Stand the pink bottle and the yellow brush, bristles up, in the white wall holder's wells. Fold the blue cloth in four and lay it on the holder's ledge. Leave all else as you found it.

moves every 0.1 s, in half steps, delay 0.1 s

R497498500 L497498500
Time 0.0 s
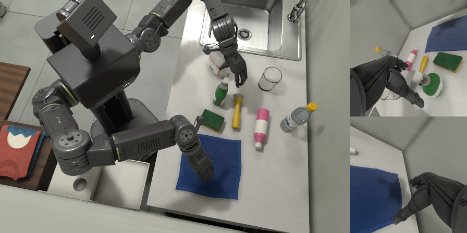C569 R525714290500600500566500425081t513490603i518589604m503590605r489590602l476588586e435660288 L557711375500600500434500575081t513510603i518411604m503410605r489410602l476412586e524677465

R497500503
R497500508
R497504520
R496508534499502501500
R497512549
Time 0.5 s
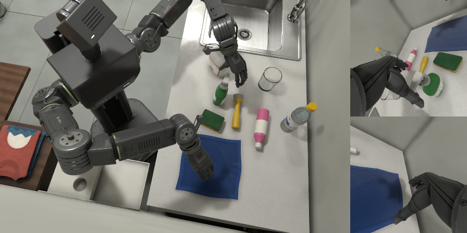C569 R525714291500600500566500425081t513490603i518589604m503590605r489590602l476588586e436660288 L557711375500600500434500575081t513510603i518411604m503410605r489410602l476412586e524677465

R497518564
R498522574500502500500
R498524579e530492535
R500524575501502499500e529488539
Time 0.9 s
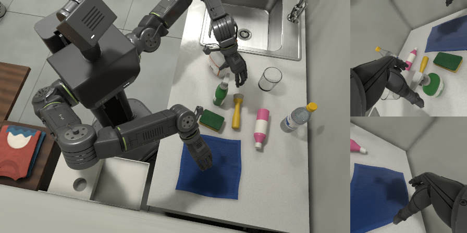C569 R525717301499600499565500424081t513490603i518589604m503590605r489590602l476588586e439659291 L557711375500600500434500575081t513510603i518411604m503410605r489410602l476412586e524677465

R500522566
R499518551
R498512535
R497506520
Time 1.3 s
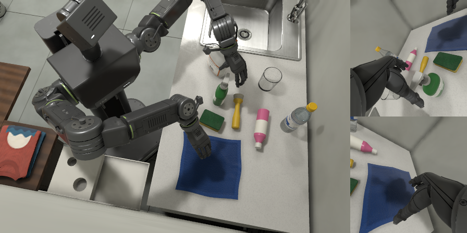C569 R525721311499600500564500423081t513490603i518589604m503590605r489590602l476588586e443658297 L557711375500600500434500575081t513510603i518411604m503410605r489410602l476412586e524677465

hold
hold
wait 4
R494498500
hold
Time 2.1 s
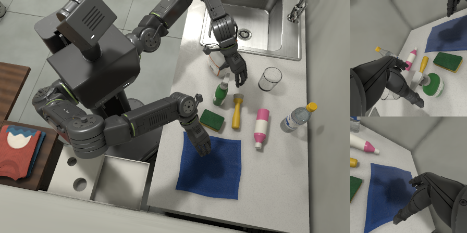C569 R525721313499600500564500423081t513490603i518589604m503590605r489590602l476588586e444658298 L557711375500600500434500575081t513510603i518411604m503410605r489410602l476412586e524677465

hold
R496498501
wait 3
R497494500e503496500 L496492501e500494500
R497484500e503486500 L496484501e500484500
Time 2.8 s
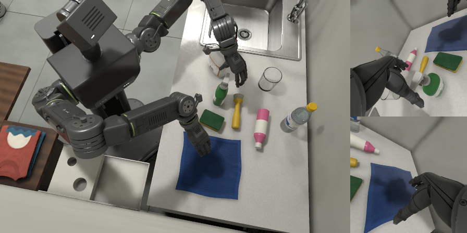C569 R525721313499600500564500423081t513490603i518589604m503590605r489590602l476588586e444657298 L557711375500600500434500575081t513510603i518411604m503410605r489410602l476412586e524677465

R497472500e503474500 L496472501e500472500
R497458500e501462501 L497460500e501460499
R496448501e501452501 L497446500e501454499
R497436500e500446503 L497436500e503450497
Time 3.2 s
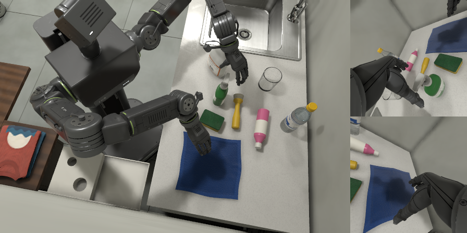C569 R525717313499600500564500423081t513490603i518589604m503590605r489590602l476588586e444654298 L557706375500600500434500575081t513510603i518411604m503410605r489410602l476412586e524674465

R497434500e500444503 L497434500e503450497
R497438500e501446501 L497438500e503450497
R497442500e503448500 L497442500e501448499
R497444500e503448500 L497442500e501448499
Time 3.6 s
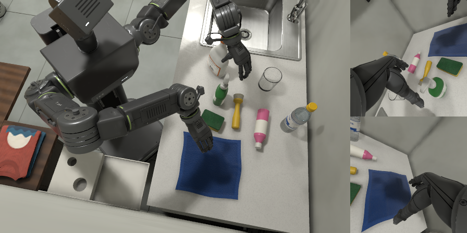C569 R525707313499600500564500423081t513490603i518589604m503590605r489590602l476588586e443645298 L557696375500600500434500575081t513510603i518411604m503410605r489410602l476412586e524666465

R497446500e503448500 L497444500e501448499
R496444501e503446500 L496444501e501448499
R496442501e503444500 L496442501e501444499
R496438501e501442501 L496440501e501442499
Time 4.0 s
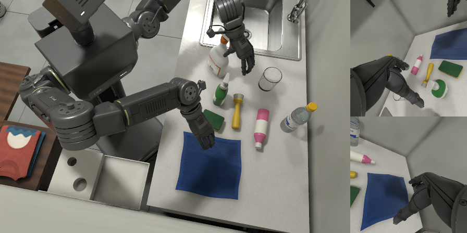C569 R525698313499600500564500423081t513490603i518589604m503590605r489590602l476588586e443636298 L558687375500600500434500575081t513510603i518411604m503410605r489410602l476412586e524657465

R496442498e501444501 L497442500e501442499
R496444498e503446500 L497444500e501446499
R497444500e503446500 L497442500e501446499
R497442500e503446500 L497440500e501444499
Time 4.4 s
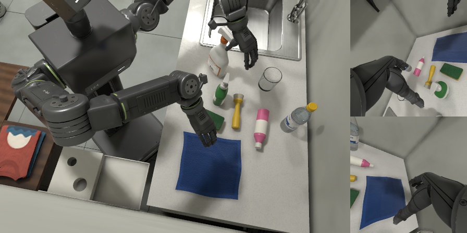C569 R525689313499600500564500423081t513490603i518589604m503590605r489590602l476588586e443627298 L558678375500600500434500575081t513510603i518411604m503410605r489410602l476412586e524648465

R496444501e504446502 L496444501e501444499
R496444501e503446500 L496444501e500444500
R496442501e501444501 L494442500e501444499
R497442500e501446501 L496442498e501444499
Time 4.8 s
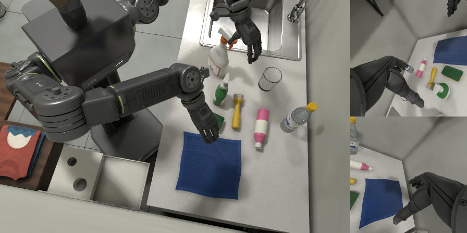C569 R525680313499600500564500423081t513490603i518589604m503590605r489590602l476588586e443618298 L558669375500600500434500575081t513510603i518411604m503410605r489410602l476412586e524639465

R497444500e501448501 L497444500e501448499
R497446500e503450500 L497446500e501450499
R497446500e503448500 L496446501e501450499
R496444501e503446500 L496444501e501446499
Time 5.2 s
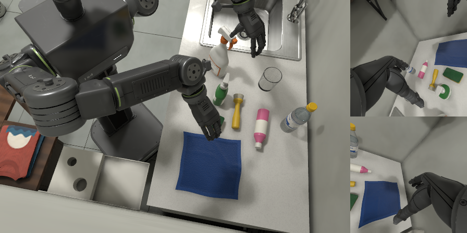C569 R525671313499600500564500423081t513490603i518589604m503590605r489590602l476588586e443610298 L558661375500600500434500575081t513510603i518411604m503410605r489410602l476412586e524630465

R496446501e503446500 L496446501e500444500
R494454500e506448500 L496452501e500444500
R496464498e506458500 L497464500e500452500
R497478500 L497476500
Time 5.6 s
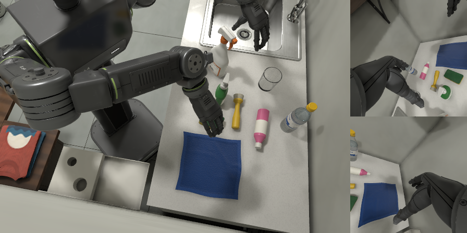C569 R525663313499600500564500423081t513490603i518589604m503590605r489590602l476588586e443601298 L557653375500600500434500575081t513510603i518411604m503410605r489410602l476412586e524621465

R497488500
hold
hold
hold
hold
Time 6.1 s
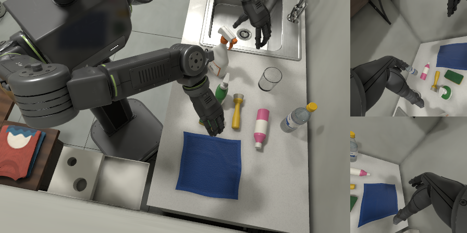C569 R525661313499600500564500423081t513490603i518589604m503590605r489590602l476588586e444598298 L558651375500600500434500575081t513510603i518411604m503410605r489410602l476412586e524617465

hold
B499499496
B495497485
B491495469
B486493454
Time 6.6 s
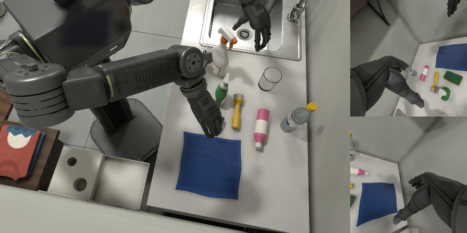C569 R522662311499600500562500422081t513490603i518589604m503590605r489590602l476588586e441597297 L557651371499600500437499577081t513510603i518411604m503410605r489410602l476412586e524617463

B482491442
B479490434
B478489429
L497498503 B478489428
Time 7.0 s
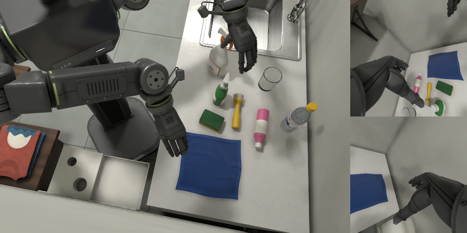C569 R498661298500600500547500412081t513490603i518589604m503590605r489590602l476588586e419597299 L542651352500600500451500587081t513510603i518411604m503410605r489410602l476412586e528617449

B479490430
B480491435
B483492444
B487493456
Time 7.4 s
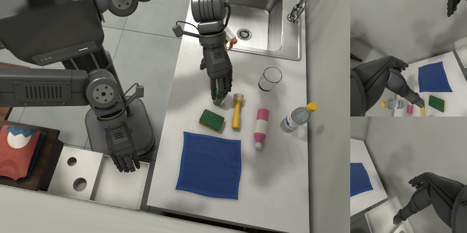C569 R470661289500600500529500404081t513490603i518589604m503590605r489590602l476588586e392598306 L524651333500600500470500595081t513510603i518411604m503410605r489410602l476412586e529617431

B492495471
B496498486
R500500500500502500500
hold
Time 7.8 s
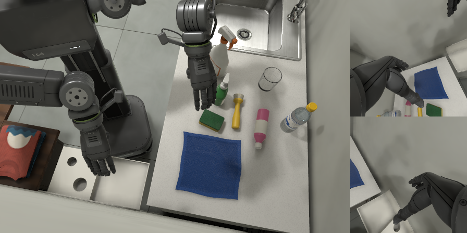C569 R458661287500600500521500402081t513490603i518589604m503590605r489590602l476588586e380598311 L515650327500600500477500597081t513510603i518411604m503410605r489410602l476412586e528617422

hold
hold
hold
hold
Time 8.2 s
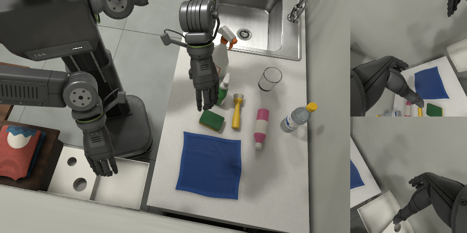C569 R459661287499600500521500402081t513490603i518589604m503590605r489590602l476588586e380597311 L517651327500600500477500597081t513510603i518411604m503410605r489410602l476412586e528617422

hold
hold
L504504502500498500500t500499500i500501500m500502500r500502500l500501501
L510510504501496499500t500496501i500505501m500505500r500505500l500503502
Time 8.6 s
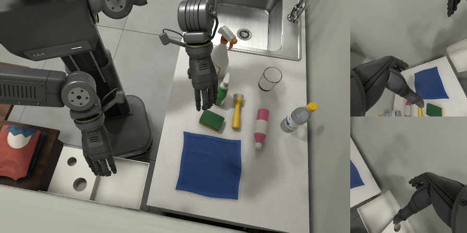C569 R459661287500600500521500402081t513490603i518589604m503590605r489590602l476588586e380597311 L516651327500600500477500597081t513510603i518411604m503410605r489410602l476412586e528617422

L521520508503490497500t500495501i500506501m500505500r500505500
L534534509503486494500t500493501i500506501m500505500r500505500l500503502
L552550511504478493500t500497501i500501500m500501500r500505500l500504502
L569564512506474492500t500490502i500505501m500502501r500503500
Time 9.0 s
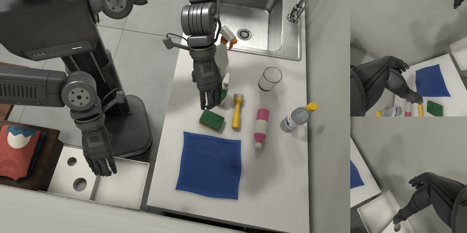C569 R459661287500600500521500402081t513490603i518589604m503590605r489590602l476588586e380597311 L520655327501600502472499596074t513504605i518418606m503416605r490416602l476416588e528616423

L582578513507468490500t500498500i500501500m500502500l500501500
L592586515509464489500t500494501i500503501l500501500
L597592515510462488500t500485501i500508501m500505500
L599594514510462488500t501473499i500515501m500508500
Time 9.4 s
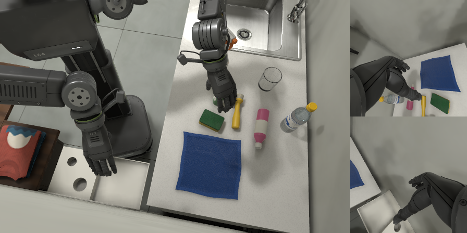C569 R459661287500600500521500402081t513490603i518589604m503590605r489590602l476588586e380597311 L534667329505600506455496589066t513498606i518421606m503419605r490419602l476419589e527615423

L599594514510462488500t501479498i500511500m500506500
L597596512510462488500t500515499i500492499m500498500
L599596511510462488500t499525499m500495500l501501501
L597598509512460486500i500489499
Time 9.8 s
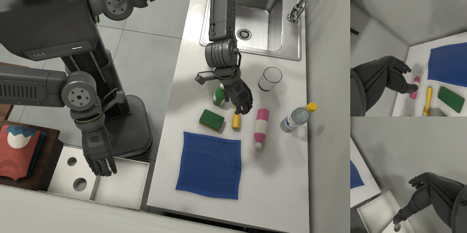C569 R459661287500600500521500402081t513490603i518589604m503590605r489590602l476588586e380597311 L550682331508599514438495578051t513487606i518426607m503423606r490419602l476419589e530619418

L599598508512460486500i500496499
L599598508510460488500m500499500l500499500
L599598508510462488500
L599598508510460488500
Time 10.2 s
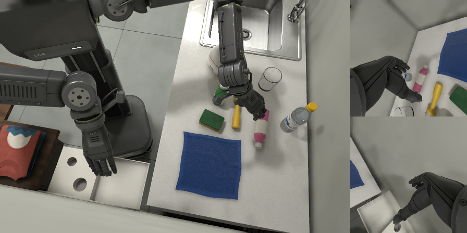C569 R459661287500600500521500402081t513490603i518589604m503590605r489590602l476588586e380597311 L567698332510597522422495562070t513502605i518419606m503420605r490419602l477419590e534631411

L597598509510460488500
L597598509510460488500
L589598509510464488500
L579596508510468488500
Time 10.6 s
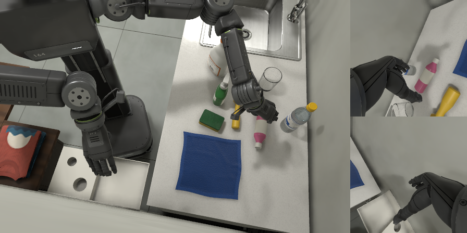C569 R459661287500600500521500402081t513490603i518589604m503590605r489590602l476588586e380597311 L583713333510595529410496544070t513502605i518419605m503420605r490419602l477419590e535649403

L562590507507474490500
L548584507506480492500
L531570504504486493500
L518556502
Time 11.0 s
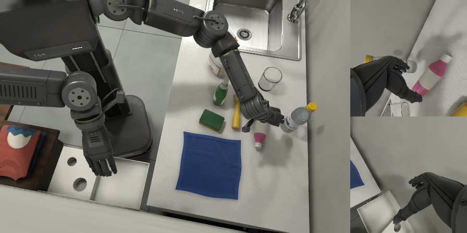C569 R459661287500600500521500402081t513490603i518589604m503590605r489590602l476588586e379597311 L594728335510593535405499531070t513502605i518419605m503419605r490419602l477419590e531663392

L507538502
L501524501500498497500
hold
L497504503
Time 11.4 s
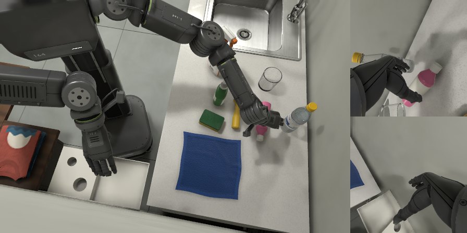C569 R459661287500600500521500402081t513490603i518589604m503590605r489590602l476588586e379597311 L596734335510593536404500528070t513502605i518419605m503419605r490419602l477419590e529668386

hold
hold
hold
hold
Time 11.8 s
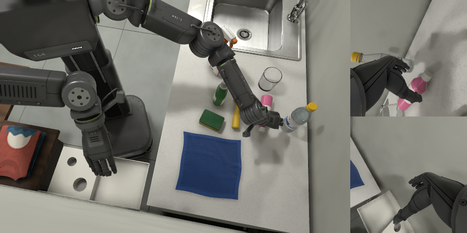C569 R459661287500600500521500402081t513490603i518589604m503590605r489590602l476588586e380597311 L596735335511593536404500528070t513502605i518419605m503419605r490419602l477419590e528669386

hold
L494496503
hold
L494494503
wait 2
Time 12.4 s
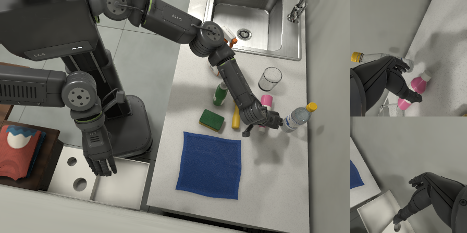C569 R459661287500600500521500402081t513490603i518589604m503590605r489590602l476588586e380597311 L595735335511593536404500528070t513502605i518419605m503420605r490419602l477419590e528669386

hold
L498496510
L501496516
L506496530
L510496543
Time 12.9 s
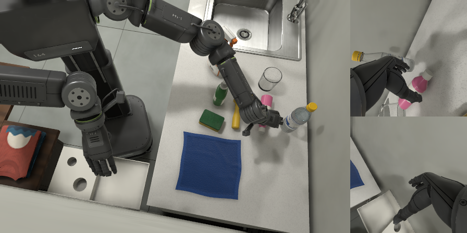C569 R459661287500600500521500402081t513490603i518589604m503590605r489590602l476588586e380597311 L596734336511593536404500528070t513502605i518419605m503419605r490419602l477419590e529668387

L516498557
L520496564
L520498564499502501500
L518498557
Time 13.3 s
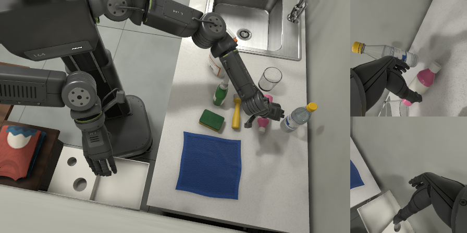C569 R459661287500600500521500402081t513490603i518589604m503590605r489590602l476588586e380597311 L599735344511593536404500528070t513502605i518419605m503420605r490419602l477419590e530666393

L514500544
L509498530
L502498517
hold
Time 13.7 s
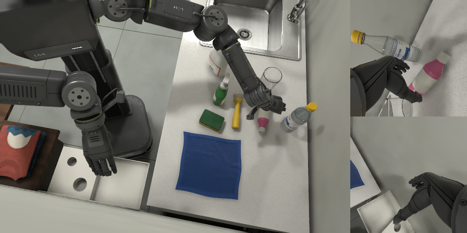C569 R459661287500600500521500402081t513490603i518589604m503590605r489590602l476588586e379597311 L601735351511593535404500529070t513502605i518419605m503419605r490419602l477419590e531663398

hold
hold
L497502503
L497508503
L497518503
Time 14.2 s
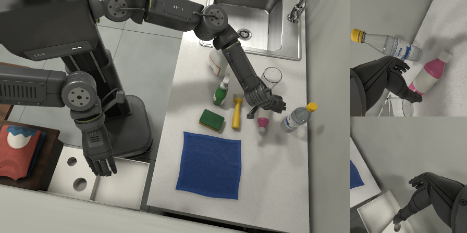C569 R459661287500600500521500402081t513490603i518589604m503590605r489590602l476588586e379597311 L602735351511593535404500529070t513502605i518419605m503419605r490419602l477419590e532663398

L497526503
L497536503501500499500
L496544501
L497544503
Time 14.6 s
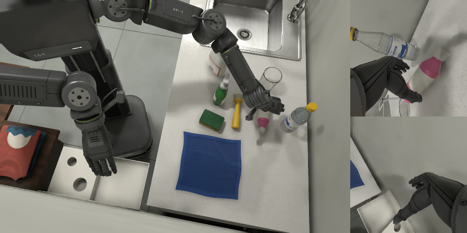C569 R459661287500600500521500402081t513490603i518589604m503590605r489590602l476588586e380597311 L602740352511593536404500529070t513502605i518419605m503419605r490419602l477419590e531666396

L497540503
L496530501500500500500
L496520501
L496510501
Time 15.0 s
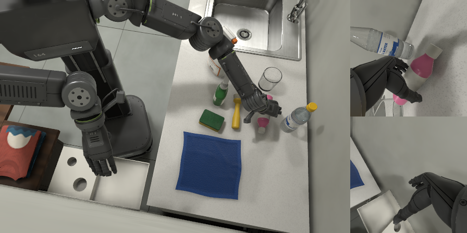C569 R459661287500600500521500402081t513490603i518589604m503590605r489590602l476588586e380597311 L602746352510593536404500529070t513502605i518419605m503419605r490419602l477419590e528670393

hold
L497500503
hold
hold
hold
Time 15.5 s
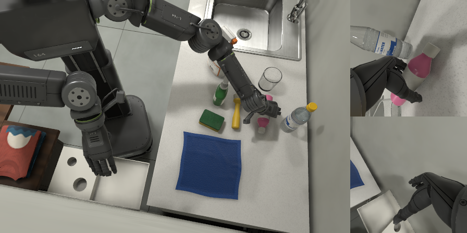C569 R459661287500600500521500402081t513490603i518589604m503590605r489590602l476588586e380597311 L602748352511593536404500529070t513502605i518419605m503420605r490419602l477419590e528672392

Lt500495500i500504500m500505500r500505500l500505502
hold
Li500504500m500505500r500505500l500505502
Lt500496500i500504500m500505500r500505500l500505501
Lt500496500i500504500m500505500r500505500l500505500
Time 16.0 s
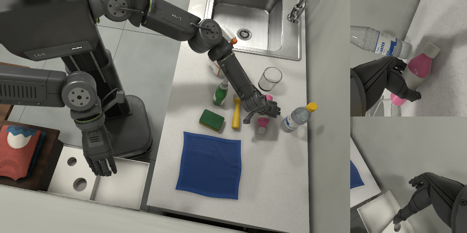C569 R459661287500600500521500402081t513490603i518589604m503590605r489590602l476588586e380597311 L602748351511593536404500529060t513497605i518424605m503425605r490424602l477425592e528672392

Lt500496500i500504500m500505500r500505500
Lt500496500i500504500m500505500r500505500l500503500
Lt500496500i500505500m500505500r500505500l500505500
Lt500496500i500505500m500505500r500505500
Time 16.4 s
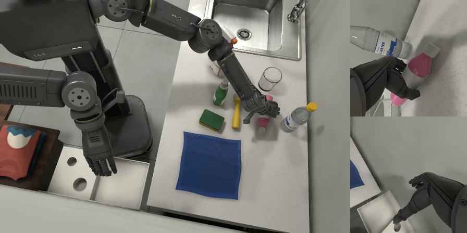C569 R459661287500600500521500402081t513490603i518589604m503590605r489590602l476588586e380597311 L602748352511593536404500529050t513492605i518429605m503431606r490431602l477431592e528672392

Lt500496500i500505500m500500499r500505500l500504500
Lt500501500i500505500m500499500r500505500l500504500
Li500505500r500499500l500504500
Lt500499500i500501500r500501500l500501500
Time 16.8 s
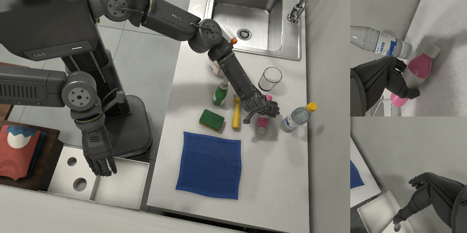C569 R459661287500600500521500402081t513490603i518589604m503590605r489590602l476588586e380597311 L602748351511593536404500529047t513492605i518435606m503432605r490435602l477437592e528672392

Lt500488499i500503499m500503499
Lt501477497i500508499m500506499r500503500
Lt502472494i500513497m500507498r500504499
Lt501475495
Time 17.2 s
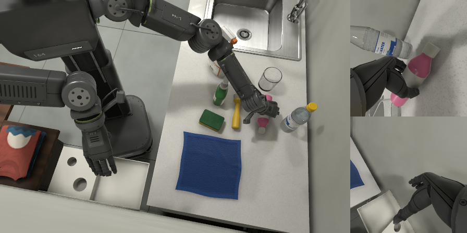C569 R459661287500600500521500402081t513490603i518589604m503590605r489590602l476588586e380597311 L602748352511593536404500529042t513489605i518435605m503433605r489434602l477437592e528672392

Lt501474494i499516497m500509498r500505499l500502500
hold
Lm500508499
hold
hold
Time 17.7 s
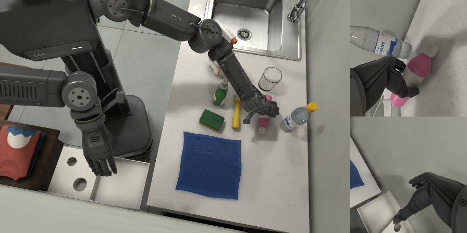C569 R459661287500600500521500402081t513490603i518589604m503590605r489590602l476588586e379597311 L602748351511593536404500529041t513488605i517436605m503434605r489435602l477439592e528672392

L497492503
L496486501
L496472501
L493460501
L484448498499500501500e518460522
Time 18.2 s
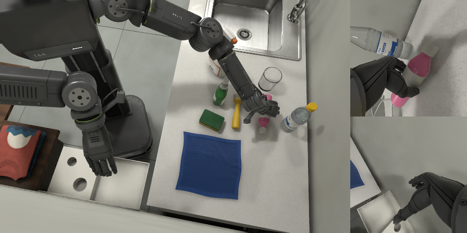C569 R459661287500600500521500402081t513490603i518589604m503590605r489590602l476588586e379597311 L602746351511593536404500529041t514488605i517436605m503434605r489435602l477439592e528671393

L472438494496500501500t499474494e519452534
L452434485493502504500e520444539
L431436477490502507500e519442540
L409442468487504510500
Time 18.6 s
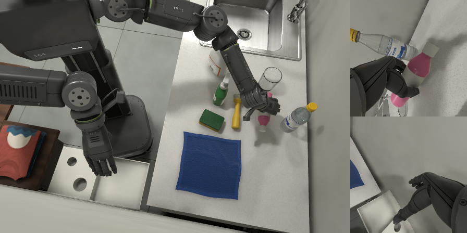C569 R459661287500600500521500402081t513490603i518589604m503590605r489590602l476588586e379597311 L597737350510594534404500529041t513488605i517436605m503434605r489435602l477439592e531664398

L391448461483504511500
L377454455481504512500
L365458451480504514500
L361460450480504514500
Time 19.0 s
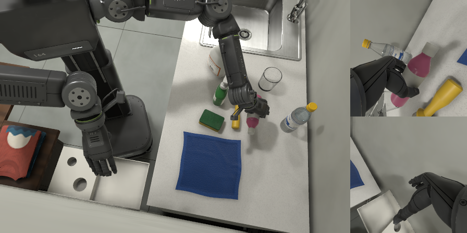C569 R459661287500600500521500402081t513490603i518589604m503590605r489590602l476588586e379597311 L581730343506597525405498532041t513488605i517436605m503434605r489435602l477439592e534653404

L360462448478504512500
L361462450478504512500
L361462450477504514500
L360464448476504515500t498474494i500515497
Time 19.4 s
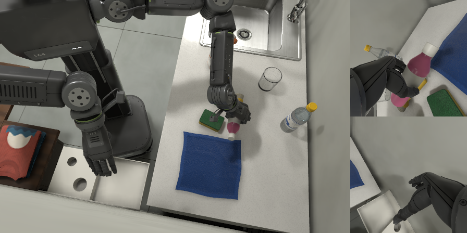C569 R459661287500600500521500402081t513490603i518589604m503590605r489590602l476588586e380597311 L559724334500599514406496534041t513488605i517436605m503434605r489435602l477439592e534648406

L360466448474504516500
L360470448473506518500
L360474448471506519500
L358480450468506519500
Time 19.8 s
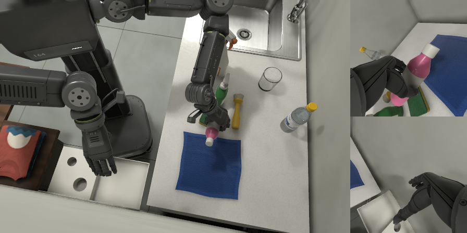C569 R459661287500600500521500402081t513490603i518589604m503590605r489590602l476588586e380597311 L537720326492600500407493537041t511488605i517436605m503434605r489435602l477439592e534649406

L358484450467506520500
L360486451464506520500
L360488451463506522500e484564474
L358488453463506522500t501474494m501508498
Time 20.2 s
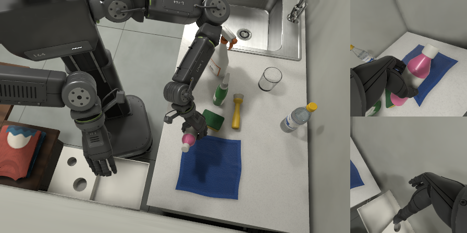C569 R459661287500600500521500402081t513490603i518589604m503590605r489590602l476588586e380597311 L515718317482597483410490542041t511488605i517436605m503434605r489434602l477439592e533657403

L358490453463506522500
L358490453463506522500
L358492453464508520500
L360494451464508520500
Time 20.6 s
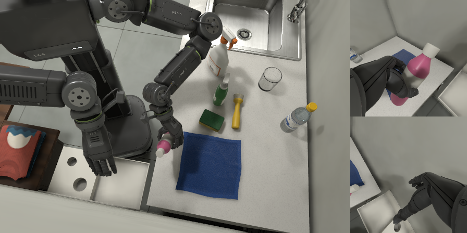C569 R459661287500600500521500402081t513490603i518589604m503590605r489590602l476588586e380597311 L493716308470589465412489547041t511488605i517436605m504434605r489434602l477439592e529670398

L358496453466508519500e435596457
L358498453466508519500t502474494
L358500453466510516500
L358502456466510516500
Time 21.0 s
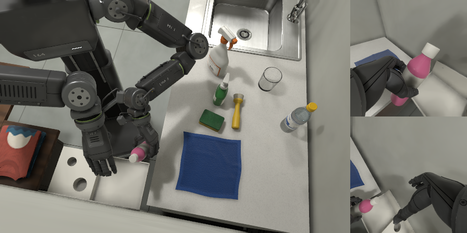C569 R459661287500600500521500402081t513490603i518589604m503590605r489590602l476588586e380597311 L470716300460577451416489553041t511488605i517436605m504434605r489434602l477439592e519686392

L358504456466510513500e408576461
L358506456466510513500e405568461
L357506454466510513500e402560461
L357508454467512515500t503474494m500508498e399554464
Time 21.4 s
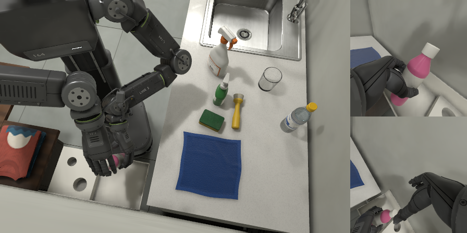C569 R459661287500600500521500402081t513490603i518589604m503590605r489590602l476588586e380597311 L448716292451563440419494559041t511488605i517436605m504434605r489434602l477439592e504699386

L357508454469512513500e398546465
L365512457470512512500e399538469
L374518460471510511500e404530472
L393524466474508511500e416524478
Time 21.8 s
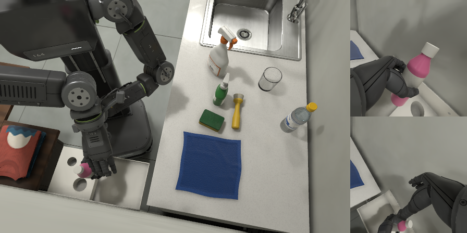C569 R459661287500600500521500402081t513490603i518589604m503590605r489590602l476588586e380597311 L426718284444548433423498564041t512488605i517436605m503434605r489435602l477439592e488707380

L413530475480506508500e430518484
L437532483486506505500
L459534489491504503500
L479528495
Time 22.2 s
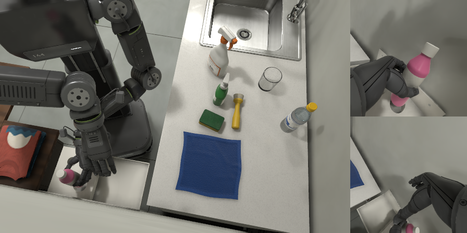C569 R459661287500600500521500402081t513490603i518589604m503590605r489590602l476588586e380597311 L412722279439538430425502566041t512488605i517436605m503434605r489435602l477439592e475711377

L492522500
hold
hold
hold
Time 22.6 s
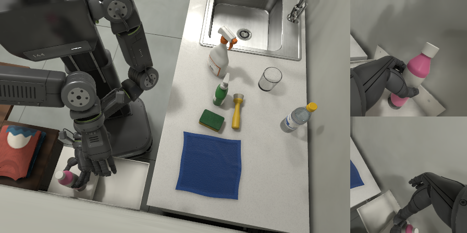C569 R459661287500600500521500402081t513490603i518589604m503590605r489590602l476588586e380597311 L410725278439537430426503567041t512488605i517436605m503434605r489435602l477439592e472711377

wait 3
L500498503
L501498501
hold
hold
L500498503
hold
hold
L500500503
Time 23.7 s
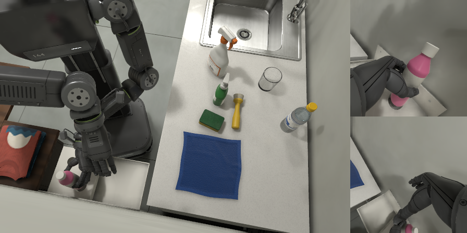C569 R459661287500600500521500402081t513490603i518589604m503590605r489590602l476588586e380597311 L411725278439537430426503567041t512488605i517436605m503434605r489435602l477439592e473711378

L499502501
L500506500
L500508500
L500510500
L500512500
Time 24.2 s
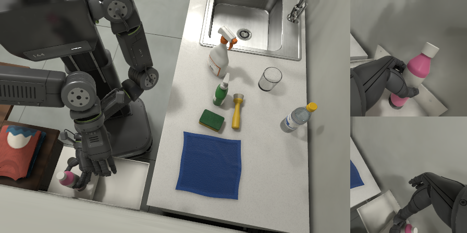C569 R459661287500600500521500402081t513490603i518589604m503590605r489590602l476588586e380597311 L411726278439537430426503567041t512488605i517436605m503434605r489435602l477439592e472712378

L499512499500498500500
L500512500
L499512501
L499514501
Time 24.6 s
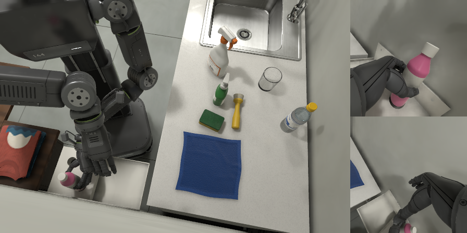C569 R459661287500600500521500402081t513490603i518589604m503590605r489590602l476588586e380597311 L411729278439537430425503566041t512488605i517436605m503434605r489435602l477439592e471712378

L499514501
L499514501
L499514501
L500514503e502498493
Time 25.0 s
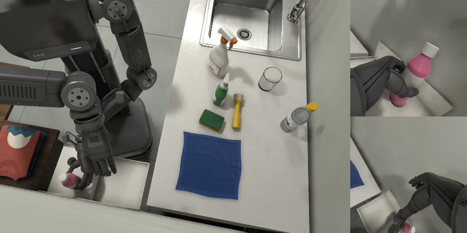C569 R459661287500600500521500402081t513490603i518589604m503590605r489590602l476588586e380597311 L411731277439537430425503566041t512488605i517436605m503434605r489435602l477439592e471712378

L500512503
L500514503
L500514503
L499514501
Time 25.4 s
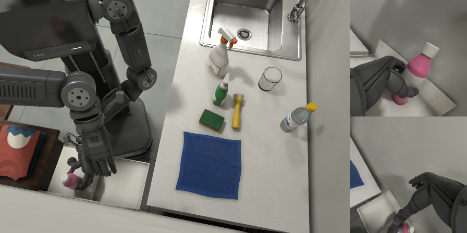C569 R459661287500600500521500402081t513490603i518589604m503590605r489590602l476588586e380597311 L411734277439537430425503566041t512488605i517436605m503434605r489435602l477439592e471712378

L499512501
L499514501
L500514503
L500514503
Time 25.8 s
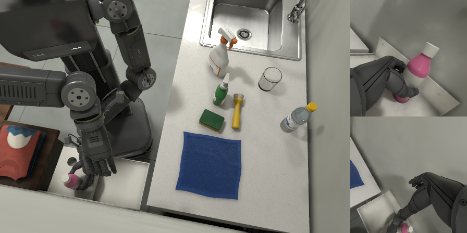C569 R459661287500600500521500402081t513490603i518589604m503590605r489590602l476588586e380597311 L411736277439537430425503566041t512488605i517436605m503434605r489435602l477439592e470712378

L500512503
L499512501
L499508501
hold
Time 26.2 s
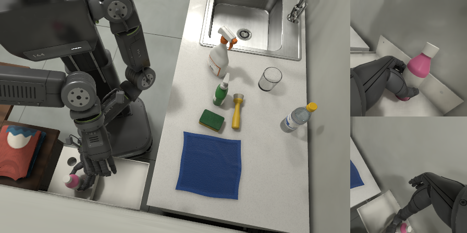C569 R459661287500600500521500402081t513490603i518589604m503590605r489590602l476588586e380597311 L411738277439537430425503566041t513488605i517436605m503434605r489435602l477439592e469712378

hold
L499498501
hold
L500498500
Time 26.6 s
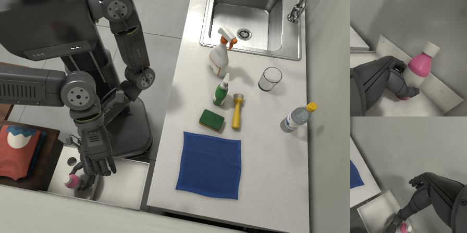C569 R459661287500600500521500402081t513490603i518589604m503590605r489590602l476588586e380597311 L411739277439537430425503566041t514489605i517436605m503435605r489435602l477439592e469712378

hold
hold
hold
Lt499486498i500507499m500504499r501502500
Lt501500500i500501500m500501500r500501500
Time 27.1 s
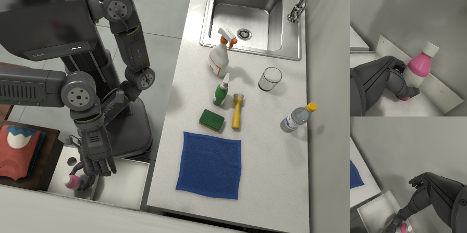C569 R459661287500600500521500402081t513490603i518589604m503590605r489590602l476588586e380597311 L411739277439537430425503566041t514489605i517436605m503435605r489435602l477439592e469712378

Lt500501500i500499500m500499500r500499500l500499500
Lt500501500i500498500m500498500r500498500l500498500
Li500497500m500497500r500497500l500497500
Lt500501500i500497500m500497500r500497500l500496500
Lt500507500i500492500m500492500r500492500l500488500
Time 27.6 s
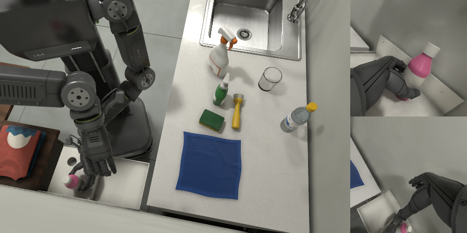C569 R459661287500600500521500402081t513490603i518589604m503590605r489590602l476588586e380597311 L411739277439537430425503566047t514492605i517433605m503432605r489433602l477437592e469712378

Lt499511499i500487500m500487500r500487500l500486499
Lt499511500i500487500m500488500r500487500l501488497
Lr500491500l500491497
hold
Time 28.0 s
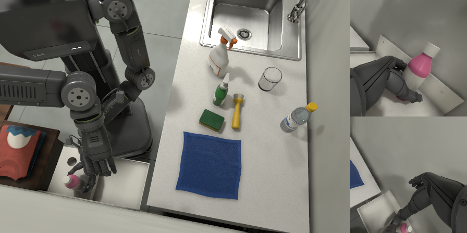C569 R459661287500600500521500402081t513490603i518589604m503590605r489590602l476588586e380597311 L411739277439537430425503566072t513503605i518419606m503419605r489419602l477422591e469712378

hold
Lt500499500
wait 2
L503498506
L505498511
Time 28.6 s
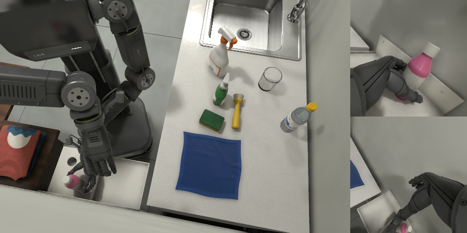C569 R459661287500600500521500402081t513490603i518589604m503590605r489590602l476588586e380597311 L411739277439537430425503566074t513504605i518417605m503418605r489417602l476417588e469712378

L512496519
L519492526501500499500
L529484536
L537476545
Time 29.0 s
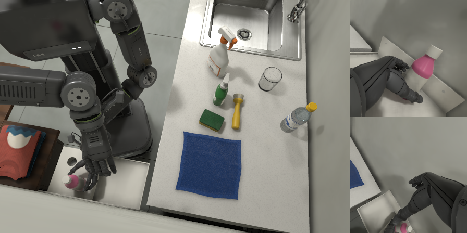C569 R459661287500600500521500402081t513490603i518589604m503590605r489590602l476588586e380597311 L413738280439538430425503566074t513504605i518417605m503418605r489417602l476417588e471712380

L543470551
L544466552e558490541
L540464548497500500500
L536466540496500498500
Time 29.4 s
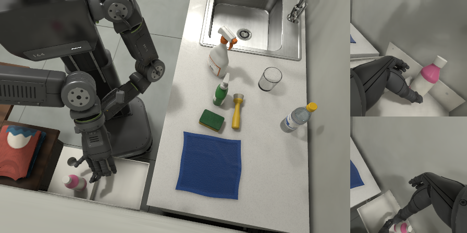C569 R459661287500600500521500402081t513490603i518589604m503590605r489590602l476588586e380597311 L420733288440538430425503566074t513504605i518417605m503418605r489417602l476417588e479712387

L526472530
L519480520497502497500
hold
L504494507499500499500
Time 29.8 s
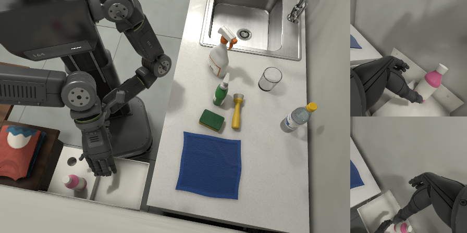C569 R459661287500600500521500402081t513490603i518589604m503590605r489590602l476588586e380597311 L425729292440538430425504566074t513504605i518417605m503418605r489417602l476417588e485710391

hold
hold
hold
B500501501
B503508508
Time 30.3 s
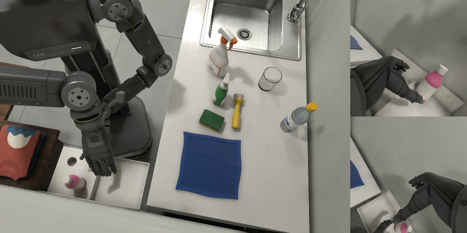C569 R459661287500600500521500402081t513490603i518589604m503590605r489590602l476588586e380597311 L425729293440538430425505566074t513504605i518417605m503418605r489417602l476417588e486710392

L499500501 B508522520
B514536533
B517545542
B518549545
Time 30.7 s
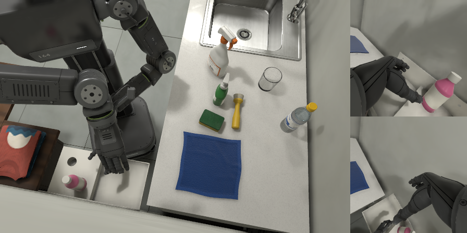C569 R471661289501600500526500403081t513490603i518589604m503590605r489590602l476588586e394598309 L437729293444538426422505562074t513504605i518417605m503418605r489417602l476417588e495710395

B516546542
B513536533
B508522521
hold
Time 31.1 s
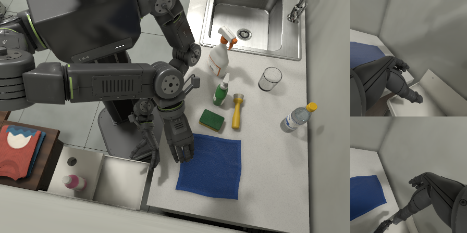C569 R510662297499600500537501407081t513490603i518589604m503590605r489590602l476588586e425597307 L475729296453537420415504552074t513504605i518417605m503418605r489417602l476417588e515710405

hold
hold
hold
hold
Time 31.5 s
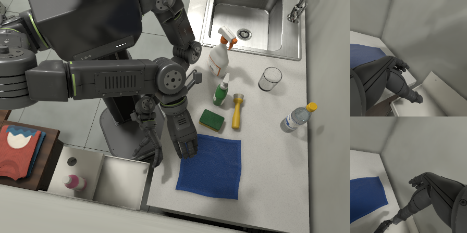C569 R508661298500600500539500408081t513490603i518589604m503590605r489590602l476588586e427597306 L474729297454538420414505551074t513504605i518417605m503418605r489417602l476417588e516710406

hold
hold
hold
hold
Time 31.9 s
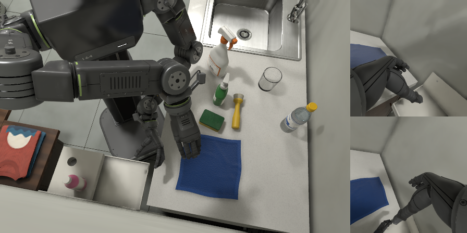C569 R511661298499600500539500408081t513490603i518589604m503590605r489590602l476588586e428597307 L477729297454537419414505551074t513504605i518417605m503418605r489417602l476417588e517710406

hold
hold
hold
hold
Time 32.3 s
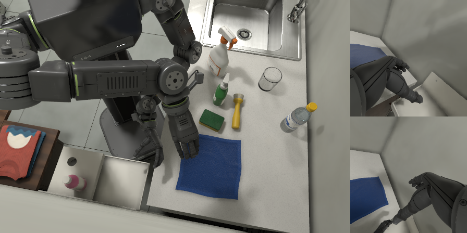C569 R510661298500600500539500408081t513490603i518589604m503590605r489590602l476588586e428597307 L476729297454538419414505551074t513504605i518417605m503418605r489417602l476417588e517710406

L497498500500502497500t500499500i500501500m500502500r500501500l500498499
L496496496500504494500t500494500i500507500m500507500r500507500l500503501
L492492488500508492500t500489500i500511500m500512500r500512500l500507503
L491490481500512486500t500490500i500511500m500511500r500512500l500506503
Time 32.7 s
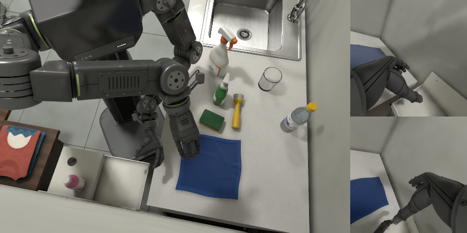C569 R510661298500600500539500408081t513490603i518589604m503590605r489590602l476588586e428597307 L476729297454538420415506552069t513502605i517420606m503420605r489419602l476417588e517710406

L488486473502518479500t500492500i500504500m500505500r500505500l501508502
L485482467502524473500t500497500i500504500m500503500r500503500l501507501
L483478459502528468500t500498500i500502500
L481476454501530463500t500497500i500503500m500502500
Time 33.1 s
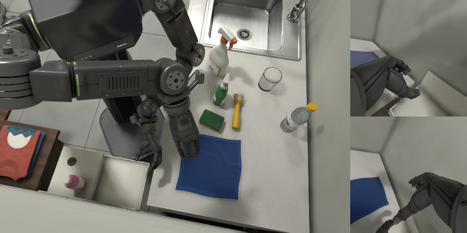C569 R510661298500600500539500408081t513490603i518589604m503590605r489590602l476588586e428597307 L474727293451543424420513559049t513491605i517430606m503430605r489429602l477427592e520709401

L480474453501532463500t499500500i500501500m500501500
L479474451502532462500t500496500i500503500m500502500e542462422
L479474451502534462500t500500499i500499500m500499500
L479474451502534462500i500499500m500499500
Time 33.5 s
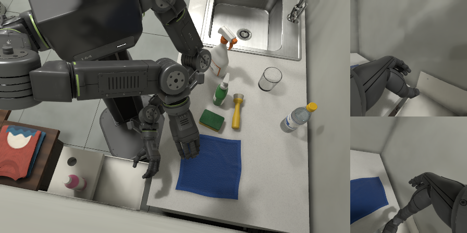C569 R510661298500600500539500408081t513490603i518589604m503590605r489590602l476588586e428597307 L471724285449554433435527571045t513490605i517432606m503432605r489431602l477429592e525705390

L479474451501534460500t500502500m500499500
L479472451501534460500
L483474456502534462500
L488474462501534463500
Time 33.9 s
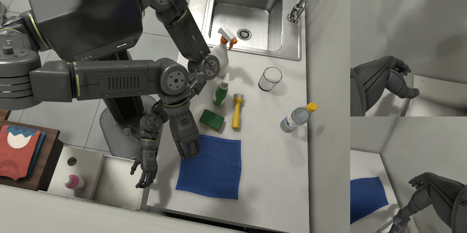C569 R510661298500600500539500408081t513490603i518589604m503590605r489590602l476588586e428597307 L468721278450565443457538582046t513490605i517432606m503431605r489431602l477429592e530697377

L503478475501534463500
L519480491499536465500
L541484511498536466500e564416480
L557488528496538470500
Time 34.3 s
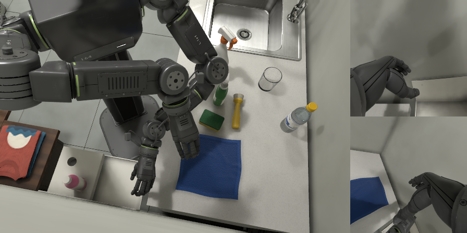C569 R510661298500600500539500408081t513490603i518589604m503590605r489590602l476588586e428597307 L468718273455575452482544588047t513490605i517431606m503431605r489431602l477429592e536687368

L577492546495540472500
L588492557495542472500
L596494566496544473500
L596494569496544473500
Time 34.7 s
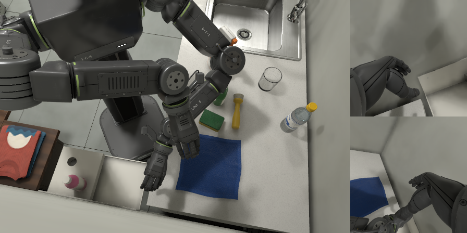C569 R510661298500600500539500408081t513490603i518589604m503590605r489590602l476588586e428597307 L479716278458581459508548587047t513490605i517431606m503431605r489431602l477429592e548674370

L597496570496542473500
L597496570496542473500
L597496570496542473500
L597496570496544473500
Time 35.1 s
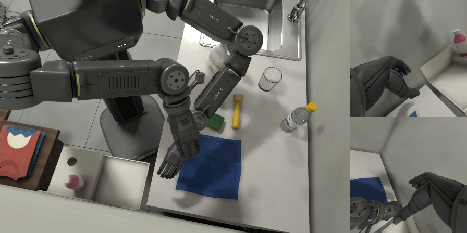C569 R511661298500600500539500408081t513490603i518589604m503590605r489590602l476588586e428597307 L495716289463586466535547581047t513490605i517431606m503431605r489431602l477429592e558659378

L599496572496544473500e526436544
L597498573496544473500e521446549
L597498573496544473500e517454547
L597500573496544473500
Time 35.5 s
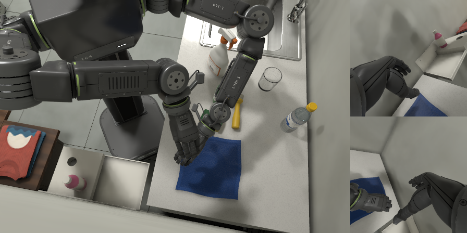C569 R510661298500600500539500408081t513490603i518589604m503590605r489590602l476588586e428597307 L511715300468590471560542568047t513490605i517431606m503431605r489431602l477429592e563648386

L597500573496544473500
L596502574496544473500
L596506577495544472500
L596510583494544473500
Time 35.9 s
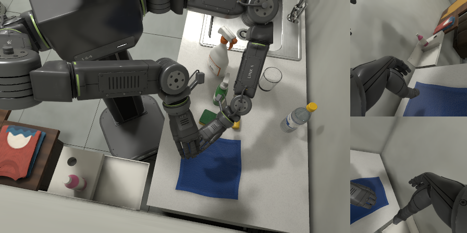C569 R510661298500600500539500408081t513490603i518589604m503590605r489590602l476588586e428597307 L527715311475594475579534550047t513490605i517431606m503431605r489431602l477429592e566642394

L595518589492542474500
L595522594492542474500
L594528598489544474500
L594532604489544474500
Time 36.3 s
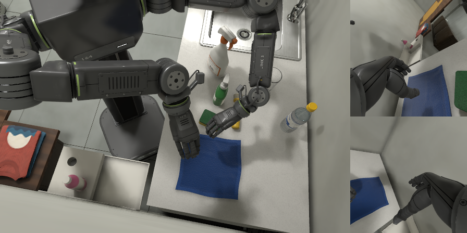C569 R510661298500600500539500408081t513490603i518589604m503590605r489590602l476588586e428597307 L543718325483595475593524529047t513490605i517431606m503431605r489431602l477429592e566641402

L592534606488544476500
L592536606489544477500
L587540600489542477500
L578546591491538479500e498504513
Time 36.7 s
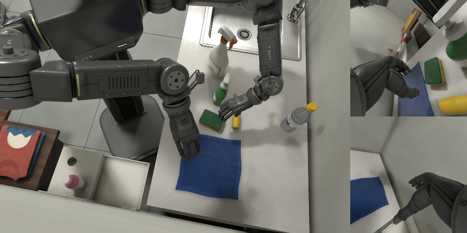C569 R510661298500600500539500408081t513490603i518589604m503590605r489590602l476588586e428597307 L558723340489595471599513505047t513490605i517431606m503431605r489431602l477429592e566642410

L565550577492530483500
L551550562495524486500
L534548545496516490500
L521542527499512493500
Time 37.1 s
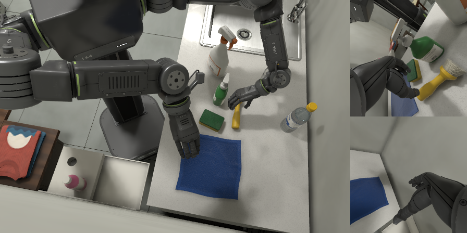C569 R510661298500600500539500408081t513490603i518589604m503590605r489590602l476588586e428597306 L570730353492594467599503486047t513490605i517431606m503431605r489431602l477429592e566644411

L510532516
L501522507
L498512504
hold
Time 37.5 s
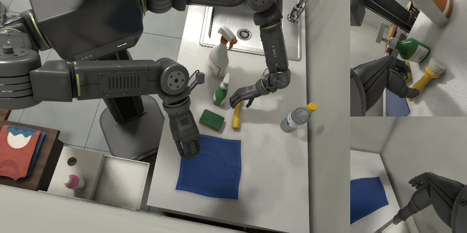C569 R510661298500600500539500408081t513490603i518589604m503590605r489590602l476588586e428597306 L573736356493594467598500481047t513490605i517431606m503431605r489431602l477429592e566646409

hold
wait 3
L494498500
hold
hold
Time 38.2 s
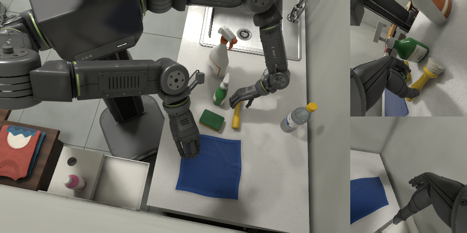C569 R510661298500600500539500408081t513490603i518589604m503590605r489590602l476588586e428597307 L573737356494594467598500481047t513490605i517431606m503431605r489431602l477429592e566646409

hold
L496502501
L497510503
L497522503
L499534501499498499500
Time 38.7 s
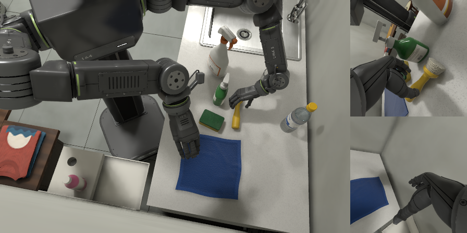C569 R510661298500600500539500408081t513490603i518589604m503590605r489590602l476588586e428597307 L572738356494594467598500481047t513490605i517431606m503431605r489431602l477429592e566647409

L499542501
L497544503
L497536503
L497526503
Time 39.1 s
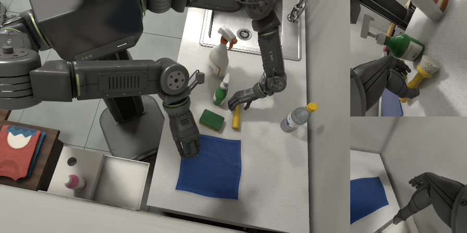C569 R510661298500600500539500408081t513490603i518589604m503590605r489590602l476588586e428597307 L573744356494594467598500482047t513490605i517431606m503431605r489431602l477429592e566650406

L497514503
hold
hold
hold
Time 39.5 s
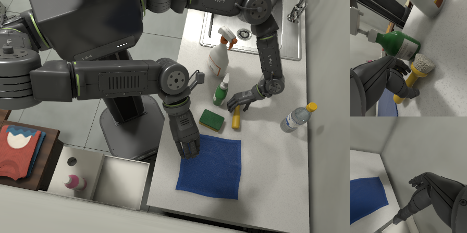C569 R510661298500600500539500408081t513490603i518589604m503590605r489590602l476588586e428597307 L573747357494594467598500482047t513490605i517431606m503431605r489431602l477429592e565652404

Lt500497500i500503500m500503500r500503500l500503500
Lt500495500i500505500m500505500r500505500l500506500
Lm500505500r500505500
Lt500495500i500506500m500505500r500505500l500505500
Lt500496500i500506500m500505500r500505500l500505500
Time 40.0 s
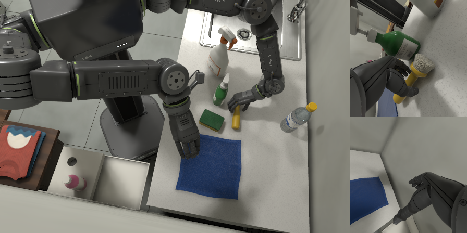C569 R510661298500600500539500408081t513490603i518589604m503590605r489590602l476588586e428597307 L573748357494594467598500482038t513486605i517436606m503436605r489436602l477434592e565652404

Lt500496500i500506500m500505500r500505500l500505500
Lt500495500i500506500m500505500r500505500l500505500
Lt500495500i500506500m500505500r500505500l500505500
Lt500495500i500506500m500505500r500505500l500505500
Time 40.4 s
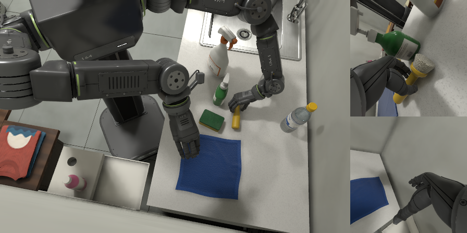C569 R510661298500600500539500408081t513490603i518589604m503590605r489590602l476588586e428597307 L573748357494594467598500482025t513481605i517444606m503442605r489442602l477441592e565652404

Lt500495500i500506500m500505500r500505500l500505500
Lt500495500i500506500m500505500r500505500l500505500
Lt500500499i500502500m500505500r500505500l500505500
Lt500495499i500504499m500501500r500507500l500507500
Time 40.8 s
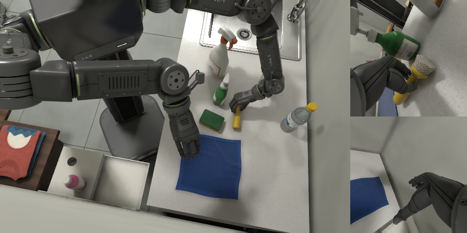C569 R510661298500600500539500408081t513490603i518589604m503590605r489590602l476588586e428597307 L573748357494594467598500482017t513478605i517449606m503448606r489448602l477447592e565652404

Lt501488497i500506498m500501499
Lt501482495i500508497m500501498r500502499
Lt501481494i500509496m500503498r501503499
hold
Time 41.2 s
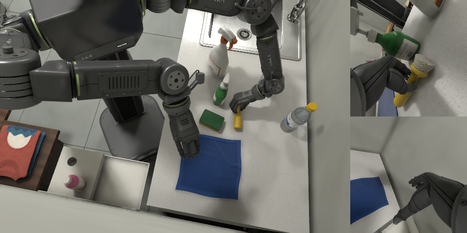C569 R510661298500600500539500408081t513490603i518589604m503590605r489590602l476588586e428597307 L573748357494594467598500482015t514477605i518449606m503448605r489451603l477453592e565652404

Lt500484495r501503499
Li499511497r500504498
hold
hold
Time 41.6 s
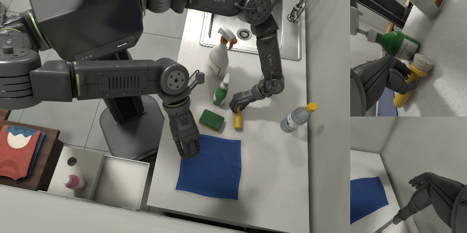C569 R510661298500600500539500408081t513490603i518589604m503590605r489590602l476588586e428597307 L573748357494594467598500482015t514476604i518449606m503449605r489451602l477453592e565652404

hold
L497492500
L497486500
L496474501
L496464498501500501500
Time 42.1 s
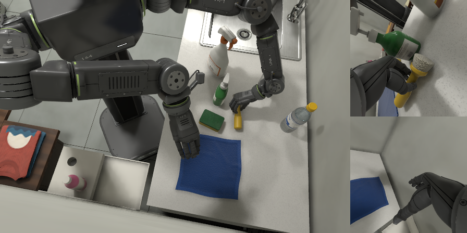C569 R510661298500600500539500408081t513490603i518589604m503590605r489590602l476588586e428597307 L573747357494594467598500482015t514476604i518449606m503449605r489452602l477453592e565652404

L490450490504498502500t499484495i499511496r501502499
L484440477507494502500
L471434458513490505500
L460432441518486508500r500501500
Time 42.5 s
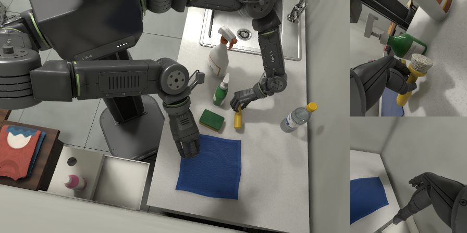C569 R510661298500600500539500408081t513490603i518589604m503590605r489590602l476588586e428597307 L572740355494595468599500483015t513476604i518449606m503449605r490452602l477453592e566648407

L448434420525482509500
L439438401531478509500
L429442391534474512500
L419446389535470514500
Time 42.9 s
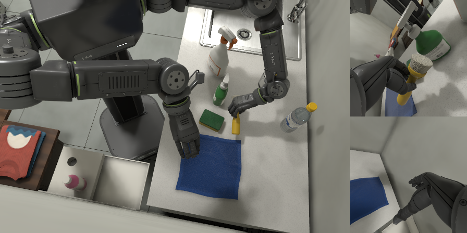C569 R510661298500600500539500408081t513490603i518589604m503590605r489590602l476588586e428597306 L565730344493598480600506492015t512476604i518449606m503448605r490452602l477453592e566645402

L411450397534468515500
L400456410534468515500
L389460427531466518500
L377464443529466519500
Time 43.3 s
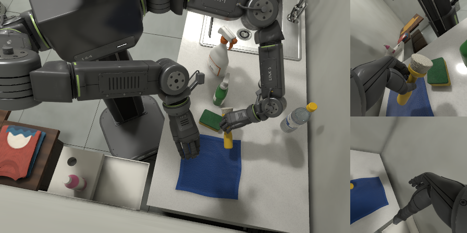C569 R510661298500600500539500408081t513490603i518589604m503590605r489590602l476588586e428597307 L552723328487599497599513511015t512476604i518449606m503448605r490452602l477453592e565643389

L367468459525464520500t502485496r500502499
L361472470525462520500
L355474478522462520500
L352476481522462520500
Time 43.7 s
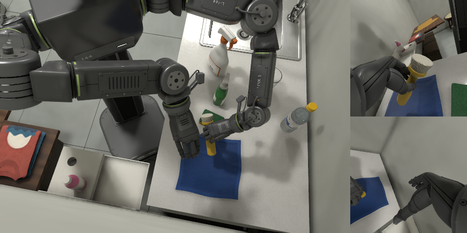C569 R510661298500600500539500408081t513490603i518589604m503590605r489590602l476588586e428597307 L532718320476597509593520532015t513476605i518449606m503449605r489452602l477453592e563641383

L352476481521462522500e491494470
L352476481522462523500e488494464
L352476481522462523500e484500457
L352478484524460522500
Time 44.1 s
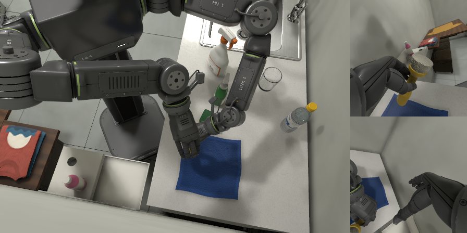C569 R510661298500600500539500408081t513490603i518589604m503590605r489590602l476588586e428597307 L508714316463592514582524553015t513476605i518449606m503449605r489452602l477453592e562640379

L352476484524460522500
L353478482524460522500
L353482482522462523500
L352486481521462525500
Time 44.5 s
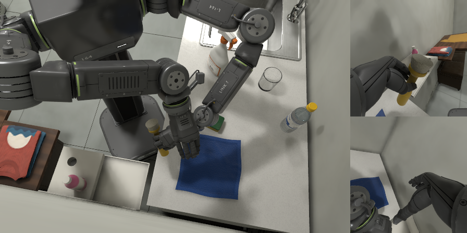C569 R510661298500600500539500408081t513490603i518589604m503590605r489590602l476588586e428597307 L485710313450585517565524572015t513476605i518449606m503449605r489452602l477453592e559640371

L352492481519462526500
L352500481518462527500
L353506482518462530500
L353512482516462532500t501484495i499511496m500502500r500501500
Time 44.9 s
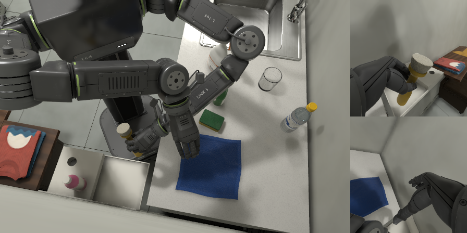C569 R510661298500600500539500408081t513490603i518589604m503590605r489590602l476588586e428597307 L461708309435575515546523586015t513476605i518449606m503449605r489452602l477453592e552646361

L353516482515462533500
L352518481513462534500
L352520481513462534500e392660500
L353520479513462534500e378656511
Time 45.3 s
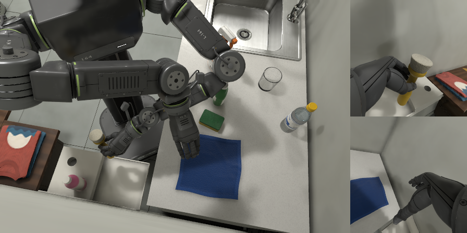C569 R510661298500600500539500408081t513490603i518589604m503590605r489590602l476588586e428597307 L437710306421561507525520595015t513476605i517449606m503448605r489452602l477453592e541667356

L360524481515462533500e368644524
L370528483513464531500e363632536
L390534486511470526500
L410538489508476520500
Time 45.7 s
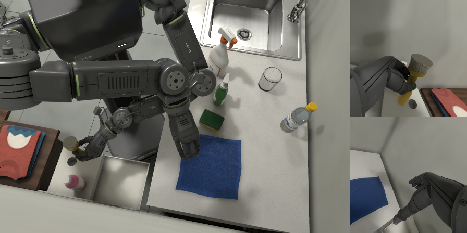C569 R510661298500600500539500408081t513490603i518589604m503590605r489590602l476588586e428597307 L415713302411546496503515599015t513476605i517449606m503448605r489452602l477453592e522689358

L436538494505482514500
L459538498503486509500
L477532499501492504500
L490524501
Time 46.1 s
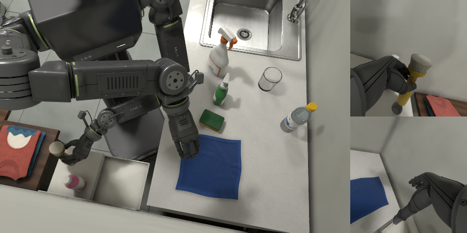C569 R510661298500600500539500408081t513490603i518589604m503590605r489590602l476588586e428597307 L402719300408537487491511599015t513476605i517449606m503448605r489452602l477453592e506701365

hold
hold
hold
hold
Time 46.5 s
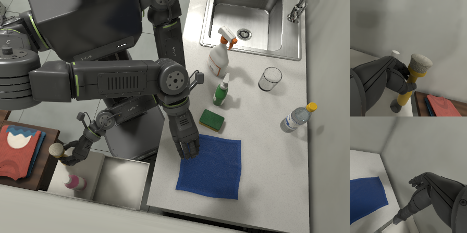C569 R510661298500600500539500408081t513490603i518589604m503590605r489590602l476588586e428597307 L401722300408536486489510599015t513476605i517449606m503448605r489452602l477453592e503704367

hold
L500500503
hold
L503502503
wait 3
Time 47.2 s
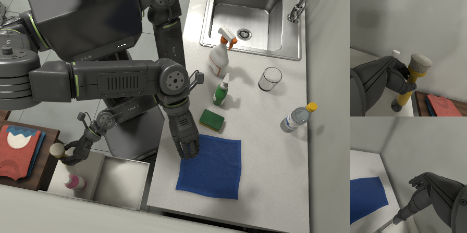C569 R510661298500600500539500408081t513490603i518589604m503590605r489590602l476588586e428597307 L401722300408536486489510599015t513476605i517449606m503448605r489452602l477453592e503704368

hold
L499500501501500499500
L499500501502498496500
L497500500506498492500
L497500500507498487500
L496500498509496483500
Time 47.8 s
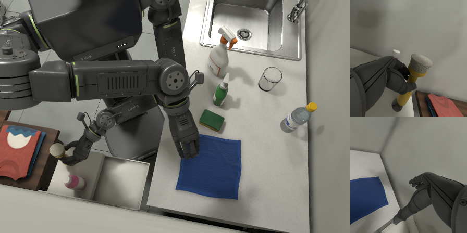C569 R510661298500600500539500408081t513490603i518589604m503590605r489590602l476588586e428597307 L401722300409538486488509599015t513476605i517449606m503448605r489452602l477453592e503703367

L496502498508496482500i499512495e504468458
L497500500507498485500
L497500500506498489500
hold
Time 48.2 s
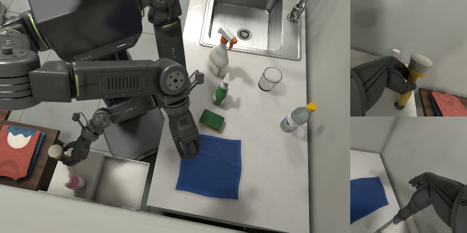C569 R510661298500600500539500408081t513490603i518589604m503590605r489590602l476588586e428597307 L401723300413547486487506599015t513476605i517449606m503448605r489452602l477453592e504699361

L500500503502500496500
hold
hold
hold
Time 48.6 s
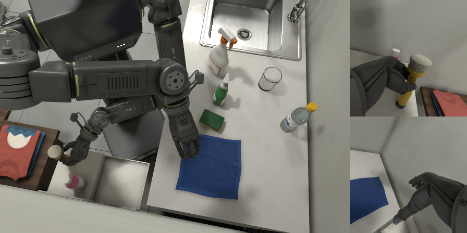C569 R510661298500600500539500408081t513490603i518589604m503590605r489590602l476588586e428597307 L401723300414549486487505599015t513476605i516449606m503448605r489452602l477453592e504698359

L499500501
L499502501m501503499
L499504501
L499508501499500499500
L499512501
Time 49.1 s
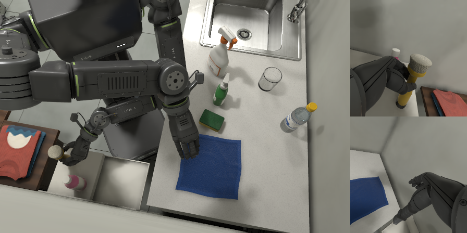C569 R510661298500600500539500408081t513490603i518589604m503590605r489590602l476588586e428597307 L401724300414550487487505599015t513476605i517449606m504448605r489452602l477453592e504698359

L499514501
L497514503499502499500
L497514503
L498514504
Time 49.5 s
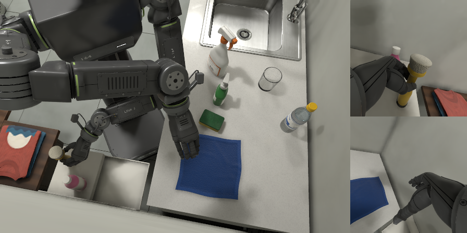C569 R510661298500600500539500408081t513490603i518589604m503590605r489590602l476588586e428597307 L401726300415550486487505599015t513476605i516449606m504448605r489452602l477453592e503698360

L500514503
L500514503
L500514500
L499514501
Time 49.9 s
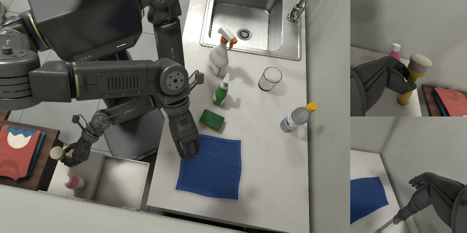C569 R510661298500600500539500408081t513490603i518589604m503590605r489590602l476588586e428597307 L401728300415550487488506599015t513476605i517449606m504448605r489452602l477453592e502699361

L499514501
L500514503
L500514503
L500514503
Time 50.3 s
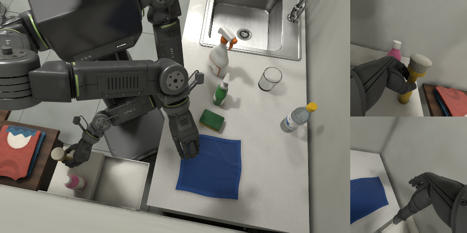C569 R510661298500600500539500408081t513490603i518589604m503590605r489590602l476588586e428597307 L401731300415550487488506599015t513476605i517449606m504448605r489452602l477453592e502700362

L499514501
L499516501
L500516503
L500514503
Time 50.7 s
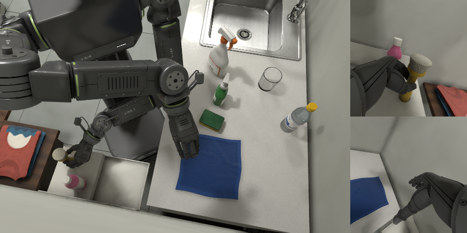C569 R510661298500600500539500408081t513490603i518589604m503590605r489590602l476588586e428597307 L401733300415550487488506599015t513476605i517449606m504448605r489452602l477453592e501701363

L500512503
hold
L499498501
hold
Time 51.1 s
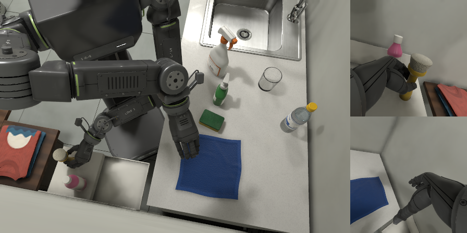C569 R510661298500600500539500408081t513490603i518589604m503590605r489590602l476588586e428597307 L401735300415550487488506599015t514476605i517449606m504448605r489452602l477453592e500702364

hold
hold
hold
L500500503
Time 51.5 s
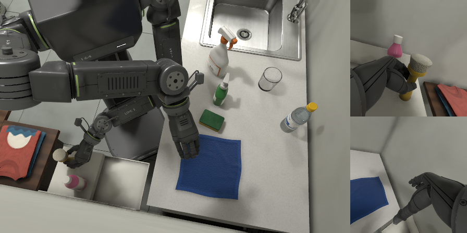C569 R510661298500600500539500408081t513490603i518589604m503590605r489590602l476588586e428597307 L401734300415550487488506599015t513476605i517449606m504449605r489452602l477453592e500702364

Lt501486496i500511496
L501500501t500494499i500505499m500501500r500501500
Lt500501500i500499500m500499500r500499500
Ll500499500
Lt500501500i500498500m500498500r500497500l500498500
Lt500502500i500498500m500497500r500497500l500497500
Lt500504500i500496500m500496500r500496500l500495500
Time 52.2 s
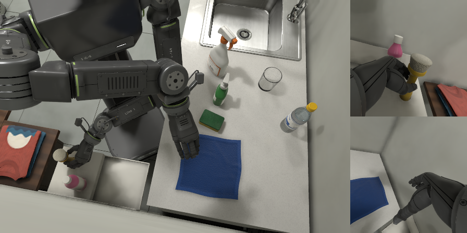C569 R510661298500600500539500408081t513490603i518589604m503590605r489590602l476588586e428597307 L401735300415550487488506599019t513478605i517446606m504447605r489451602l477452592e500702364

Lt500508500i500490500m500491500r500489500l500486500
Lt500510500i500488500m500488500r500484500l499486501
Lt499507500l500489500
Lt499503500l500491500
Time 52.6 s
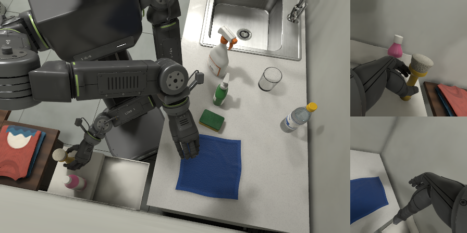C569 R510661298500600500539500408081t513490603i518589604m503590605r489590602l476588586e428597307 L401735300415550487488506599038t513487605i517436606m504436606r489437602l476438592e500702364

Li501499500
hold
hold
hold
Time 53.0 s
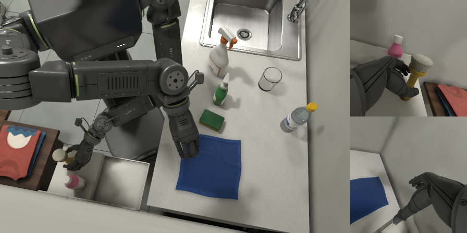C569 R510661298500600500539500408081t513490603i518589604m503590605r489590602l476588586e428597307 L401735300415550487488506599043t512488605i518433606m504433605r489433602l476431592e500702364

hold
hold
hold
hold
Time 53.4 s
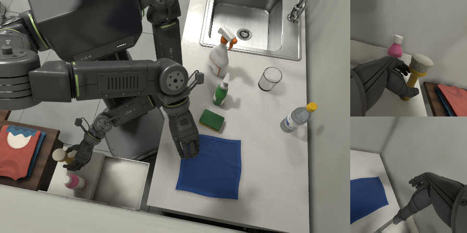C569 R510661298500600500539500408081t513490603i518589604m503590605r489590602l476588586e428597307 L401735300415550487488506599043t512488605i518433606m504433605r489433602l476431592e500702364

hold
hold
Rt500502501i500498501m500498500r500498500l500499501 L503498503t500499500i500501500m500501500r500501500l501501500
Rt500507501i500493501m500492500r500492500l500495503 L510496504
Rt500511501i500488501m500488500r500488500l500491504 L520494506
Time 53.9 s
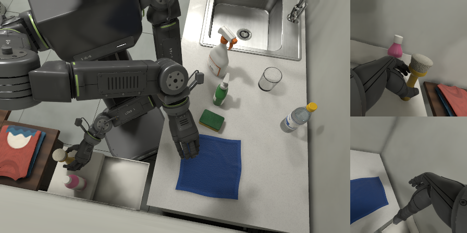C569 R510661298500600500539500408081t513490603i518589604m503589605r489589602l476588586e428597307 L401735300415550487488506599042t512488605i518434606m504433605r489433602l477431592e500702364

Rt500513500i500488500m500488500r500488500l501491504 L532490508
R497504500t500512500i500489500m500488500r500488500l501492503 L548482510
R494512497t500512500i500489500m500488500r500488500l500491502 L561472511
R487526493500498500500t500506500i500497500m500498500r500493500l500492501 L578468512503498497500e584470498
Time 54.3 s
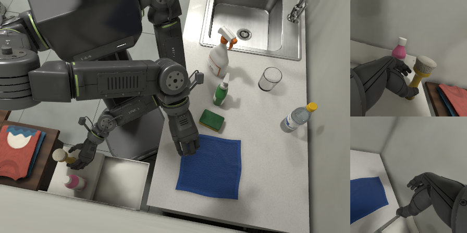C569 R510661298500600500539500408057t513505604i518574605m503575605r490575602l477577591e428597307 L405733300415551487488506599041t513487605i518434606m504434605r489434602l477432592e505702365

R482538487t501518498i500491499m500496499r500496500l500493500 L590466514506498494500e595458495
R474556478500498500500t500503500i500497500m500497500r500498500l500497500 L607468514510496490500e605446494
R465572472500496500500t501511498i500493499m500494499 L617474516514496489500e610436497
R460588466501496499500t499494500i500501500m500498500 L630486514517496486500e613426503
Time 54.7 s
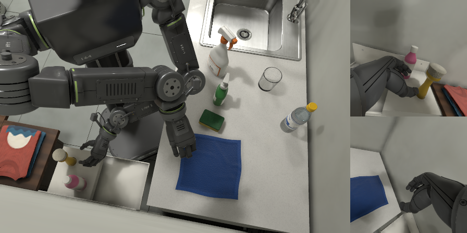C569 R508667295500600500540500408035t513519604i518564605m503568605r490567602l477568592e427599304 L419728302416553487487504599041t513487605i518434606m504434605r489434602l477432592e519696365

R456596465503496500500 L637496513522496485500e610418508
R454600464503494500500t499493501e469566453 L643504513523496484500e606412512
R454600466501490501500e462586445 L645508513524494482500e599406517
R458596471501486501500e457594447 L648510514524494482500e590404519
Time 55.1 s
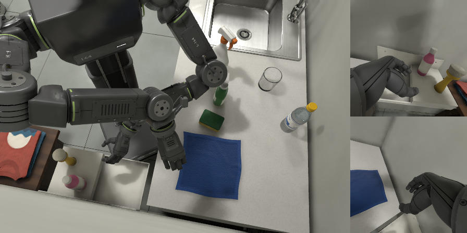C569 R502681290500600501542501409039t512514604i518565605m503566605r490566602l477568592e423606299 L441727304421560491484494599041t513487605i518434606m504434605r489434602l477432592e536685366

R464590476501482501500e459594454 L648512514525492479500e579402522
R469582482501476501500e460588464 L647512515523490478500e570402524
R475574488501470504500e465572472 L645510516523486475500
R480570494501464504500 L647510518522482471500
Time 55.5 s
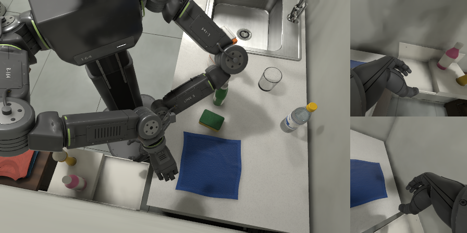C569 R496696285499600502550503413040t512513604i518565605m503566605r490566602l477568592e416620291 L464729306428569496479484596041t513487605i518434606m504434605r489434602l477432592e550670370

R483566497503460506500 L647510518522478468500
R486564500503458506500 L645510519522476465500
R487562501503458506500 L645510519522476462500e530436529
R489562503501458504500 L644510520521474461500e525442526
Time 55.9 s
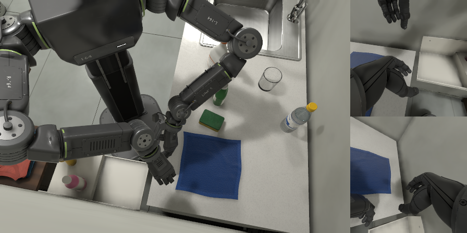C569 R493707284495600503567505426040t512513604i518565605m503566605r490566602l477568592e412628288 L488731309440580497465477591041t513487605i518434606m504434605r489434602l477432592e558658375

R491560505501460504500 L647510521519472459500e519454526
R498558516500462503500 L647510521517470459500e518464530
R509554530500464503500 L645510522517468459500e514472526
R523550547499468499500 L645510522515468461500e509480521
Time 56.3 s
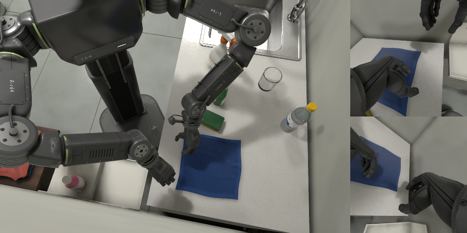C569 R492717285492600502582508443040t512513604i518565605m503566605r490566602l477568592e412633288 L512733312458591499448477582041t512487605i518434606m504434605r489434602l477432592e561650380

R534546562497470497500e527560508 L645512522512466461500e508486520
R545542576496474496500e525582512 L645512522509466461500e507492516
R553540588494476494500e532584516 L642514522509464461500
R559536593494478494500 L634518522509466463500
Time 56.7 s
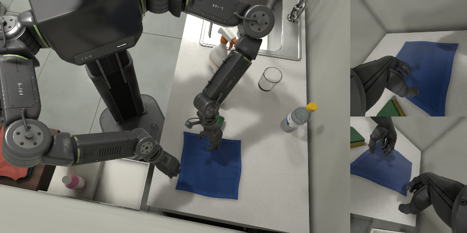C569 R497725293492600499590507458040t512513604i518565605m503566605r490566602l477568592e416641289 L536735315478598499430485570041t512487605i518434606m504434605r489434602l477432592e563647385

R561536596493478493500 L624520517508468465500
R563536598493478493500 L606526515506472469500
R561536599495478491500 L585532513505478476500
R559538593495480491500e560556545 L559538510505484482500
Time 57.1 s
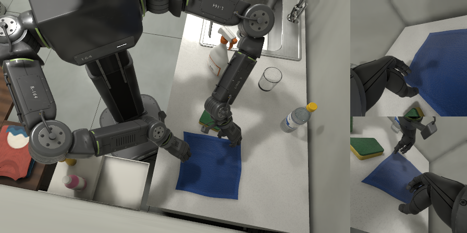C569 R507731308495600495595503469040t512513604i518565605m503566605r490566602l477568592e424651293 L556739318496600502417496556041t513487605i518434606m504434605r489434602l477432592e563648386

R552538586496482493500e544568546 L538542505e490536490
R542542573494484494500e530578546 L520540503502494493500
R534544559496486496500e519580546 L508534503
R524548543e509576541 L500524503
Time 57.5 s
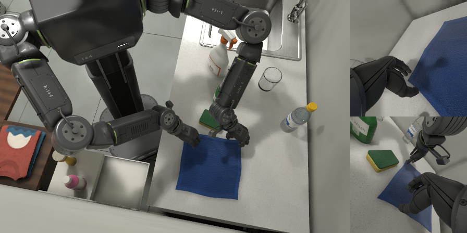C569 R517738321499600492598499479040t512513604i518565605m503566605r490566602l477568592e432661300 L565745319503600504413501550041t513487605i518434606m504434605r489434602l477432592e562653384

R515546527e499570537 L497516503
R505544514e495558530
R500536506499498499500e492546524
R497526503e490536518 L497500500
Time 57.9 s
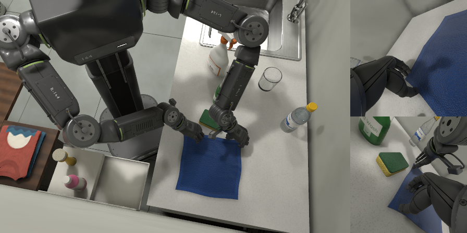C569 R520745327500600491599498483040t512513604i518565605m503566605r490566602l477568592e433673306 L565749319504600504413502549041t513487605i518434606m504434605r489434602l477432592e561655383

R497518503e491528514
hold
hold
hold
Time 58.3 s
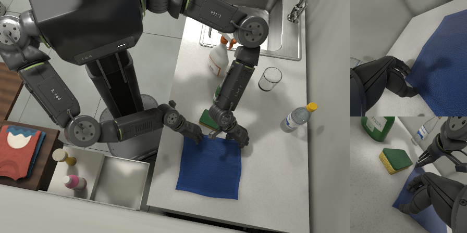C569 R520749327501600491599498484040t512513604i518565605m503566605r490566602l477568592e432678308 L565749319504600504413502549041t512487605i518434606m504434605r489434602l477432592e561655383

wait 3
L496496501
L494496500
hold
hold
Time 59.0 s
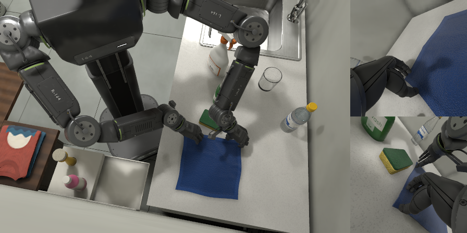C569 R521749327501600490599498484040t512513604i518565605m503566605r490566602l477568592e432678308 L565749319504600504413502549041t513487605i518434606m504434605r489434602l477432592e561655383

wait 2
R497500500 L499500501
R497502500 L499502501
R497504500 L499504501
R497506500 L497504503
R497506500 L497506503
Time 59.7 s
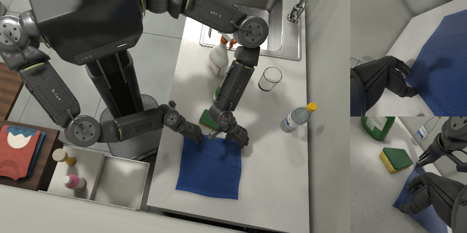C569 R521750327501600490599498484040t512513604i518565605m503566605r490566602l477568592e432678309 L565749319504600504413502549041t513487605i518434606m504434605r489434602l477432592e561656383

R497506500 L497506503
R497506500 L499508501i500500499
Rt501501500
hold
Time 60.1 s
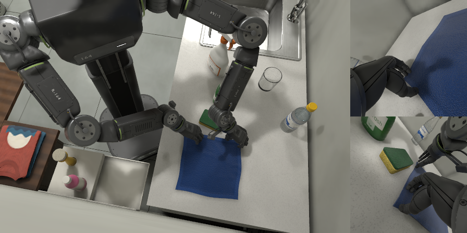C569 R521750327501600490599498484040t512513604i518565605m503566605r490566602l477568592e432678309 L565750319504600503413502549041t513487605i518434606m504434605r489434602l477432592e561656383

L499504501m499501500
Li500501500
Ri500501501 Lt500500499
R497504500
hold
Lt501500500
hold
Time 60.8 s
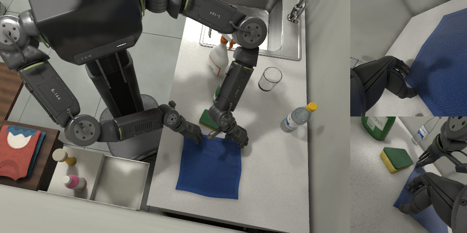C569 R520750327501600490599497484040t512513604i517565606m503566605r490566602l477568592e432678309 L565750319504600503413502549041t512487604i518434605m503434605r489434602l477432592e561656383

Rt502501501
Rt501505500i500494499m500496500r500495500l500495500 Lt500495501i500505501m500505500r500505500l500503500
hold
Rm500496501r500495500l500496500 Li500505500m500505500r500505500l500503500
Rt500505500i500495500m500496500r500495500l500495500 Lt500495500i500507500m500505500r500505500l500503500
Rm500495500r500495500l500495500 Lt500494500i500507500m500505500r500505500l500503500
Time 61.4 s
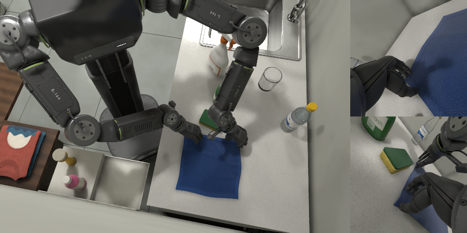C569 R520750327501600490599498484035t512515604i517562605m503562605r490561602l477563592e432678309 L565750319504600503413502549036t512486605i517438606m503439605r489439602l477435592e561656383

Rt501505500i500495500m500494500r500495500l500495500 Li500507500m500505500r500505500l500503500
Rt501505500i500494500m500495500r500494500l500495500 Lt501493500i500508500m500505500r500505500l500503500
Rt501505500i500493500m500495500r500494500l500495500 Lt501497499i500508499m500505500r500505500l500503500
Rt501505500i500497500m500494500r500494500l500495500 Li500508499m500506500r500505500l500504500
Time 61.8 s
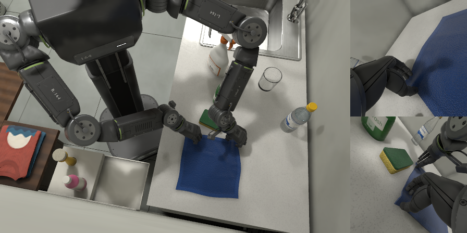C569 R521750327501600490599497484028t512518605i517561606m503557606r490555602l477557592e432678309 L565750319504600503413502549028t512485605i517445606m503445605r489445602l477439592e561656383

Rt501505500m500494500r500494500l500494500 L499502501i500508499m500506500r500505500l500504500
Rt501506500i500498499m500494500r500494500l500494500 L499502501m500506500r500505500l500505500
Rt500506500m500494499r500494500l500494500 Li500506500m500506500r500505500l500506500
Rt500506499m500493499r500494500l500494500 L499504501t500498500i500505500m500506500r500505500l500506500
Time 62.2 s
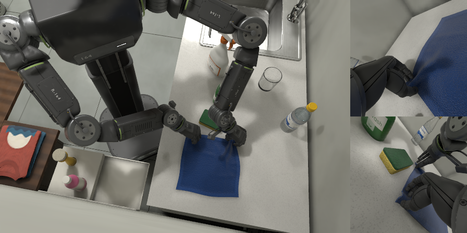C569 R521750327501600490599497484021t512523605i517561606m503551606r490547603l476550592e432678309 L565750319504600503413502549020t513485604i517453605m503452605r489451602l477444592e561656383

Rt501506499m500493499r500494500l501494500 Li500506499m500506500r500505500l500506500
R497504500t501506500m500494500r500495499l501494500 Li500506498m500506500r500506500l500506500
Rm500494500 Lt500491499m500502499r500506500l500508500
Rt501505500m500494500 Lt501479496i499508497m501504498l500509499
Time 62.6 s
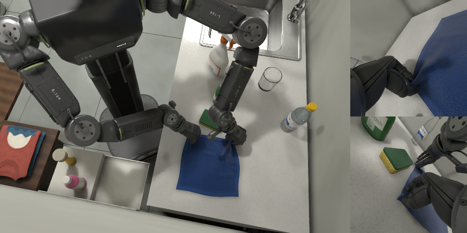C569 R521750327501600490599497484012t512528604i517561606m503544606r489540603l477543592e432678309 L565750319504600503413502549013t513485605i517460605m503459606r489457602l477451592e561656383

Rt501507500m500494499r500499500 Lt503469490i499512494m501505496
R496506498t501508499m500497498 L501502501t503468488i498513493m501507496
Rt501508499 Lt503470488i499513493
R496506498t502515495i500492499m501492497r500504500l500504500 L503502500m500506498
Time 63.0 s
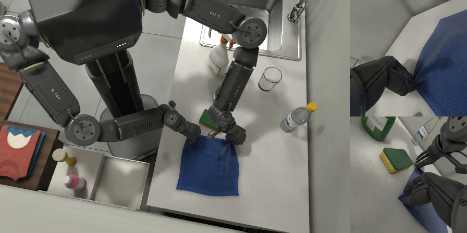C569 R521750327501600490599497484009t512530606i517561606m502543607r489539602l477540592e432678309 L564750319504600504413501549002t513478604i517463604m504463603r489462602l477460591e561656383

Rt503525489i500486497m502488495 Lt503470488i498514492
Rt505531483i500482495m502486493r500503500l500503500 L503504500t503469488m500506497
hold
Rr500499500l500499500
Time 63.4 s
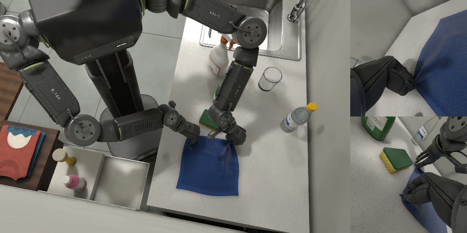C569 R521750327501600490599497484000t514537604i518551604m504544608r489542602l477544592e432678309 L565750319504600504413501549001t514477604i517463604m505464604r489462602l477460591e561656383

hold
Lt503469487
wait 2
R496498496 L502496496499500499500
R495488489503500500500e487502493 L500486489
R492468474e478498482 L499466476496500498500
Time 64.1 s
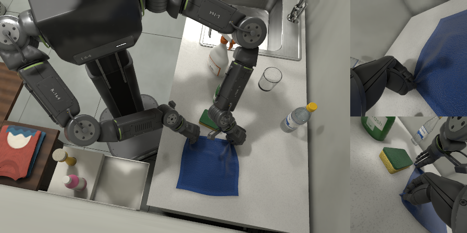C569 R520750327501600490599497484000t514538604i518551604m504544608r489541602l477543592e432678309 L565750319503600504413501549001t514476604i518462604m504464604r489462602l477460591e561656383

R490448460503502500500t502526485e472484471 L497446462
R486430444504502499500 L491430447493502498500
R483424430 L487424435492502500500
R481434416504500499500 L486434422489502500500
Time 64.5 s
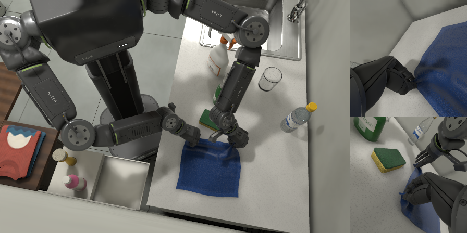C569 R520743321501600492599497484000t514538604i518551604m504544608r489541602l477543592e428676305 L565744314504600501413502549001t514476604i518462604m504464604r489462602l477460591e561654382

R481450408504500502500 L487450413489500500500e483488450
R481478402506500500500e481454468 L485476406487500501500e473502437
R481502399 L485500406487500501500e465516431
R481528402 L484522410487500501500e458532432
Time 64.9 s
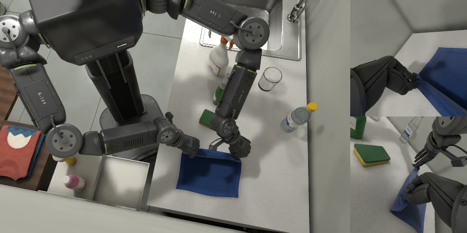C569 R517735308501600494599498484000t514538604i518551604m504544608r489541602l477543592e424668298 L563736300503600496413505549001t514476604i518462604m504464604r489462602l477460591e559651375

R482542409503500500500 L485538418487500501500e452540432
R484548422 L488542429490500501500
R485548435501502499500 L490542440490500501500
R487538452 L491532456
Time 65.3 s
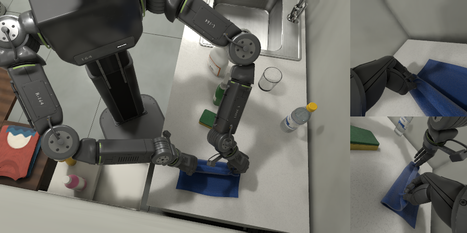C569 R515740293501600496599498484000t514538604i518551604m504544608r489541602l477543592e423666297 L561740287502599490413507549001t514476604i518461604m504464604r489462602l477460591e553656365

R489528469 L494522470
R492516483500500500500 L496512484
hold
hold
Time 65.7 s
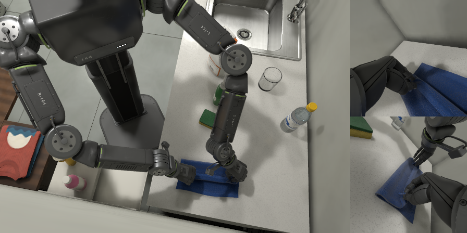C569 R514745286502600497599497483000t514538604i518551604m504544608r489541602l477543592e423668298 L559745280501599487413508549001t514476604i518461604m504464604r489462602l477460591e548661360

L499500501499500499500
L499498501
hold
Rt502525486r500501500l500501500 Lt502470488i498515492
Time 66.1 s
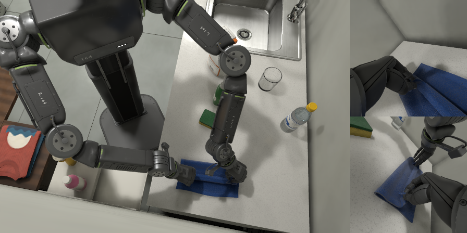C569 R514746285502600497599497483000t514538604i518551604m504544608r489541602l477543592e424668298 L559745280502599487413508549001t514476604i518461604m504464604r489462602l477460591e547661360

Rt501514493i499497499m499494496r499507501l498506501 Lt501479493i499506497m500497500r499493501l498494502
Rt499491500i499508501m499511499r500516501l498518501 Lt499497499i500486502m499484502r499484501l498484502
Rt498474501i500516501m500520498r500524500l499523500 Lt499510500i500475501m500474503r499478501l500476500
Rt498470501i500515501m501521498r501517500 Lt499514500i500476500m500475500r500482500
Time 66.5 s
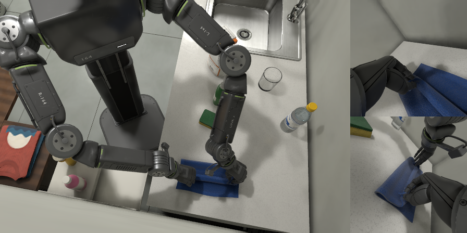C569 R514746285502600497599498483004t514536603i517556605m503550607r489552603l475555593e424668298 L560745280502599486413508549007t514474604i518454606m503454605r488451603l474450593e547661360

Rt499479500l501510499 Li500484499m500485499r502491499
Rt500492500i500503500r500505499l502505499 Lt500505500i500494499r501493499l501494499
Li500499500
hold
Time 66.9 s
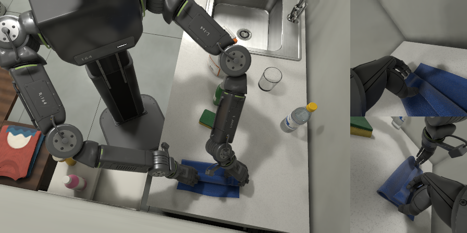C569 R514746286502600497599498483045t512510604i518568605m504568605r489567602l477569592e424668298 L560745280502599486413508549041t513487604i518434605m503435605r489436603l476434592e547661360

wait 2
R494498503 L501498504
R493498504 L506498506
R489496505 L511498512
R486492505 L517496515
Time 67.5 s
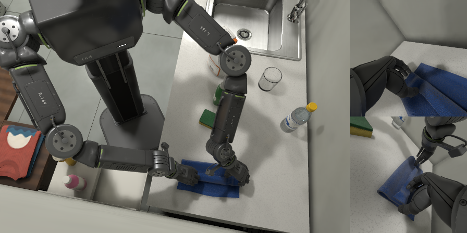C569 R514746286502600497599498483045t513510605i518568605m504568605r489568602l477570592e423668298 L560745280502599486413508549040t513487604i518435605m503434605r489434603l476433591e548661360

R481490507 L519496517
R480488508497500500500 L522496518
R481480507 L521500513500498500500
R484470504 L517504506
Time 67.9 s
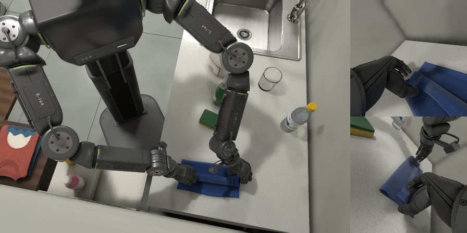C569 R512745286502600497599498483045t513510605i518568605m504568605r489568602l477570592e421668297 L563745282502599486413508549040t513487604i518435605m503434605r489434603l476433591e549661362

R491454505 L509506489
R496444507 L501508472
R501448510 L494504453
R503458509 L490500443
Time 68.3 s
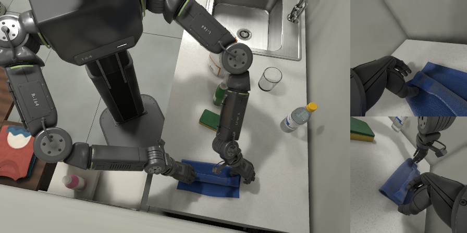C569 R510739287502600496599497483045t513510605i518568605m504568605r489568602l477570592e418665294 L566746281502599487413508548040t513487604i518435605m503434605r489434603l476433591e548662362

L489488442
L488476450
L491456467e484480477
L493442484e506466492
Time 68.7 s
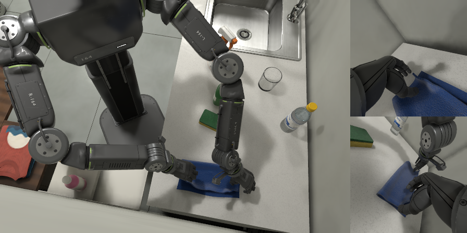C569 R511734287502600496599498483045t513510605i518568605m504568605r489568602l477570592e418662293 L565746272502599487413508548040t513487604i518435605m503434605r489434603l476433591e541664355

L497442497e516462499
L498454504
L497470506
hold
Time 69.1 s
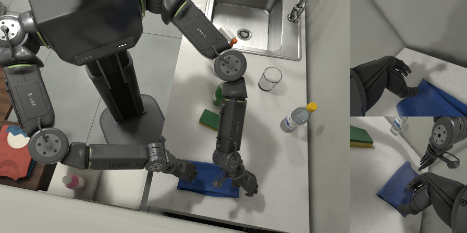C569 R511734288502600496599498483045t513510605i518568605m504568605r489568602l477570592e418662293 L564738270502599486413508548040t513487604i518435605m503434605r489434603l476433591e543659354

hold
hold
hold
R497490503501500501500
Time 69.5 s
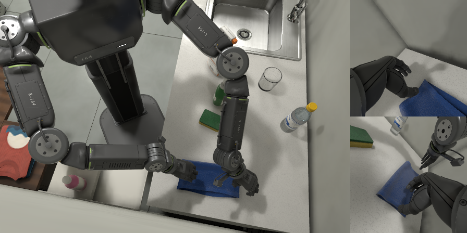C569 R511734288502600496599498483045t513510605i518568605m504568605r489568602l477570592e418662293 L564736270502599487413508548040t513487604i518435605m503434605r489434603l476433591e544657355

R496480501503502503500
R494460500506506506500
R492442497510510510500
R490418493512514516500
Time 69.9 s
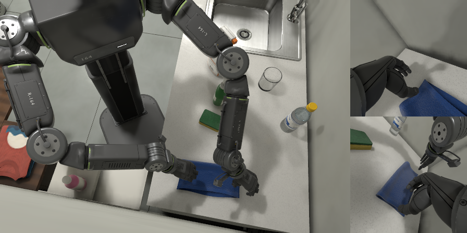C569 R511730288500600498598500481045t513510605i518568605m504568605r489568602l477570592e418660292 L564736270502599487413508548040t513487604i518435605m503434605r489434603l476433591e544657355

R489396491515518519500
R488376487516520523500
R486364486515522524500
R486358480511520523500 L491498503500498500500
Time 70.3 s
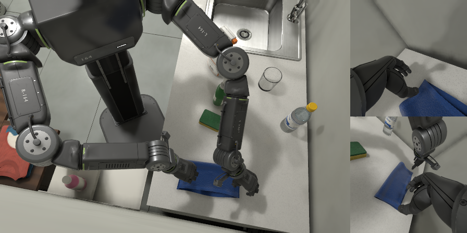C569 R509714286490599506595512472045t513510605i518568605m504568605r489568602l477570592e418650290 L564736270502599487413508548040t513487604i518435605m503434605r489434603l476433591e544657355

R488354476504518521500 L484498507503496500500
R489354469495514518500 L467500512506490500500
R490358463488510517500 L450502520508484500500
R490366460481506512500 L430504528511478500500
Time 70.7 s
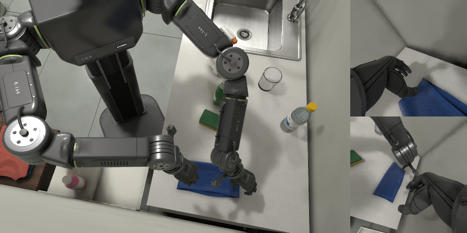C569 R507692281479597509590523463045t513510605i518568605m504568605r489568602l477570592e420637290 L562736271502599488411507546040t513487604i518435605m503434605r489434603l476433591e544657354

R491376459477502511500 L414506535516472502500
R492394463477500508500 L406510537517470500500
R492414469480500505500e512442516 L404516536520470500500
R493438479484500504500e508452514 L417524532517474500500e453518462
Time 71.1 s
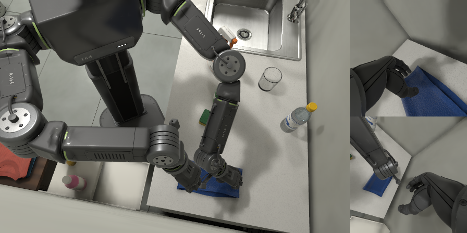C569 R506673274474597499588523459045t513510605i518568605m504568605r489568602l477570592e421625292 L549737276503600496405504532040t513487604i518435605m503434605r489434603l476433591e542658352

R495458486e507462513 L433532525514478500500e451514466
R496476493493500501500 L454536519e457512469
R497488497 L471538511506492500500
L486534505
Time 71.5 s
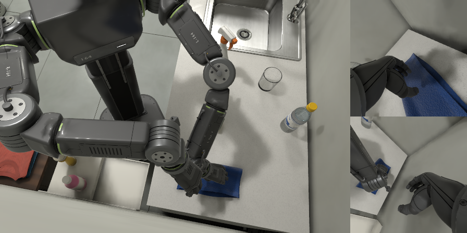C569 R506666271473596493588522458045t513510605i518568605m504568605r489568602l477570592e422618293 L539743280503600503402502522040t513487604i518435605m503434605r489434603l476433591e535660347

L493530504
L496522504
L498514504
L500508503
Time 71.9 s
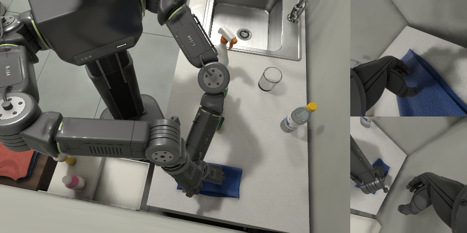C569 R506666271473596493588522458045t513510605i518568605m504568605r489568602l477570592e422617294 L538748281502600505402501521040t513487604i518435605m503434605r489434603l476433591e532663346

hold
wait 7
L498500504
hold
L498502504
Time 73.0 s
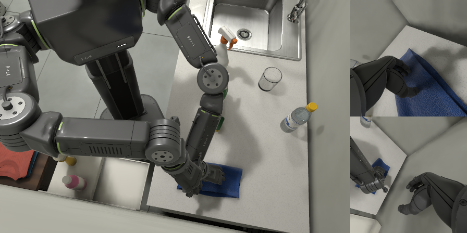C569 R506666271473596493588522458045t513510605i518568605m504568605r489568602l477570592e422617294 L538749281502600504402501521040t513487604i518435605m503434605r489434603l476433591e531664346

L500504503
L499504501
L499504501t499500500
hold
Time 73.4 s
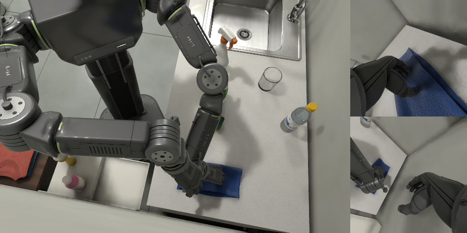C569 R506666271473596493588522458045t513510605i518568605m504568605r489568602l477570592e422617294 L538749281502600504402501521040t513487604i518435605m503435605r489434603l476433591e531664346

hold
Li500499500
L498502504
L498504504m501499501
hold
Lt499500501
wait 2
Lt500495500i500505500m500505500r500506500l500506500
Lt500494499
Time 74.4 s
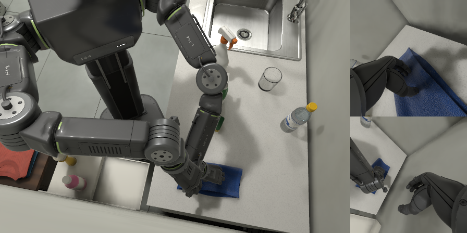C569 R505666271473596492588522458045t513510605i518568605m504568605r489568602l477570592e422617294 L538749281502600504402501521040t513487605i518434605m504434605r489434603l476433591e531664346

Lm500505500r500506500l501506500
L499502501t500494500i500505500m500505500r500506500l501506500
Lm500505500r500506500l500505500
L497502503t500496500i500505500m500505500r500506500l500505500
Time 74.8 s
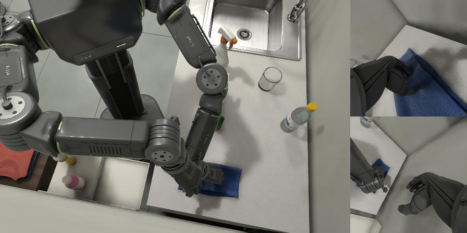C569 R506666271473596492588522458045t513510605i518568605m504568605r489568602l477570592e422617294 L538749281502600504402501521031t513483604i518439605m504440605r489441603l477440592e531664346

L497504503t500494500i500505500m500505500r500506499l500505500
Lt500494500i500505500m500506500r500506499l500505500
Lt500494500i500505500m500506500r500506500l500505500
Lt501493500i500505500m500506500r500505500l500505500
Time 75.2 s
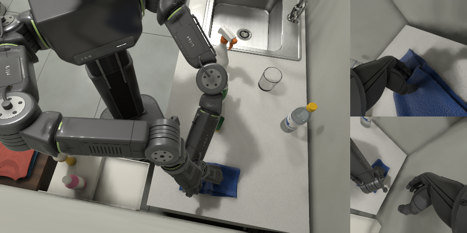C569 R506666271473596492588522458045t513510605i518568605m504568605r489568602l477570592e422617294 L538749281502600504402501521022t512479605i518445605m504445606r489449602l477447592e531664346

Lt501492499i500505500m500506499r500505500l500505500
L499502501t501492499i500505500m500506499r501506500l500505500
Lt501492499i500506500m500506500r501505500l500505500
Lt501497500i500506500m500505500r500506500l500505500
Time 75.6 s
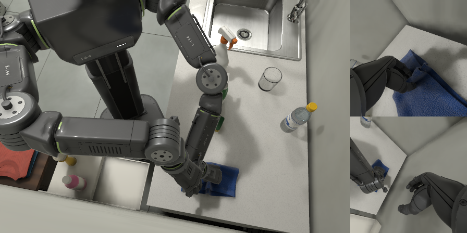C569 R506666271473596492588522458045t513510605i518568605m504568605r489568602l477570592e422617294 L538749281502600504402501521012t512475605i518450606m504451605r489455602l476453592e531664346

L497504503i500507499m500506499r500505500l500505500
Li500508499m500507499l501504500
Lt500497499i500508498m500507499
Li500503499m500505499
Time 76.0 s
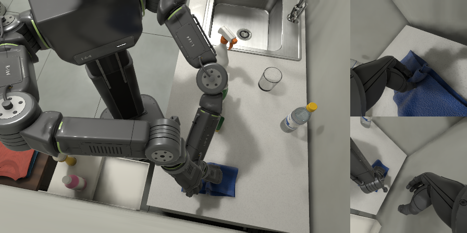C569 R506666271473596492588522458045t513510605i518568605m504568605r489568602l477570592e422617294 L538749281502600504402502521008t512475606i518454606m504456606r489460603l476459592e531664346

Lt501482495i499507497m500504497r500501499
L497502503t503471490i498512495m500506496
L497502503t504463484i498517492m501508495
hold
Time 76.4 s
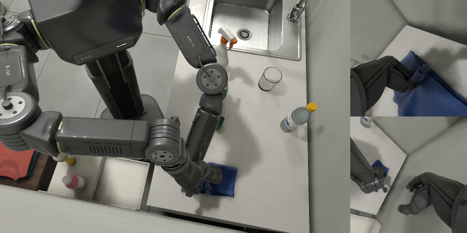C569 R506666271473596492588522458045t513510605i518568605m504568605r489568602l477570592e422617294 L538749281502600504402501521005t512474605i517456606m503457606r489461602l477460592e531664346

Li499518492
Lm499510495
L499504501
hold
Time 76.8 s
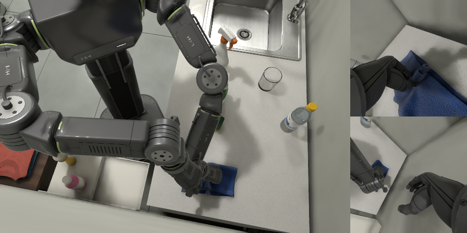C569 R506666271473596492588522458045t513510605i518568605m504568605r489568602l477570592e422617294 L538749281502600504402501521004t513473605i519456606m504456606r489461602l477460592e531664346

Lt504465483i497519491m503510495
hold
hold
L499498501
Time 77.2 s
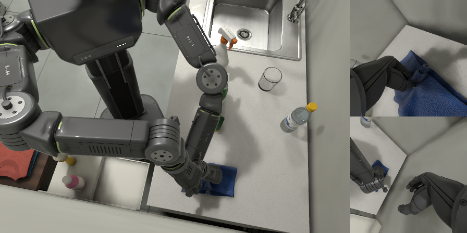C569 R506666271473596492588522458045t513510605i518568605m504568605r489568602l477570592e422617294 L538749281502600504402501521004t513473606i518456606m505457606r489461602l477460592e531664346

L499490501
L499476501
L496458501
L494438503500504497500e523450501
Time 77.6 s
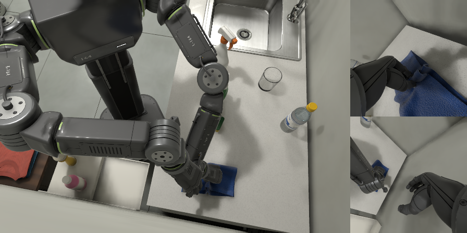C569 R506666271473596493588522458045t513510605i518568605m504568605r489568602l477570592e422617294 L538748281502600505402501521004t513473606i518456606m506457606r489461602l477460592e531663346

L489420505500512497500e528434498
L484408510499524496500e538422505
L480398511499534496500e541412511
L474394514496542496500e539402515
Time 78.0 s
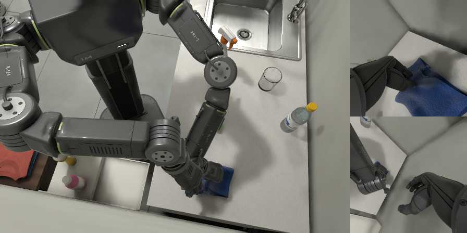C569 R506666271473596493588522458045t513510605i518568605m504568605r489568602l477570592e422617294 L537737281504600504404503526003t513472606i518456606m506457606r489461602l477460592e536654346

L468396516496546496500e538404522
L458410520497550494500
L451426524497552494500
L438450528497552494500
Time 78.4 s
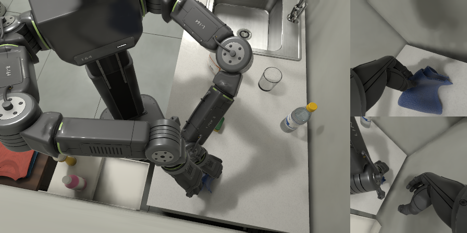C569 R506666271473596493588522458045t513510605i518568605m504568605r489568602l477570592e422617294 L533721283507600500413506548003t514472606i518456606m506457606r489462602l477460592e543639350

L430470531494552494500
L423486535494552494500
L420494535494552494500
L418496536496552496500
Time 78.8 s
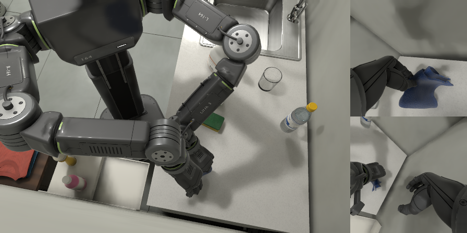C569 R506666271473596493588522458045t513510605i518568605m504568605r489568602l477570592e422618294 L523715287510599495430511571003t515472605i518456606m506458606r489462602l477460592e546634353

L418498536496552496500
L418498536496550496500
L418498536496550493500
L418498536494552494500
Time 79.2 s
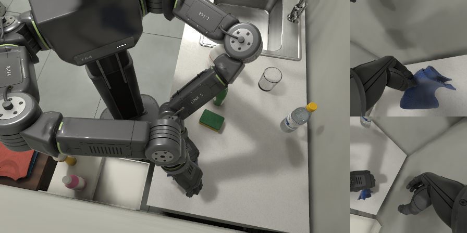C569 R506666271473596493588522458045t513510605i518568605m504568605r489568602l477570592e422618294 L510715292511599489454515587002t516471605i518456606m506458606r489462602l477460592e547634354

L418498536494552494500e492498491
L420498535496552496500
L420496535497552494500e494508494
L418498536497552494500e501518499
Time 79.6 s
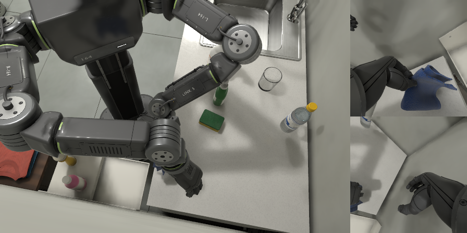C569 R506666271473596493588522458045t513510605i518568605m504568605r489568602l477570592e422617294 L498714298511598483480519596002t517471605i518455606m506458606r489462602l477460592e546634353

L420498538494552494500e497524497
L421498536494552494500t500467484e500524497
L420502535494552494500e493516490
L421510533496552496500e488524490
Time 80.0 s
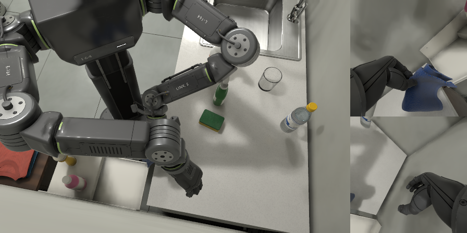C569 R506666271472596493588522458045t513510605i518568605m504568605r489568602l477570592e422617294 L485714303509597478509521597001t518471605i518455606m506459606r489462602l477460592e546637352

L420518532496552496500e489538491
L421530531496552496500
L420538529494552494500
L423544526494550494500
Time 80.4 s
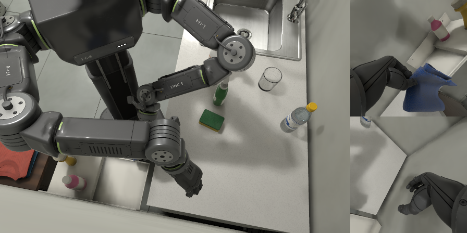C569 R506666271473596493588522458045t513510605i518568605m504568605r489568602l477570592e422617294 L472717308505596474537522590001t519470605i518455606m506459606r489462602l477460592e544642351

L424546522496548496500
L430548511496544496500
L439550494497536497500e460528472
L453552473497524497500e458530474
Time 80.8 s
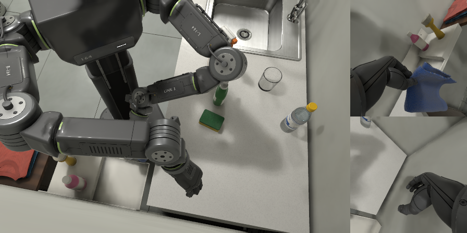C569 R506666271473596493588522458045t513510605i518568605m504568605r489568602l477570592e422617294 L460724311500596471560523576000t520470605i518455606m506459605r489462602l477460592e539648347

L464554454499514499500
L473554437e465546486
L478554430e473560498
L481550427e476570506
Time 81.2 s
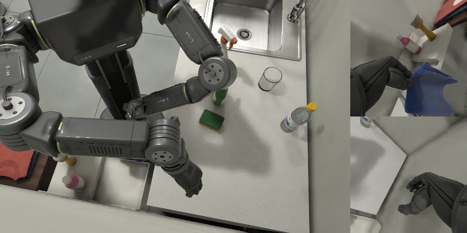C569 R506666271473596493588522458045t513510605i518568605m504568605r489568602l477570592e422617294 L454733305498595470568523569000t520469605i518454606m506459605r489462602l477460592e532653343

L482544429e474568508
L483538430e469562505
L483532433e465552501
L483528433
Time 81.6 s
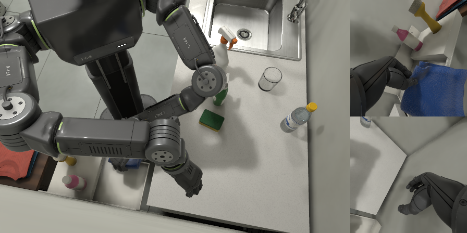C569 R506666271473596492588522458045t513510605i518568605m504568605r489568602l477570592e422617294 L451741293498595470569523569000t520469605i518454607m506459605r489462602l477460592e527663343

L482524434
L482524434
L482524434
L483522439
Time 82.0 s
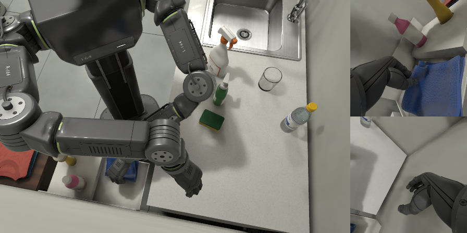C569 R506666271473596493588522458045t513510605i518568605m504568605r489568602l477570592e422617294 L448745282498595470569523569000t520469605i518454607m506459605r489462602l477460592e520668342

L486518447
L490512460
L492508472
hold
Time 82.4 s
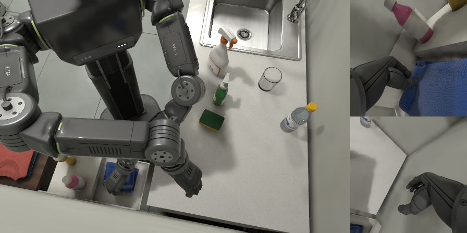C569 R505666271473596493588522458045t513510605i518568605m504568605r489568602l477570592e422617294 L446749273498595470569523569000t520469605i518454607m506459605r489462602l477460592e512670339

hold
hold
hold
hold
Lt497471486i498518492m499507496r500498500l499499500
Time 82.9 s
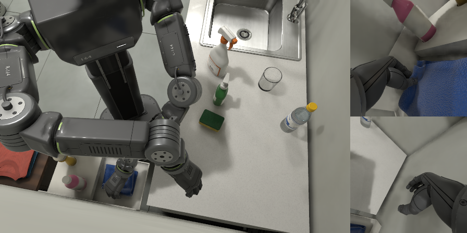C569 R506666271473596493588522458045t513510605i518568605m504568605r489568602l477570592e422617294 L445749271498595470569523569000t520469605i518454607m506459605r489462602l477460592e510670339

Lt495487494i499506497m498496499r499490502l498492501
Lt493507499i500488500m498486500r499482501l498481501
Lt493516500i500488499m499482501r500477501l500477500
Lt492518500i500484498m499485500r501484499
Lt496514500m499488500r501492499l502493499
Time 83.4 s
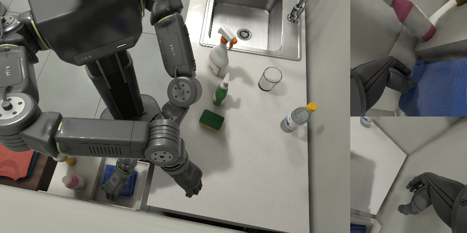C569 R506666271473596493588522458045t513510605i518568605m504568605r489568602l477570592e422617294 L445749271498595470569523569016t515474604i518445606m504447606r488445603l475443593e510670339

Lt499505500i500495500m499494500r501497499l501497499
Lt501500500m500497500
Lr500499500
Li500501500
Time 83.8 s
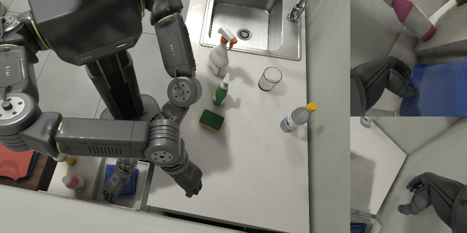C569 R506666271473596493588522458045t513510605i518568605m504568605r489568602l477570592e422617294 L445749271498595470569523569037t513485604i518436606m503436605r490436602l477434591e510670339

L500496503
L500492503
L500480506
L500466506500502500500
L503448511
L509432519
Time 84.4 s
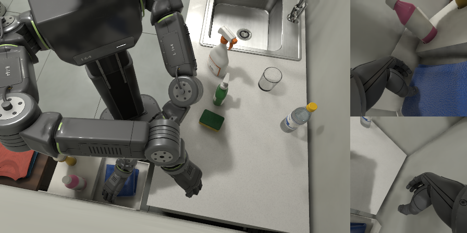C569 R506666271473596493588522458045t513510605i518568605m504568605r489568602l477570592e422617294 L445747271498595470569523569036t513485604i518436606m503436605r490436602l477434591e511669338

L518416530
L527402543
L535396555
L540398559
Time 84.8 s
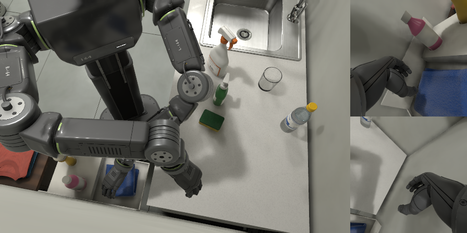C569 R505666271473596493588522458045t513510605i518568605m504568605r489568602l477570592e422617294 L447735275498595470569523569036t513485604i518436606m503436605r490436602l477434591e519659337

L535410555e563428520
L527432543e546440517
L516456529e525456509
L508476517
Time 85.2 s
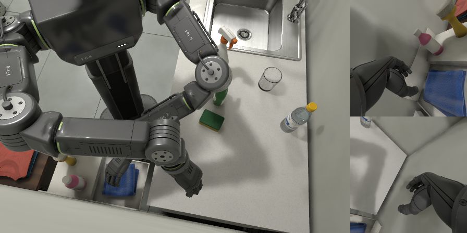C569 R506666271473596493588522458045t513510605i518568605m504568605r489568602l477570592e422617294 L453720283498595469569524568036t513485604i518436606m503436605r490436602l477434591e530648340

hold
hold
hold
hold
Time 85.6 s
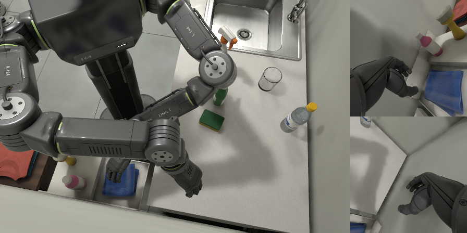C569 R506666271473596493588522458045t513510605i518568605m504568605r489568602l477570592e422617294 L454718285498595470569523568036t513485604i518436606m503436605r490436602l477434591e531645341

hold
hold
hold
hold
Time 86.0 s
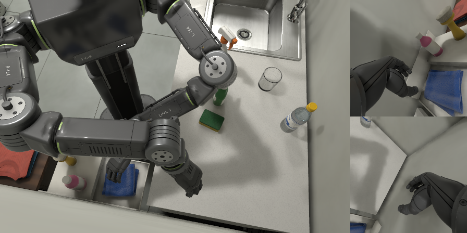C569 R506666271473596493588522458045t513510605i518568605m504568605r489568602l477570592e422617294 L454718285498595470569523568036t513485604i518436606m503436605r490436602l477434591e531645341

hold
hold
L499500501
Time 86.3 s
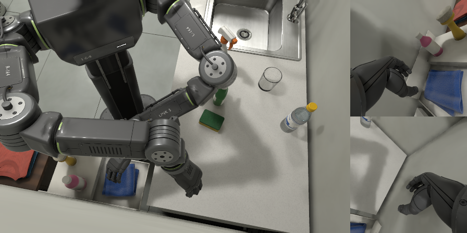C569 R506666271473596493588522458045t513510605i518568605m504568605r489568602l477570592e422617294 L454718285498595470569523568036t513485604i518436606m503436605r490436602l477434591e531645341

done
